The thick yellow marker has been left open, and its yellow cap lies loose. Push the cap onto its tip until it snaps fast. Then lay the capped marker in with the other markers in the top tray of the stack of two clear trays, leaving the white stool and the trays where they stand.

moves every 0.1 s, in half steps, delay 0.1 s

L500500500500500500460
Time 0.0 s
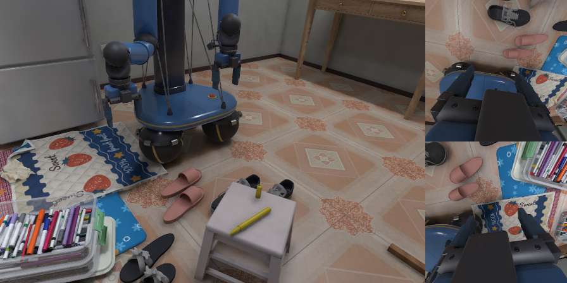C532 R428621468500600500421500439094e435572547 L518603520500600500421500438094e520569596

R510494490498502498500 L504496489498502498460
R525484474494508499500 L508490472493506497460
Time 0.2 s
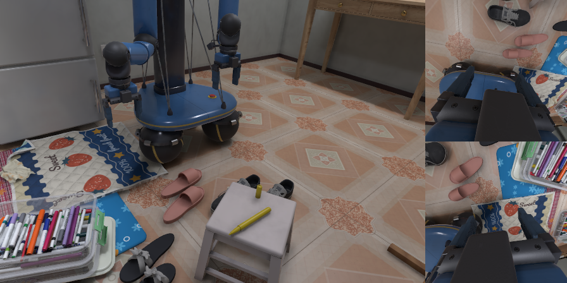C532 R429620468500600500421500439094e435572547 L518603520500600500421500438094e520569596

R543472452489514498500 L516482450487510495500
R559462431487518497500 L522474430478514494464
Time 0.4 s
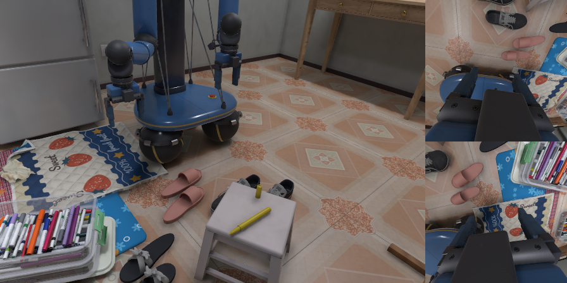C532 R432618464500600497418498442094e435572546 L519602516501600496419499441071e520568594

R569456420485522495500 L526470419476518493500
R575454417483524495500 L529468412476520491500
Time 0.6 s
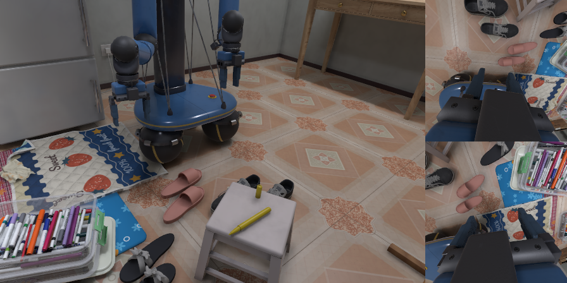C532 R439614455501600491414497449094e435571540 L522599507503599487416496446043e520567591

R575454417481524496500 L529466412474520491500
R575452417481524496500 L527466413474518491500
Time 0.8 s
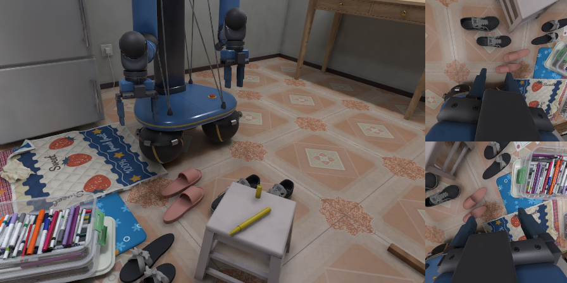C532 R448609446501599484410495458094e437570534 L525595497506597478412494453042e521566586

R572452416481524496500 L525466413476518491500
R572452416480524494500 L527466413474518491500
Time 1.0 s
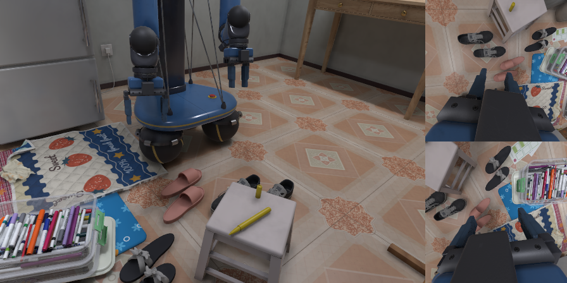C532 R456603437501597477406493467094e440568527 L528591488507595468408493460042e521564582

R573452417480524494500 L527466413474518493500
R573450417481524496500 L525464413474520493500
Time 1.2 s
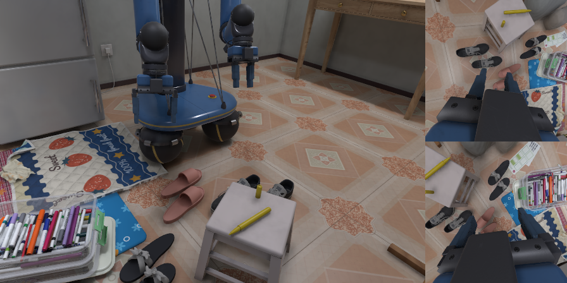C532 R464598427500595470403493477094e443565521 L531588478507591459406493468042e522562578

R572450416481526496500 L525464413476518491500
R572450416480526494500 L525464413476518491500
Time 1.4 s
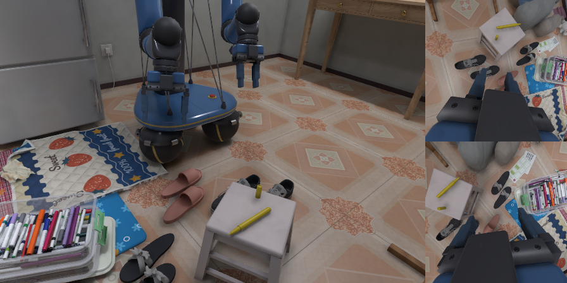C532 R473593418498593463401493487094e448562514 L534584468507586450403493475042e524559574

R571452418480524494500 L525464415476518493500
R571452418481522496500 L525464415476518493500
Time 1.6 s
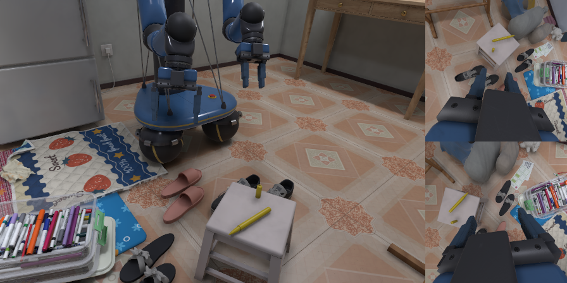C532 R483586406496589455400495500094e456554504 L537579456505580440401495484042e526555567

R571452418483522495500 L523464415476518493500
R569452420483522495500 L524466417476516493500
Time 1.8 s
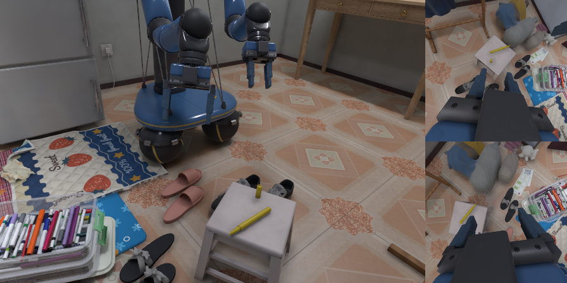C532 R489582399494587451400496506094e459551500 L539576449504576435401496490042e527553565

R558458435485518497500 L519470433480514494500
R541470453489514498500 L513478452485510497500
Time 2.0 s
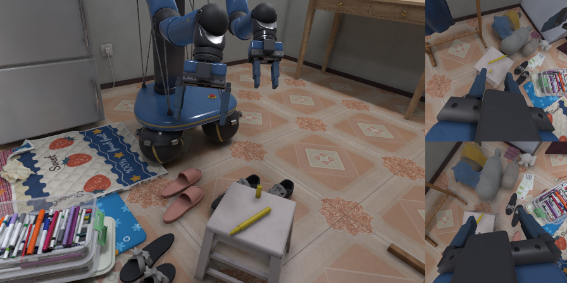C532 R497577390491584447401498515094e465542494 L542572440502570428400499496042e529549560

R523484473494508499500 L508486472491506498500
R508492488 L503494487496502499500
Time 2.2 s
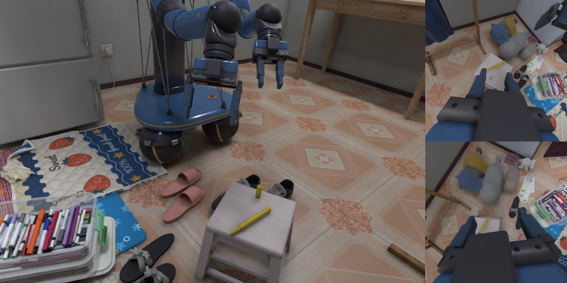C532 R500574386488582444402499520094e469536489 L543570435500567425400499500042e531546557

R501498496498500498500
hold
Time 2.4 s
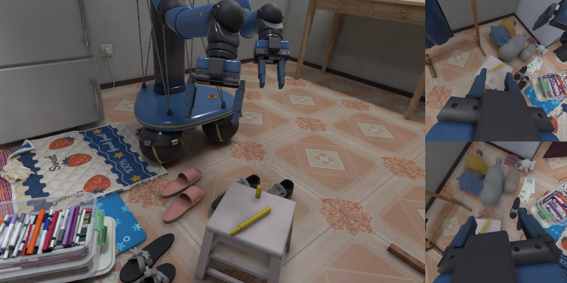C532 R501574385488582444402500520094e470533488 L544570434500566425400500500042e531545556

R498500500500500500500
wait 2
R500502500 L500502500
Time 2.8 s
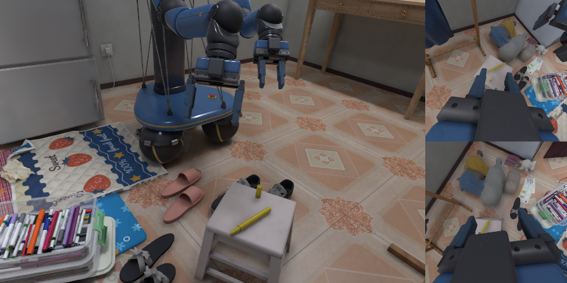C532 R501574385488582443402500520094e470534488 L544570434500566425400500500042e531545556

R500508500e500508500 L500508500e500508500
R500516502e500518500 L500516500e500518500
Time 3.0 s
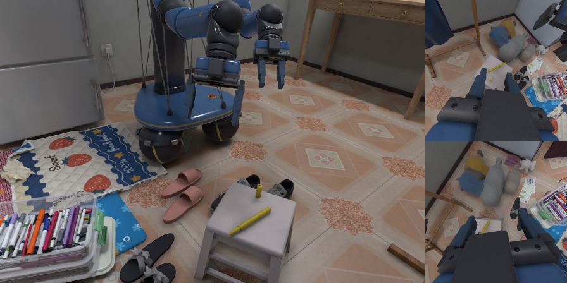C532 R501574385488582444402500520094e470534488 L544570434500566425400500500042e531545556

R500524502e500528500 L500524500e500528500
R500532500e500534500 L500532500e500534500
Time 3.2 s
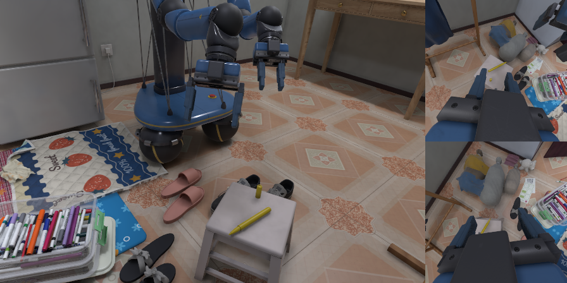C532 R501576385488582444402500520094e470536488 L544572434500566425400500500042e531547556

R500540500e500538500 L500540500e500540500
R500546500e500540500 L500546500e500542502
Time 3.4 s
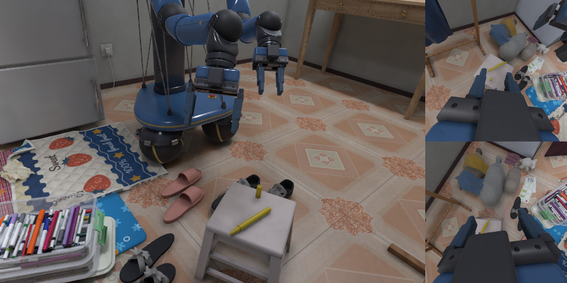C532 R501580385488582444402500520094e470539488 L544576434500566425400500500042e531551556

R500548500e500540500 L498548500e500542502
R500544500e500540500 L498544500e500540500
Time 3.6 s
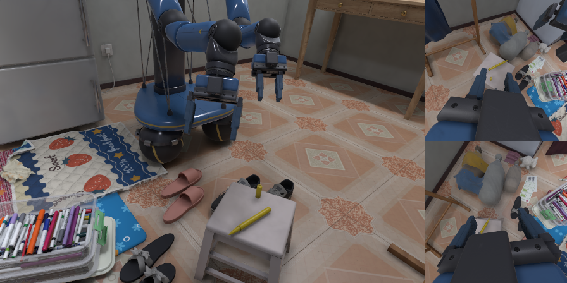C532 R501586385488582444402500520094e470546489 L544582434500566425400500500042e531558556

R500538500e500540500 L500538500e500540500
R500538500e500540500 L500536500e500540500
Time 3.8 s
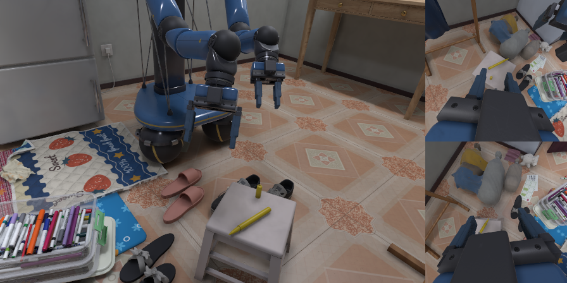C532 R501590385488582444402500520094e470548489 L543586434500566425400500500042e531560556

R500538500e500540500 L500538500e500540500
R500536500e500540500 L500538500e500540500
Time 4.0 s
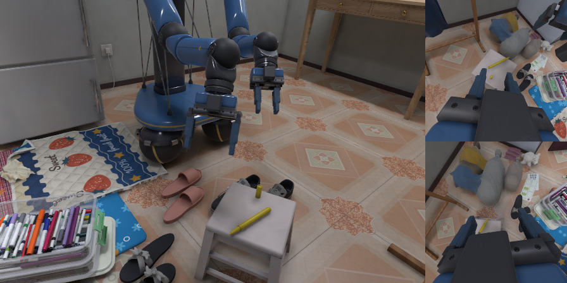C532 R501595385488582444402500520094e470553489 L544591434500566425400500500042e531565556

R500538500e500540500 L500538500e500540500
R500540500e500540500 L500540500e500540500
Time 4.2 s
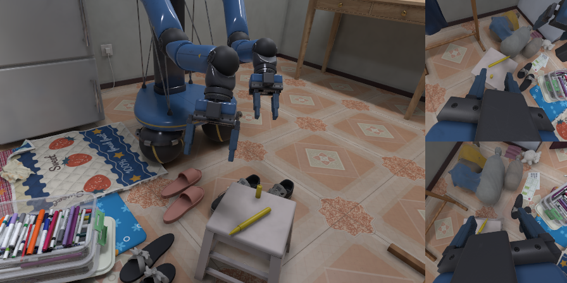C532 R501599385488582444402500520094e470557489 L543595434500566425400500500042e531569556

R500540500e500540500 L500540500e500540500
R500536500e500540500 L500538500e500540500
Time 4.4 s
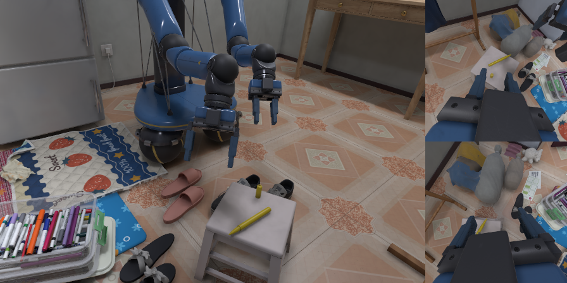C532 R501605385488582444402500520094e470564489 L544601434500566425400500500042e531576556

R500538500e500540500 L500538502e500540500
R500538500e500540500 L500538502e500540500
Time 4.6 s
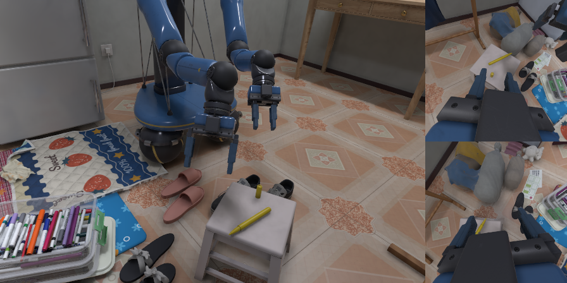C532 R501608385488582444402500520094e470566488 L544604434500566425400500500042e531578556

R500540500e500540500 L500540500e500540500
R500538500e500540500 L500538500e500540500
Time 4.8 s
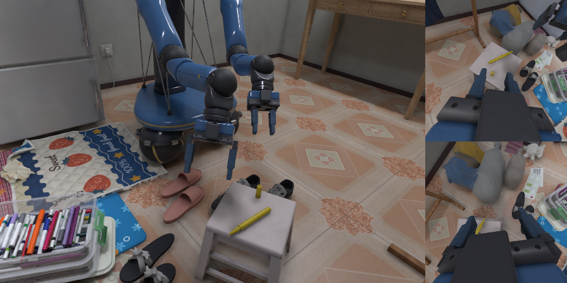C532 R501613385488582443402500520094e470571488 L544609434500566425400500500042e531583556

R500540500e500540500 L500538500e500540500
R500540502e500540500 L500540500e500540500
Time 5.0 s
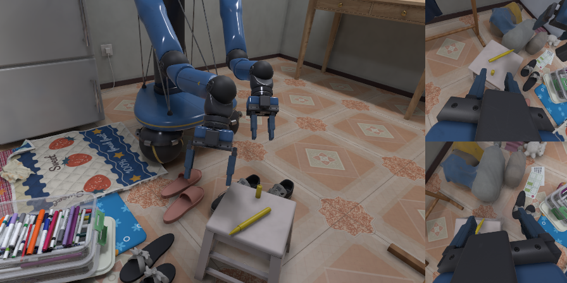C532 R501617385488582444402500520094e470575488 L544613434500566425400500500042e531587556

R500536502e500540500 L500538500e500538500
R500536500e500538500 L500536500e500538500
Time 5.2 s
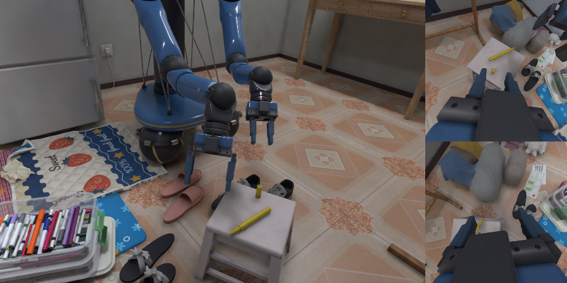C532 R501622385488582444402500520094e470580489 L544618434500566425400500500042e531592556

R500536500e500538500 L500536500e500538500
R500538500e500538500 L500538500e500538500
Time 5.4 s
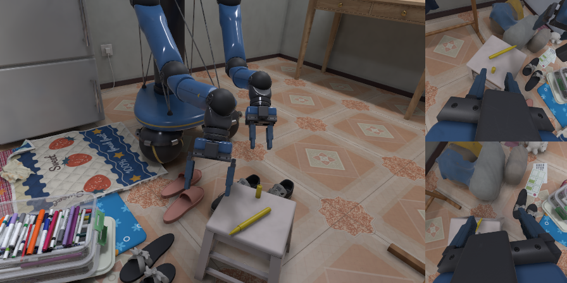C532 R501626385488582443402500520094e470584489 L544622434500566425400500500042e531596556

R500538500e500538500 L500538500e500538500
R500538500e500538500 L500536500e500538500
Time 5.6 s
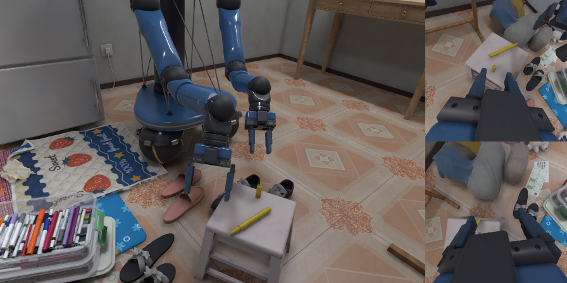C532 R501630385488582444402500520094e470589489 L544626434500566425400500500042e531600556

R500536500e500538500 L500536500e500538500
R500536500e500538500 L500536500e500540500
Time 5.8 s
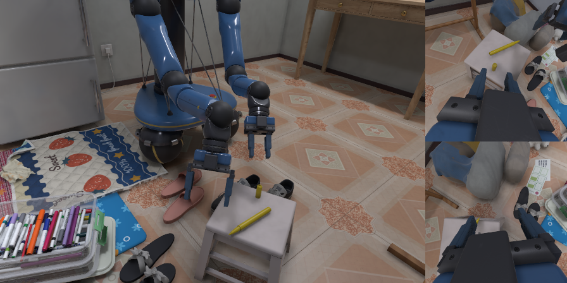C532 R501635385488582444402500520094e470593489 L544631434500566425400500500042e531604556

R500534500e500540500 L500534500e500540500
R498528500e500540500 L500528500e500540498
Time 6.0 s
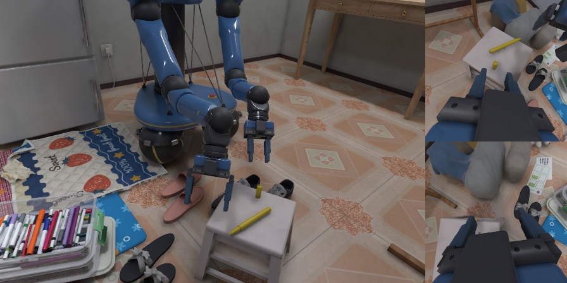C532 R501639385488582444402500520094e470597488 L544635434500566425400500500042e531609556

R500518500e500528500 L500518500e500528500
R500510500e500512500 L498510500e500514500
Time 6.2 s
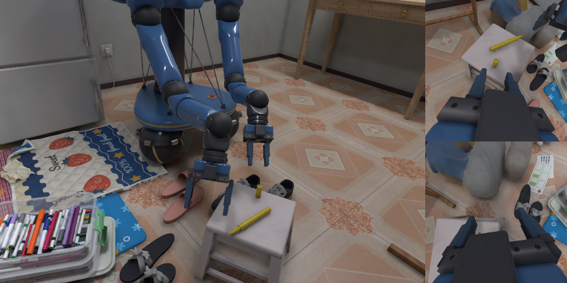C532 R501642385489582443402500520094e470602488 L544638434500566425400500500042e531613556

hold
hold
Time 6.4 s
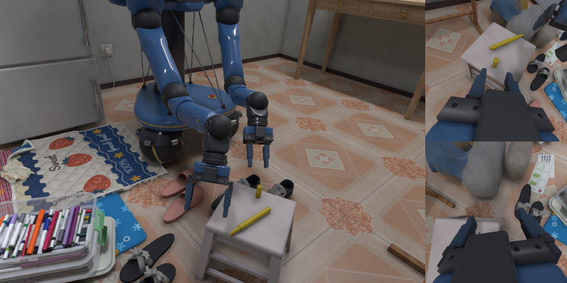C532 R501643385489582443402500520094e470603488 L544639434500566424400500500042e531615556

L500502502
hold
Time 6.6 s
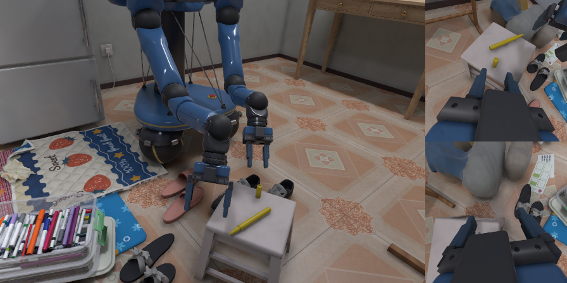C532 R501643385489582443402500520094e470603488 L543639434500566424400500500042e531615556

hold
L499514486500494500500
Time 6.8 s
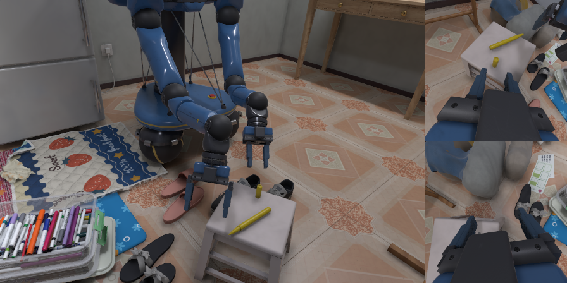C532 R501643385488582443402500520094e470603488 L543639434500566425400500500042e531615556

L500530469498488498500
L501542455498484498500
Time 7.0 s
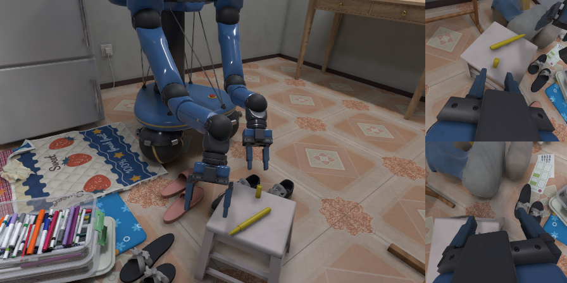C532 R501643385488582443402500520094e470603488 L543643431504565424400500496042e530613554

L504546448498482500500
L501536457498488500500
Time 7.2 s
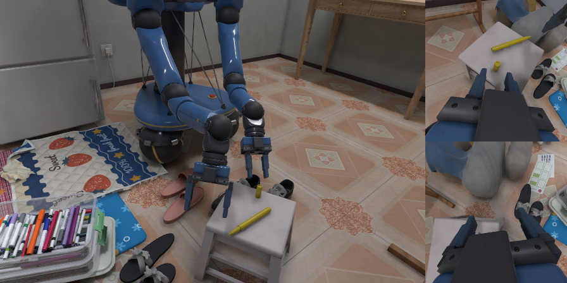C532 R501643385488582444402500520094e470603488 L544647427507565424400500490042e529610552

L502524471
L503512485
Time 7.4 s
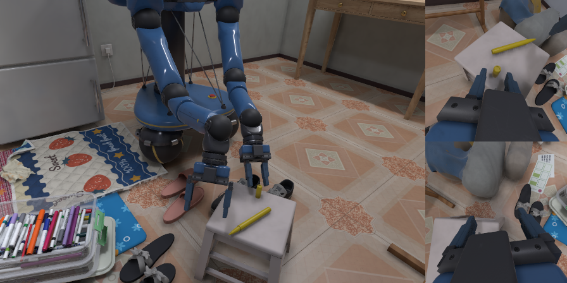C532 R501644385488582444402500520094e470603488 L544651422510565424401500487042e529604546

L501504494
L502502498
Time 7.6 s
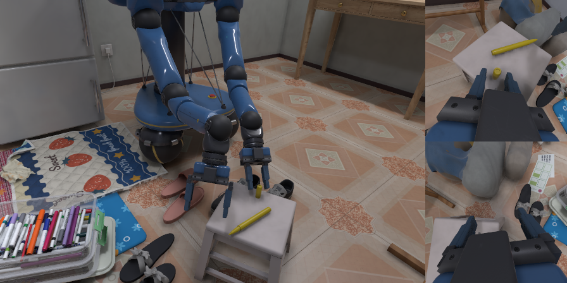C532 R501643385488582444402500520094e470603488 L544652421510564424401500487042e529600544

hold
hold
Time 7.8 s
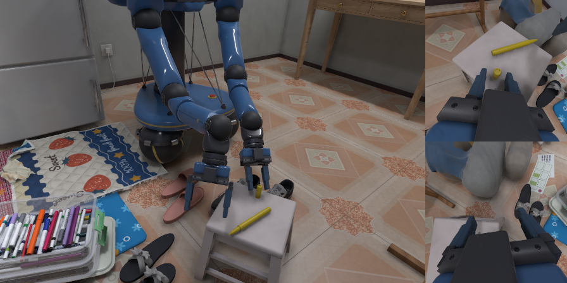C532 R501643385488582444402500520094e470603488 L544652421510564424401500487042e529599543

hold
L500500498500498500460
L500502498498498500460
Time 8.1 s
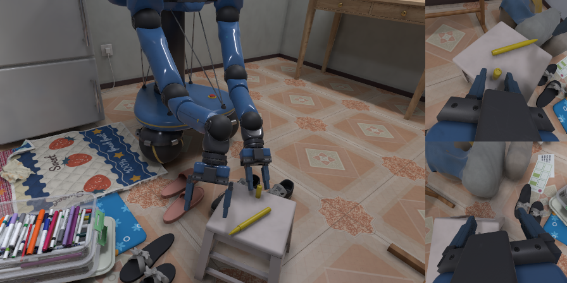C532 R501643385488582444402500520094e470603488 L544652421510564424401500487042e529599543

L498500498498500500460
hold
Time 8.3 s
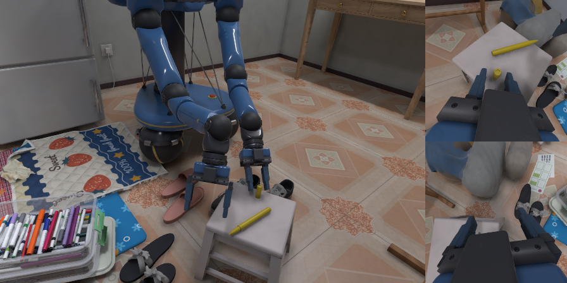C532 R501644385488582444402500520094e470603488 L544652420511564424401500486042e529599543

hold
L500500500500500500473
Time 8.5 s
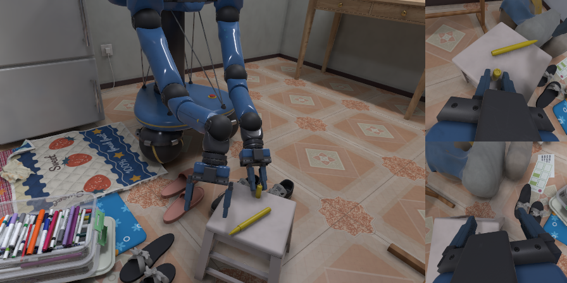C532 R501644385488582444402500520094e470603488 L544652420510564424401500486020e529599543

hold
hold
hold
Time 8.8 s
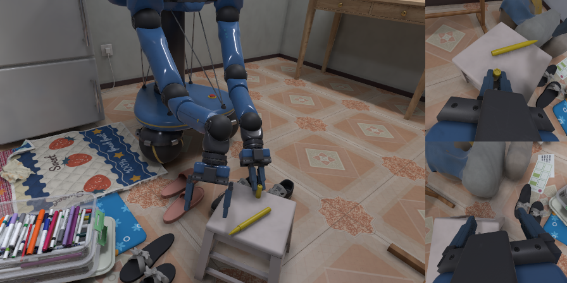C532 R501643385488582443402500520094e470603488 L544652420510564424401500486016e529599543

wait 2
R507500505 L501486506
R519502510500496500500 L503470514500500502500
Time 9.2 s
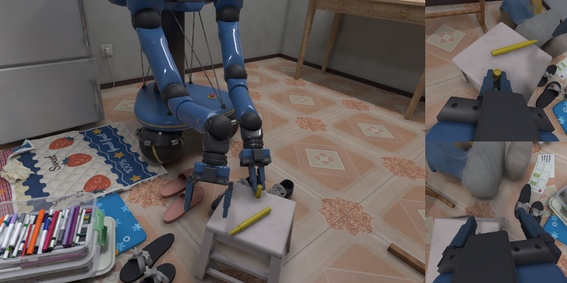C532 R502644385488582444402500520094e471603489 L544651421510564424401500486016e529600544

R543504520500492500500 L510460527500502510500
R567506529500488500500 L519458541500506518500
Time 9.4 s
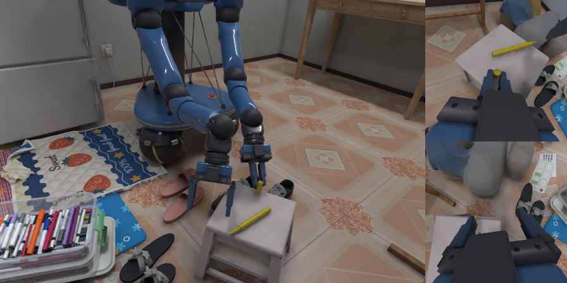C532 R504644387490582443402500518094e471604489 L544648422509564424401498486016e529602545

R585506537498484500500 L527472552499510525500
R595508544498480500500 L534488556498510529500
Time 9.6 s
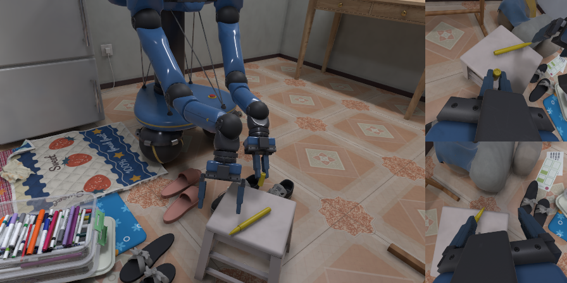C532 R513645390493582443401500513094e474604491 L547644428502564424401490489016e531608550

R595510546500480500500 L538498555498510531500
R588508541500482500500 L537502551498510529500
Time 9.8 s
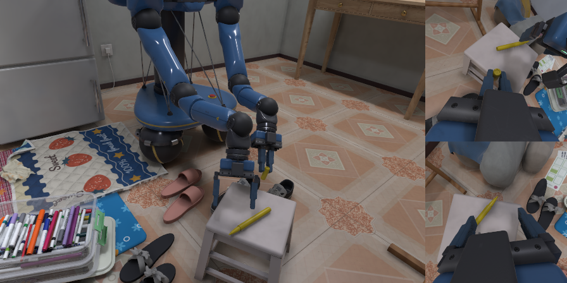C532 R524646395497581442400500505094e478604493 L551643434492564423403479493016e535613555

R568504531500486500500 L527500539498508521500
R545504519500492500500 L517498525500504512500
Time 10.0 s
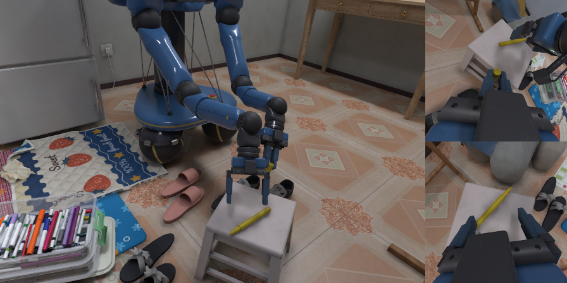C532 R534647400501581442400499498094e483603496 L555643440481561423405468497016e541617560

R524500509500496498500 L509498512502502508500
R509500504 L505498505
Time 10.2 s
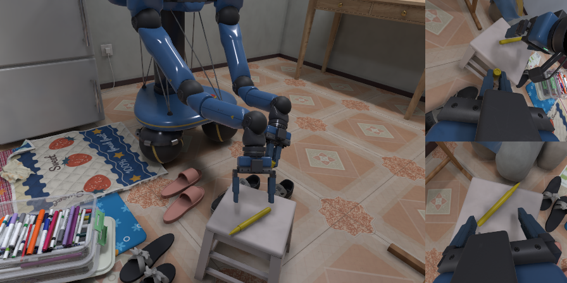C532 R537647401502581442400499496094e484602496 L556643442479561424406465497016e541617561

R502500502
hold
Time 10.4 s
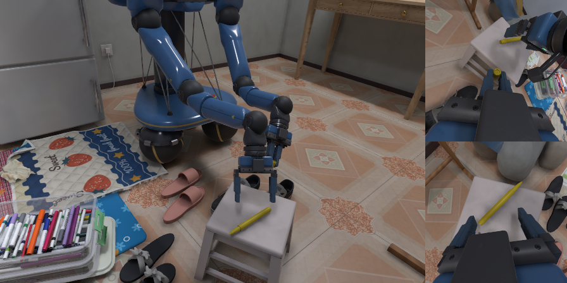C532 R537647402502581442400500496094e484602497 L557643442479561424407464498016e542617561

R500498500
hold
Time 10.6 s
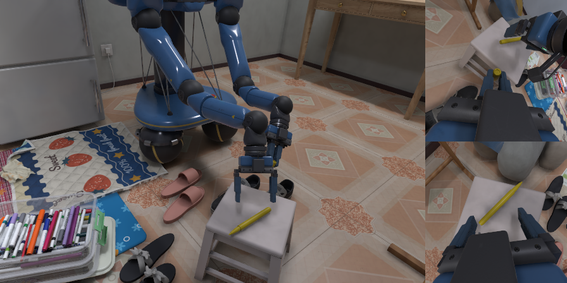C532 R538647402503581442400500496094e484602497 L557643442479561424407464498016e542617561

R498502498
R496508491
R496516482
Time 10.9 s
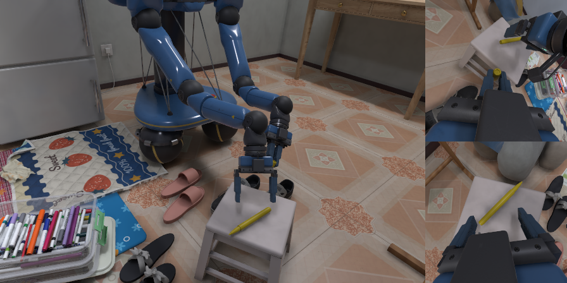C532 R537647402503581442400500496094e484602497 L557643442479561424407464498016e542617561

R498524480
R500526480
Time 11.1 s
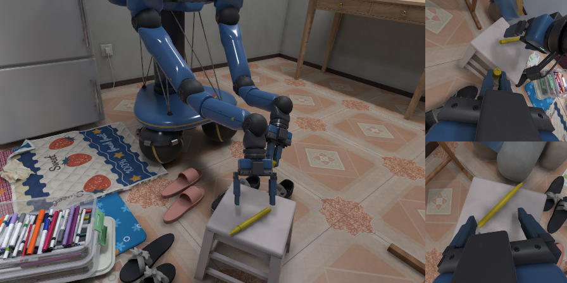C532 R537649400503581442400500496094e484600495 L557643442479561424407464498016e542617561

R500524482498498502500
R501518485
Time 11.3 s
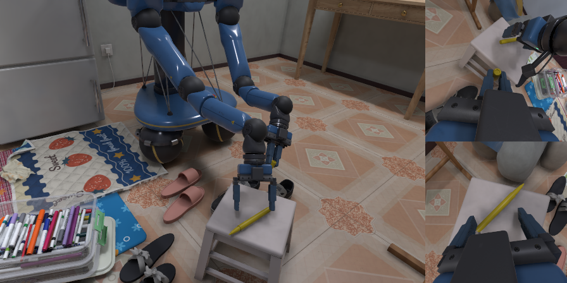C532 R537652397502581442400500496094e485596493 L557643442479561424407464498016e542617561

R499510496500500500500
R495504507
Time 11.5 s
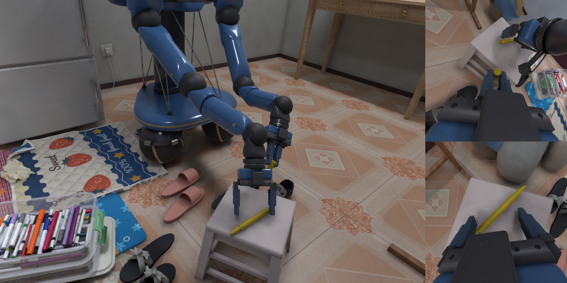C532 R537655395502581441400499495094e486592491 L557643442479561424407464498016e542617561

R492504512504500499500
R492502512
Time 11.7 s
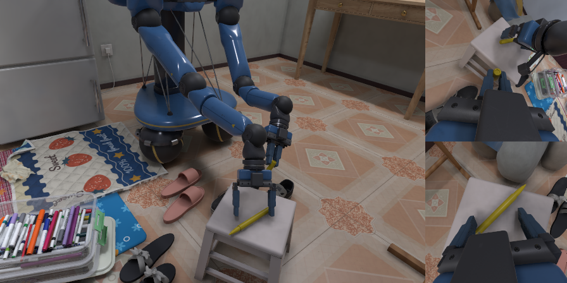C532 R536655396502581441400499496094e486594492 L557643442479561424407464498016e542617561

hold
hold
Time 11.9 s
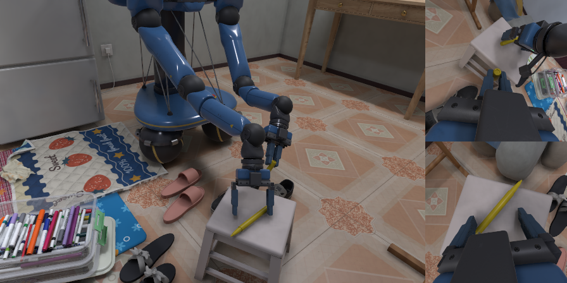C532 R536655397502582443400500496094e485597493 L557643442479561424407464498016e542617561

R500498502
hold
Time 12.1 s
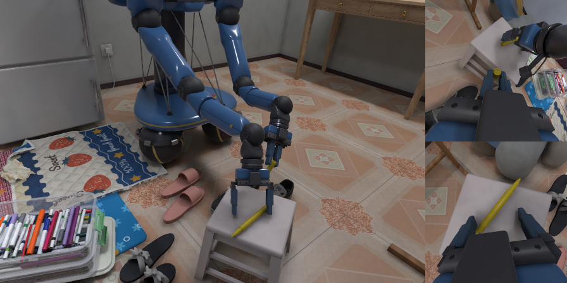C532 R536656398502582443400500496094e484597493 L557643442479561424407464498016e542617561

hold
hold
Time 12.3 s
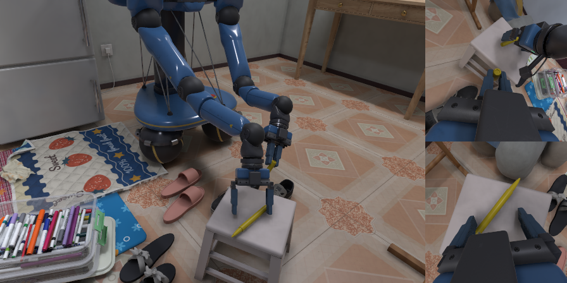C532 R536656398502582443400500496094e484598493 L557643442479561424407464498016e542617561

R497498505504500499500
R492498510506500499500
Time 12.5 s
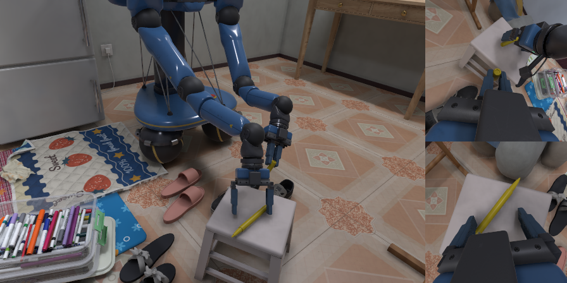C532 R536656398502582443400500496094e484598493 L557643442479561424407464498016e542617561

R487500517508500500500
R482502522509500502500
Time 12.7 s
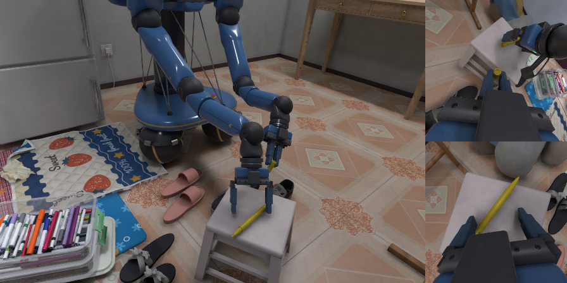C532 R535655399503583444400500495094e483599494 L557643442479561424407464498016e542617561

R475500526510500500500
R471502526512502500500
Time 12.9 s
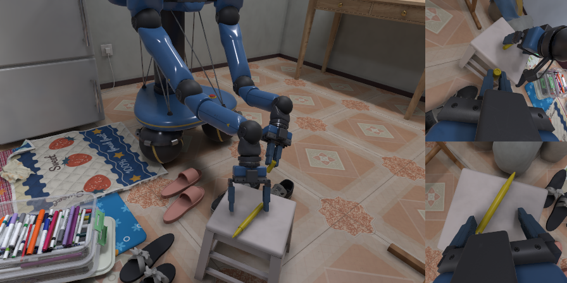C532 R533655401502585447400500495094e482602495 L557643442479561424407464498016e542617561

R468502523511500502500
R468500521511500502500
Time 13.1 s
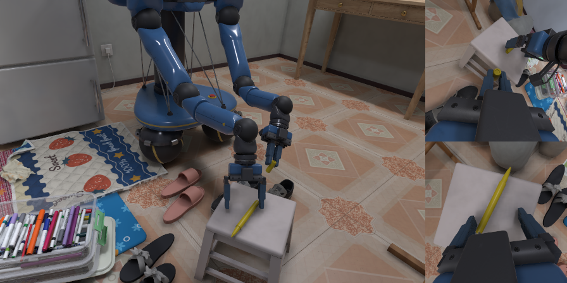C532 R530656404502587451400500496094e480606496 L557643442479561424407464498016e542617561

R467500519512500500500
R468500513510500500500
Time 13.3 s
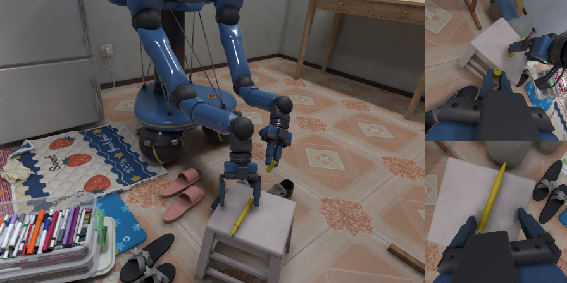C532 R525656407502590456400500496094e476609498 L557643442479561424407464498016e542617561

R471502510508500500500
R477500507506500501500
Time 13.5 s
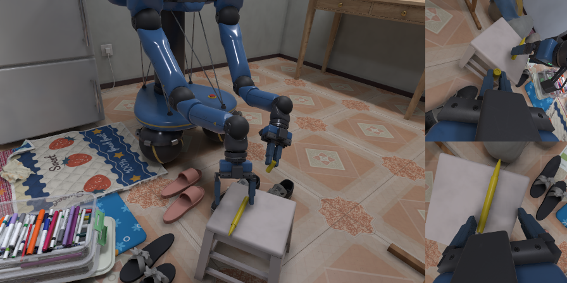C532 R522656408502591459400500496094e475610498 L557643442479561424407464498016e542617561

R480500504506500501500
R486500503
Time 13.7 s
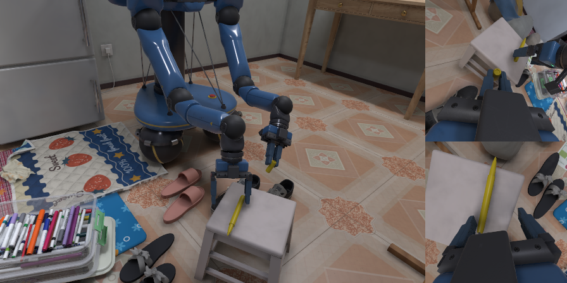C532 R519656409502592461400500496094e473611498 L557643442479561424407464498016e542617561

R492500502
hold
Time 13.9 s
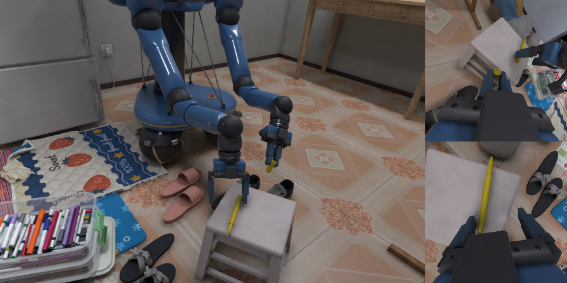C532 R518656410502593462400500495094e473612498 L557643442479561424407464498016e542617561

hold
hold
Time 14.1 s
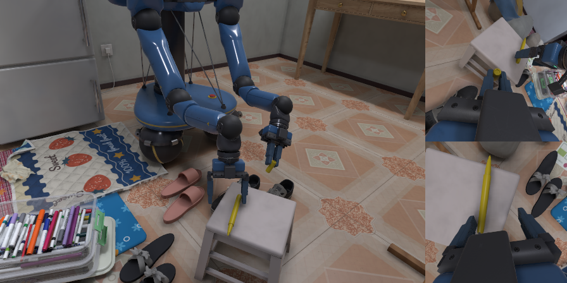C532 R518656410502593462400500495094e473612498 L557643442479561424407464498016e542617561

R512490491502506498460
R521480483503514495460
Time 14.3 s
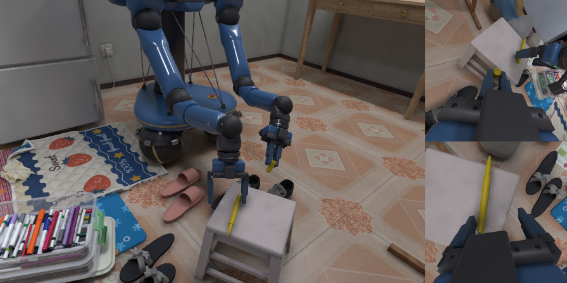C532 R518656409502593463400500496094e473612498 L557643442479561424407464498016e542617561

R519476476505520493460
R514482469506526489500
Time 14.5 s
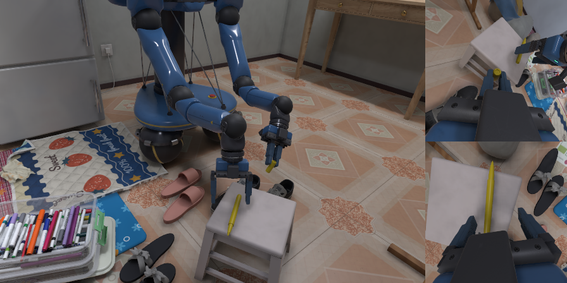C532 R521654407501593464400503503090e475608495 L557643442479561424407464498016e542617561

R512488467505530487460
R508496470506528489460
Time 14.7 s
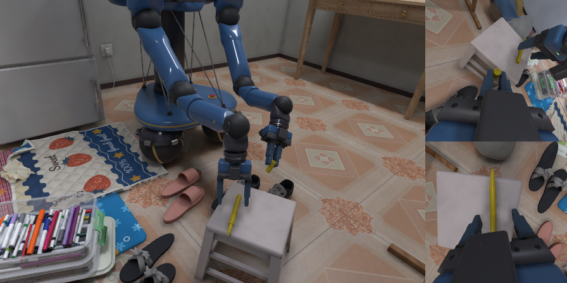C532 R522652403502594466401507514061e477602491 L557643442479561424407464498016e542617561

R503504477504522491473
R501510487503514493500
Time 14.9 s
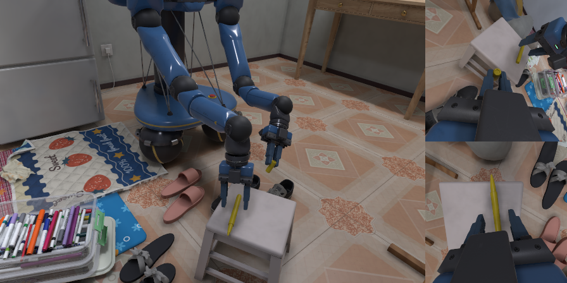C532 R523652400502595468403510524054e478595487 L557643442479561424407464498016e542617561

R503514493501506496500
R502514498
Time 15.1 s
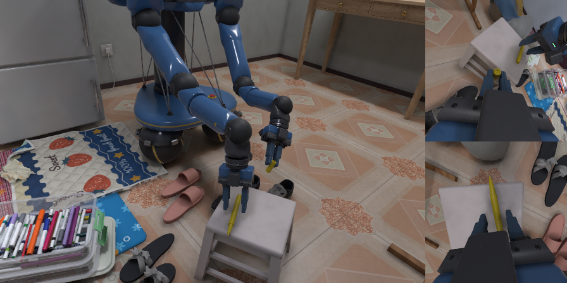C532 R523653399503595469405512528036e479592485 L557643442479561424407464498016e542617561

R500512500500500500500
R502506500
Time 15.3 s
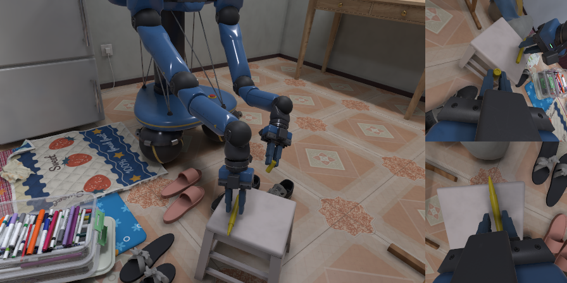C532 R523656399503595469405512529027e479590485 L557643442479561424407464498016e542617561

R502502500
R500500500
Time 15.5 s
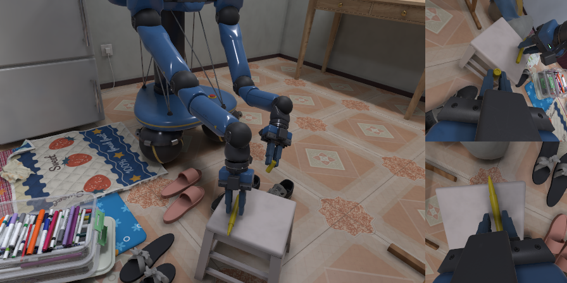C532 R523656399503595469405512529027e479590484 L557643442479561424407464498016e542617561

hold
hold
R498502498500498500473
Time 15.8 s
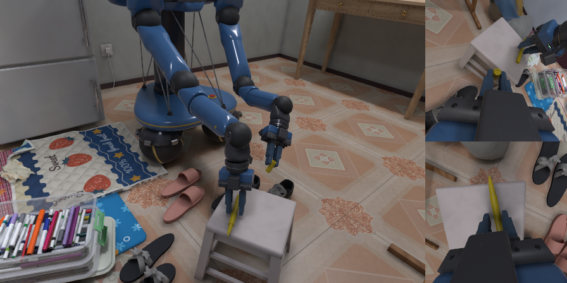C532 R523656399503595469405512529027e479590484 L557643442479561424407464498016e542617561

R496506499
hold
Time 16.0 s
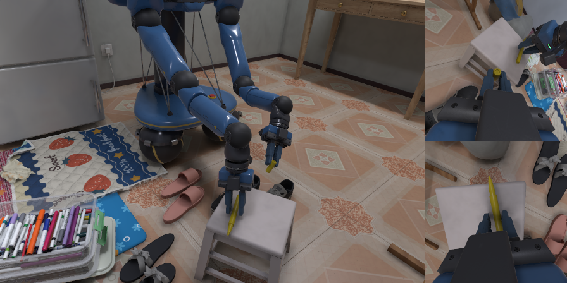C532 R523656399503595469405512528027e479590484 L557643442479561424407464498016e542617561

hold
hold
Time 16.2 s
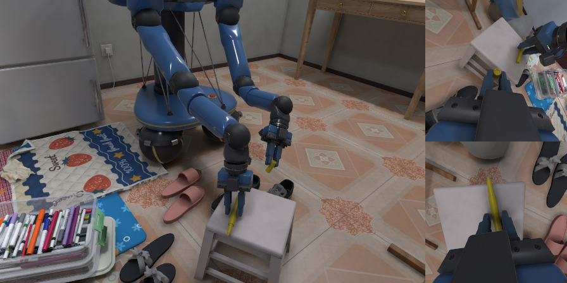C532 R523657399503595469405512528018e479590484 L557643442479561424407464498016e542617561

hold
hold
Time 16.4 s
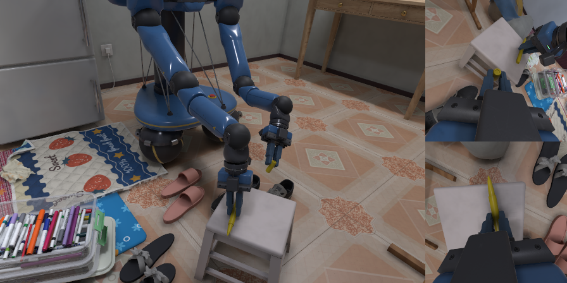C532 R523657399503595469405512528015e479590484 L557643442479561424407464498016e542617561

hold
R496482503498496500500 L487494499501502504500
R489466508498490498500 L474488495502502510500
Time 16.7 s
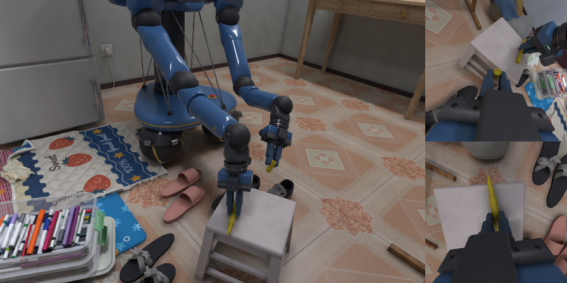C532 R523656399503595468405512527015e479590484 L556643442478561424407464498016e542617561

R479466519495482497500 L466484493502504512500
R472472524491474496500 L463482491503504514500
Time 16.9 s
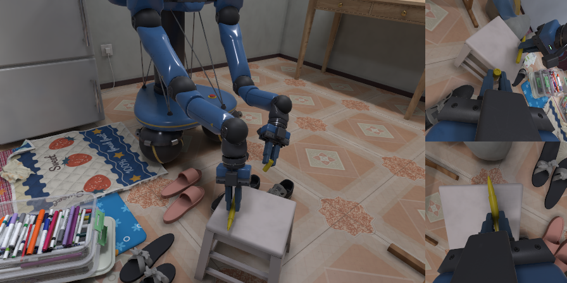C532 R521652400506594467403514522015e477596486 L553641441475561425408460498016e542616560

R469474527491470494500 L463482489503504516500
R462474532489462494500 L454478487504506518500
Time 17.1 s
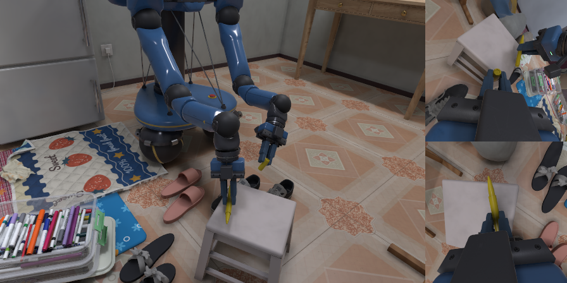C532 R518649403511593464402516511015e473605491 L549639440470560426411455499016e541615559

R450476543484450493500 L446472485504506520500
R441480551481442490500 L441470484505506523500
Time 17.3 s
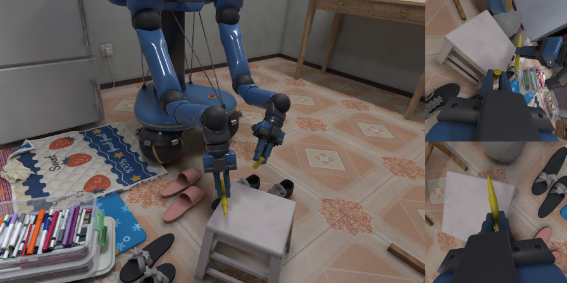C532 R513646407520591462402519494015e467613495 L543637439464559428414449501016e541614557

R440484553481440490500 L439470484505506525500
R438486554481438490500 L440470486505506525500
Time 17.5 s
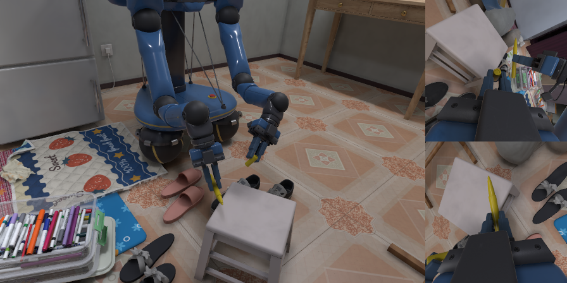C532 R507644413532587461407521471015e460621502 L537634437457557430419441501016e540611555

R438488554481436488500 L442470486505508525500
R438490556481436488500 L442468486505508525500
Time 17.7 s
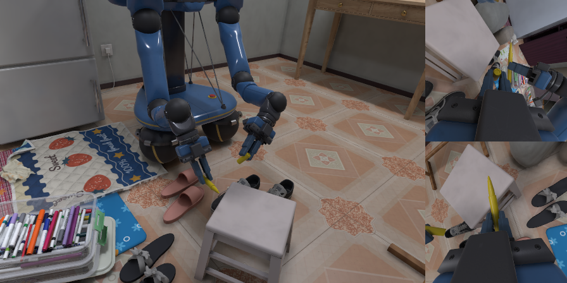C532 R500642419544582464417522448015e452627507 L530630435450554432426433502016e539609552

R438490558480436490500 L440470486505508525500
R440490557480438490500 L440472486505506525500
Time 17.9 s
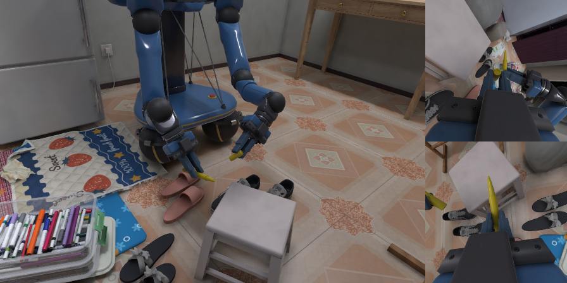C532 R493641425556578470433520428015e446631511 L523627433443550435433426503016e538606550

R444488557481438488500 L438474488506506527500
R455488548483446489500 L443480491505506523500
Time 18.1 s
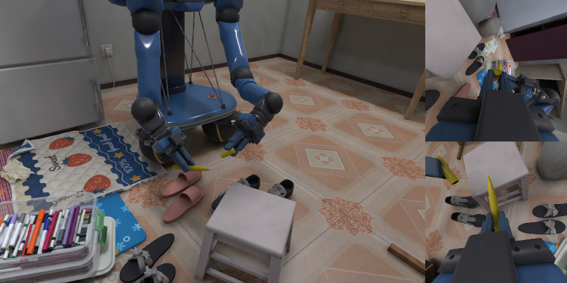C532 R486640432565573478453516413015e441633515 L516624432437545437440420502016e537603547

R472488532489462494500 L456488495501504516500
R487490517493476497500 L467496499500502510500
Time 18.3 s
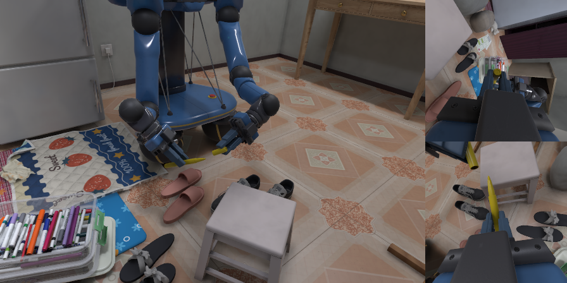C532 R482639437570570487470512405015e438633516 L510622431432541439447415502016e535601545

R495494507498488498500 L482498500501502506500
R498498502500494498500
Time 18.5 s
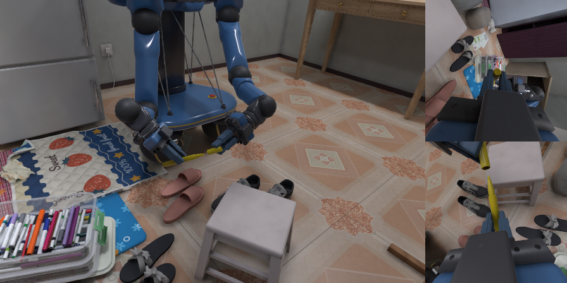C532 R481638438572569491478510403015e437633515 L507622431430539440450413502016e534600545

hold
L500498500
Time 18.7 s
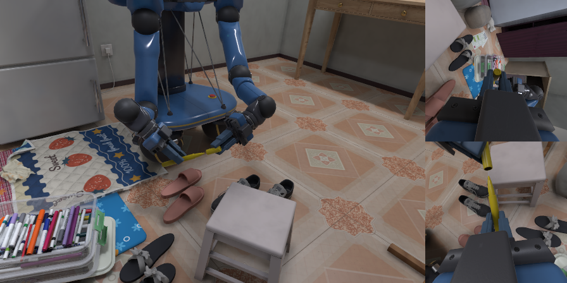C532 R481638438572568492479510403015e436633515 L507622431430538440451413502016e534600544

hold
hold
R502496500 L499502504500498500500
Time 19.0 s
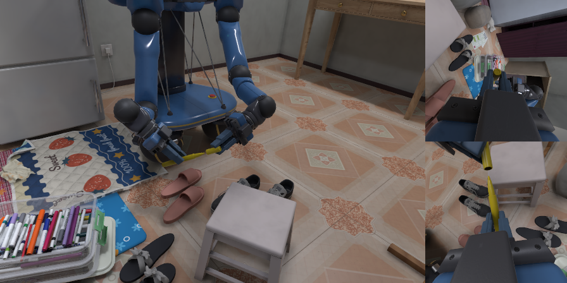C532 R481638438573568492479510403015e436633514 L507622431430538440451413502016e534600544

R506494499 L495506507
R512494498 L491510506498498502500
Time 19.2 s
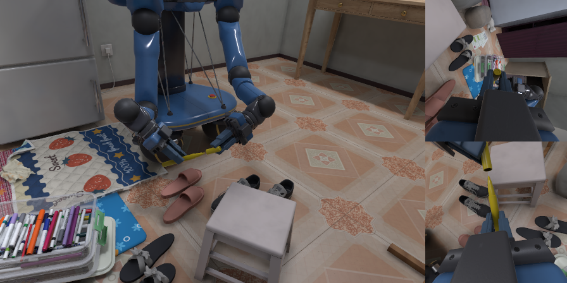C532 R481637438573568492479510403015e436633514 L507622431430539440451413502016e534601545

R514492497 L487508505
R513490495 L487508505500500500500
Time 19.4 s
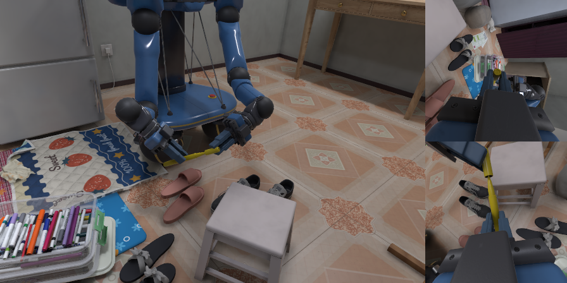C532 R483637438572568492479511403015e437633514 L506623432430538439451413502016e533603546

R513490495 L487506505
R514492497 L486508503
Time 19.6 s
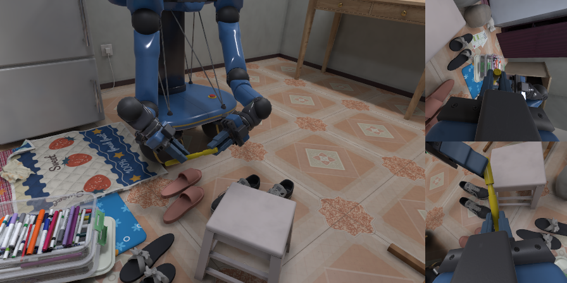C532 R484635437572568492479510403015e437632513 L504624432430538439451413502016e532604547

R512492498 L486508503
R512492498 L489506504
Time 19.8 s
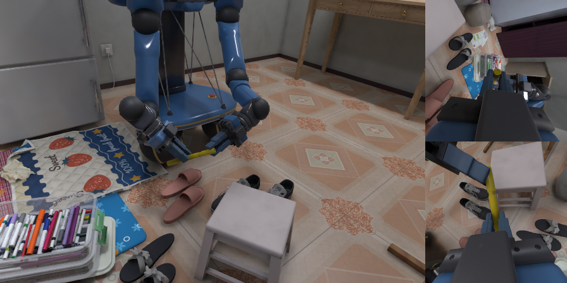C532 R486635437572568492479510403015e438632512 L502625433430538439451413502016e532604547

R514492497 L489506504
R516490497 L481508506
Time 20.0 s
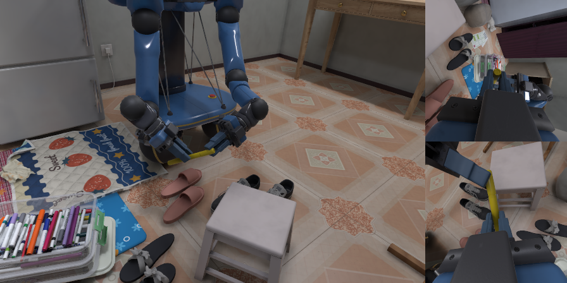C532 R487634437572569492479511403015e439631512 L502625433431538438451413502016e531605548

R518488496 L475512507
R520488496 L473514508
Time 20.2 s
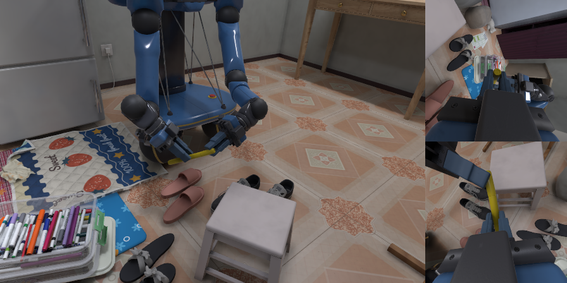C532 R487634437571570492479511403015e439631511 L502625433432537437451413502016e531606548

R522490496
hold
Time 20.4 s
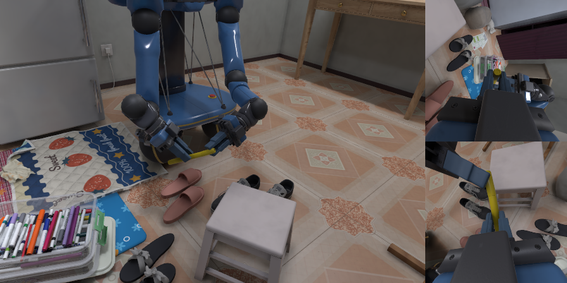C532 R487634436571570492479511403015e439631511 L503625433432537437451413502016e531607549

hold
R512492500 L478510504
R506496501 L488504502
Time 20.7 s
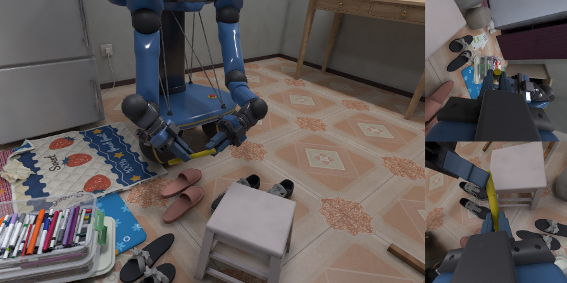C532 R487634436571570493479511403015e439631511 L503625433432537436451413502016e531607549

R502498502 L496500501
R498500500 L502498500
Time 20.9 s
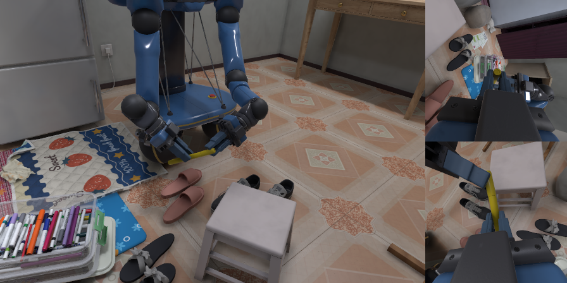C532 R487634437572569492479511403015e439631511 L503625433431537438451413502016e531606548

R498502500 L504498497
hold
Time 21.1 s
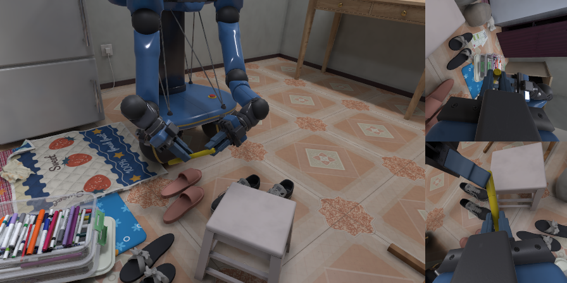C532 R487634437572569492479510403015e439631512 L503625433430538439451413502016e531605547

L504496499
hold
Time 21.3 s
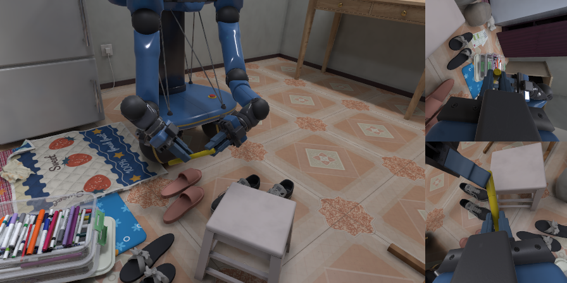C532 R487634437572568492479511403015e439631512 L503625433430538440451413502016e532604547

L504496499500500500524
hold
hold
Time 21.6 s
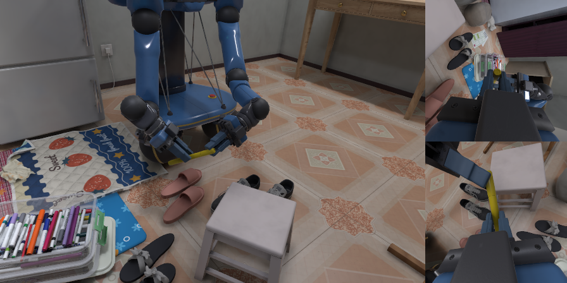C532 R487634437572568492479511403015e439631512 L503625433430538440450413502016e532604547

hold
hold
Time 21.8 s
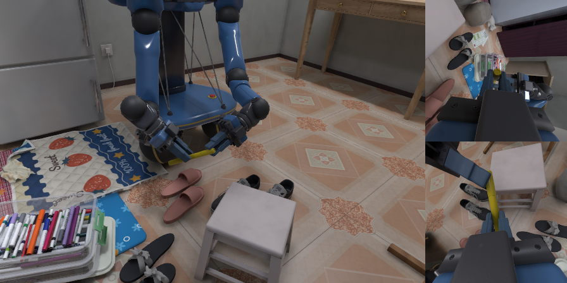C532 R487634437573568492479511403015e439631512 L503625433430539440450413502016e532604547

hold
R498500500 L504498501
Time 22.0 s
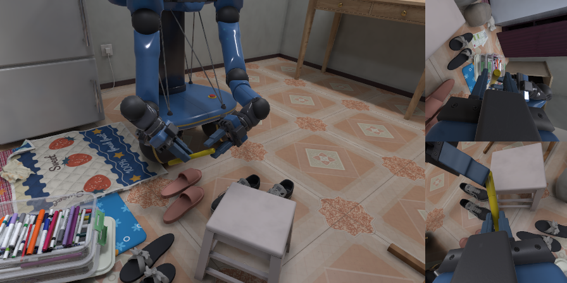C532 R487634437573568492479510403015e439631512 L503625433430538440451413502040e532604547

R487504499500504502500 L518490507
R469510496503508504500 L533482512
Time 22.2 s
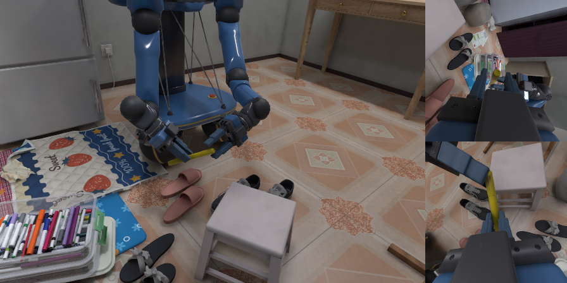C532 R486635437572569492479510403015e438632512 L504624433430538440451413502040e533604547

R436520487506516507500 L544474517
R407530476506526511500 L549472520
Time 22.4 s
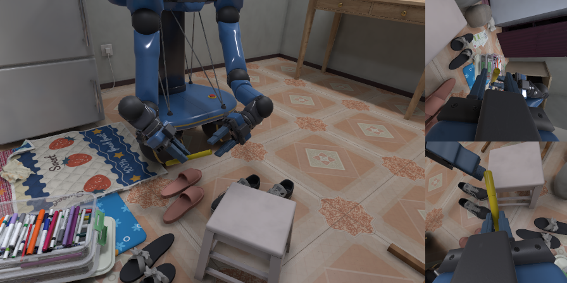C532 R483636436571569490476511404015e437632513 L507623434430538440451413502040e534605548

R393532469507532513500 L539478519
R388532464509534514500 L528486517
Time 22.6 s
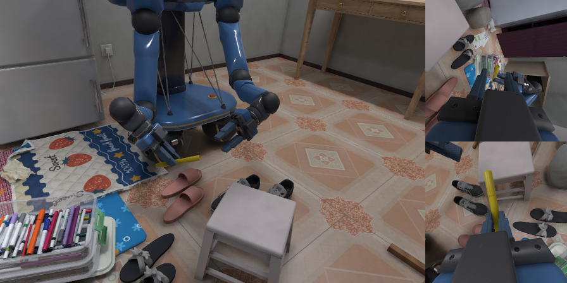C532 R473639434567572485466513407015e435632513 L513619436430538439451413502040e536606549

R388532462510536516500 L519490514
R388532464510536516500 L515492513
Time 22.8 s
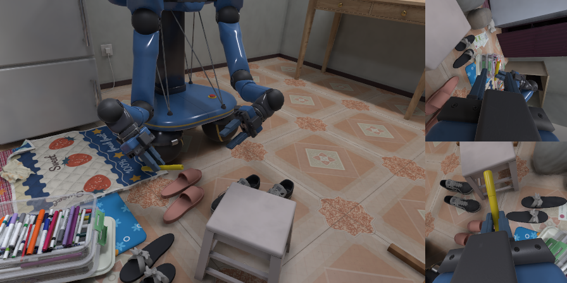C532 R457644429560577478451514414015e430632513 L516618438430538439451413502040e538607551

R386532462510536516500 L511494514
R386532462510538516500 L509496512
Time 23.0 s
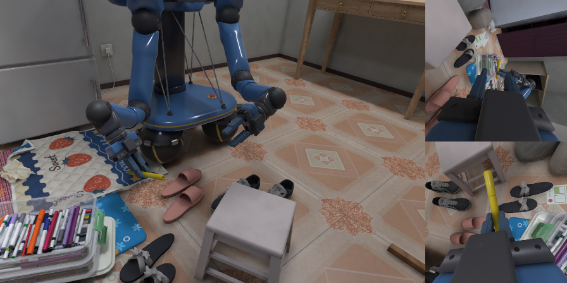C532 R445647425551582474439514422015e427631512 L518617440430538439451413502040e539608552

R388532462510538518500 L507496513
R388534462510536518500 L507496513
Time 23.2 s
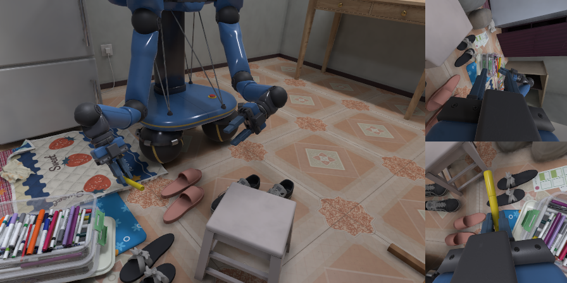C532 R435650422545585471430513430015e425630511 L519617441430538439451413502040e539609552

R388538464510536516500 L507496513
R391542466510536516500 L507498513
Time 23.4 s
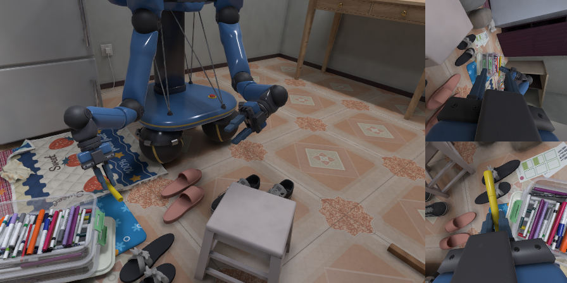C532 R423654417535588469420511441015e422628508 L519616442430538440451413502040e539610553

R393546465510536516500 L507498513
R395552467508536517500 L507496513
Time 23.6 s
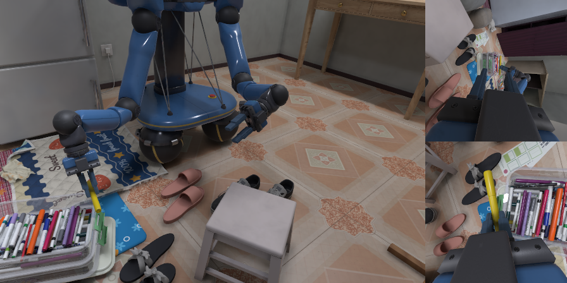C532 R407660413523592469411507456015e418625504 L520616444430538439451413502040e540612555

R408564470507530515500 L509494512
R424572477506524511500 L509496512
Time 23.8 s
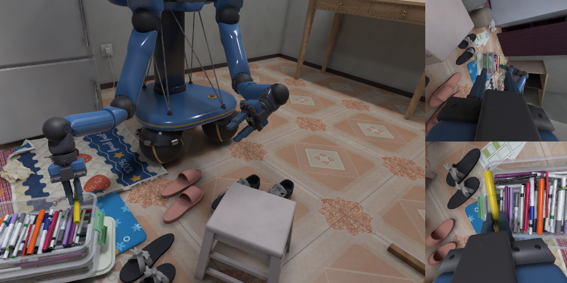C532 R399665410516594469406504465015e416623502 L521616445430538439451413502040e540612555

R452566485504516507500 L508496511
R478552492501508506500 L508496507
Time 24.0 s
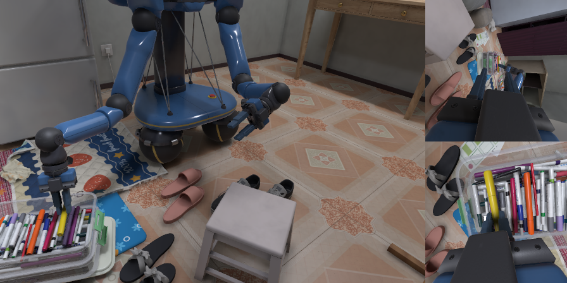C532 R390673407509595471403501474015e414620499 L522615447430538439451413502040e540613556

R495528495 L505496503
hold
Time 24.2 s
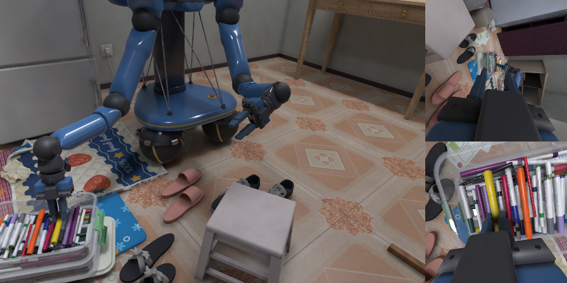C532 R387680406506596471402499478015e413619497 L523615448430538440451413502040e541613557

hold
hold
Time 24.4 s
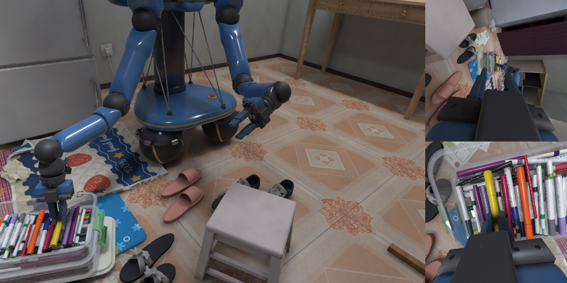C532 R387680406506596471402499478015e413619497 L523615448430538440451413502040e541613557

L500500500
R500504500
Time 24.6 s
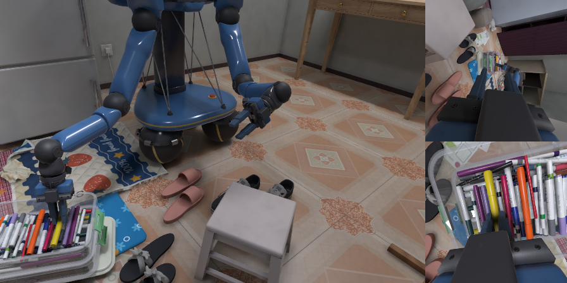C532 R387680406506596471403499478015e413619497 L523615448430538440451413502040e541613557

R500508500
R500508500
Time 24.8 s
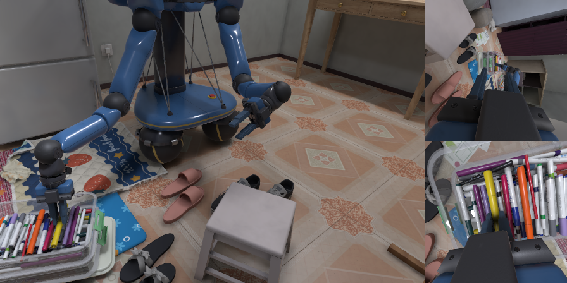C532 R387681406506596471403499478015e413619497 L523615448430538440451413502040e541613557

R500508500
R500510500
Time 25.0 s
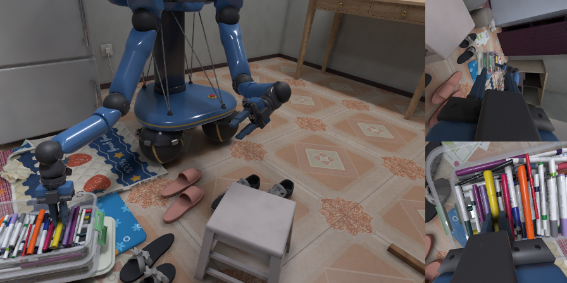C532 R387682406506596471403499478015e413618497 L523615448430538440451413502040e541613557

R500510500
R500508500
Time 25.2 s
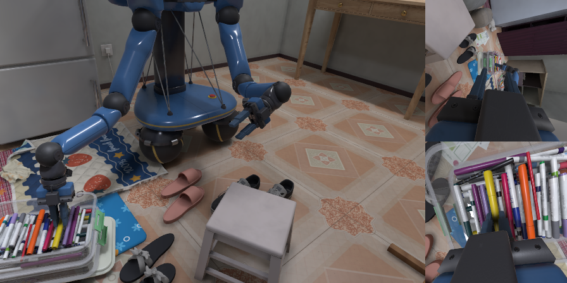C532 R387683406506596471403499478015e413618497 L523615448430538440451413502040e541613557

R500508500
R500508500
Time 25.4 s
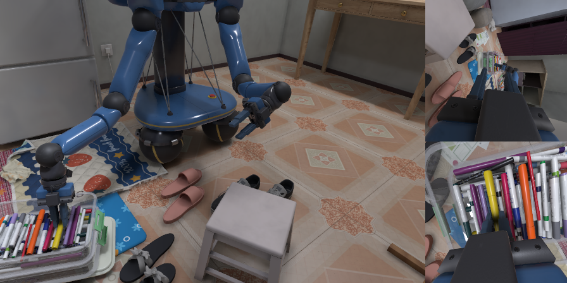C532 R387684406506595471403499478015e413618497 L523615448430538440451413502040e541613557

R500500500
R500500502
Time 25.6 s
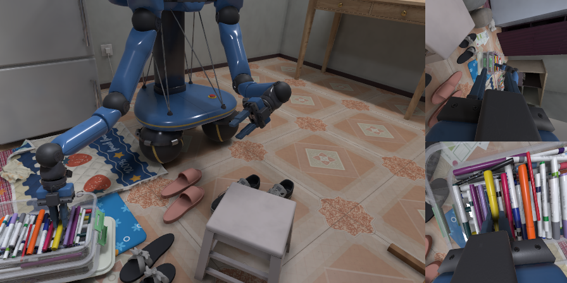C532 R387684406505595471403499478015e413618497 L523615448430538440451413502040e541613557

hold
hold
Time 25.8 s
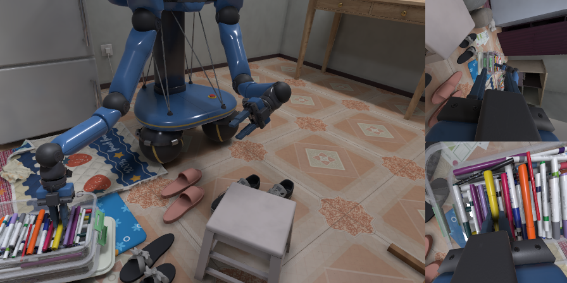C532 R387684406506596471403499478015e413618497 L523615448430538440451413502040e541613557

hold
hold
R500500500500502500515
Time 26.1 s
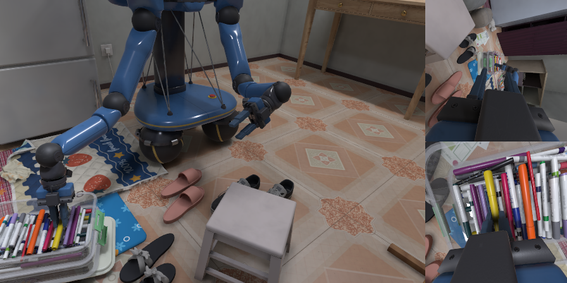C532 R387684406506596471403499478015e413618497 L523615448430538440451413502040e541613557

hold
hold
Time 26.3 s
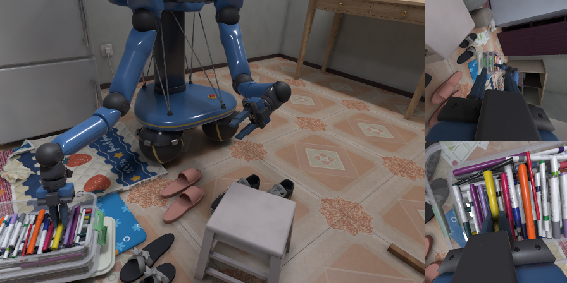C532 R387684406505596471402499478015e413618497 L523615448430538440451413502040e541613557

hold
hold
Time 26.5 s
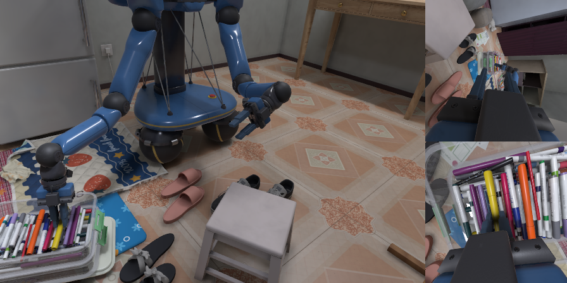C532 R387683406505595471402499478023e413618497 L523615448430538440451413502040e541613557

R500504502
R500502502
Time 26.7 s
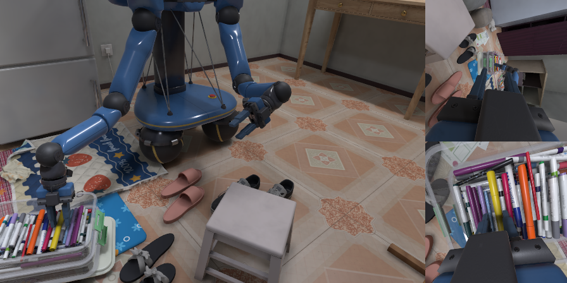C532 R387683406505595471402499478030e413618497 L523615448430538440451413502040e541613557

R499488504
R499468506
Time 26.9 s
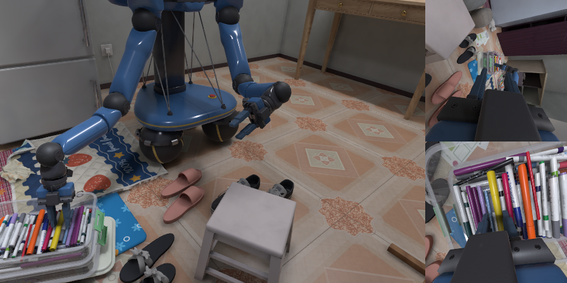C532 R387683406505596471402499478030e413619497 L523615448430538440451413502040e541613557

R498440509
R498420511
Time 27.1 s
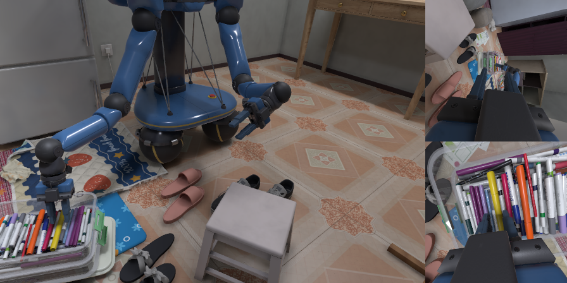C532 R387678407505596471402499479030e413619498 L523615448430538440451413502040e541613557

R497406513
R497404515
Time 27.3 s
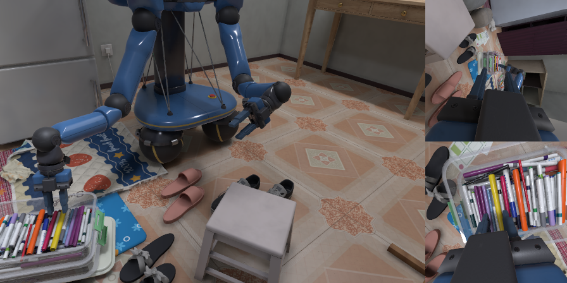C532 R386669409505595471402499479030e413620499 L523615448430538440451413502040e541613557

R499422513
R500446508
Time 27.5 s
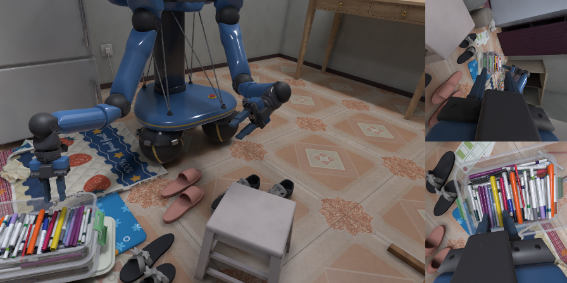C532 R386658410505595470402499479030e413620500 L523615448430538440451413502040e541613557

R498472502
hold
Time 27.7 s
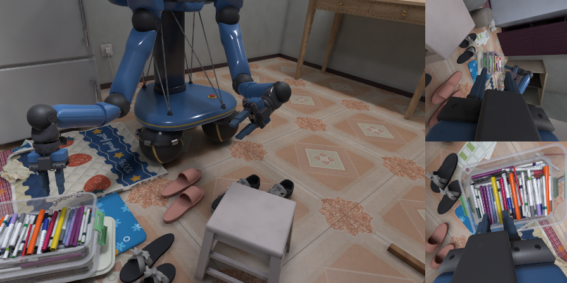C532 R386654411505595471402499479030e412620499 L523615448430538440451413502040e541613557

hold
hold
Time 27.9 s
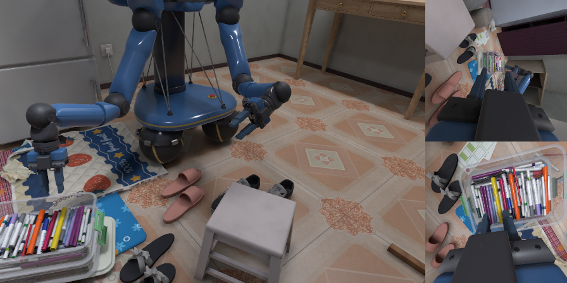C532 R386653411505596471402499479030e412620499 L523615448430538440451413502040e541613557

R500498500
hold
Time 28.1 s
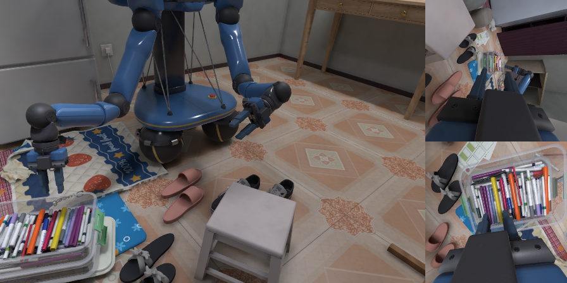C532 R386653411505596471402499479030e412620499 L523615448430538440451413502040e541613557

hold
hold
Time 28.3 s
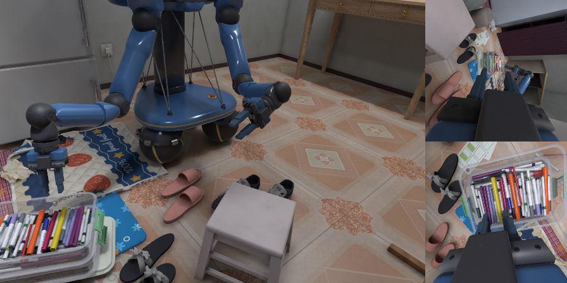C532 R386653411505596471402499479030e412620499 L523615448430538440451413502040e541613557

hold
hold
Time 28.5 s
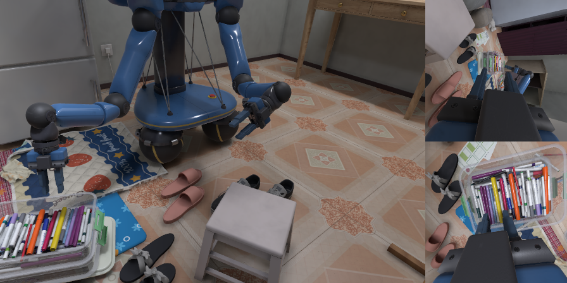C532 R386653411505596471402499479030e412620499 L523615448430538440451413502040e541613557

done
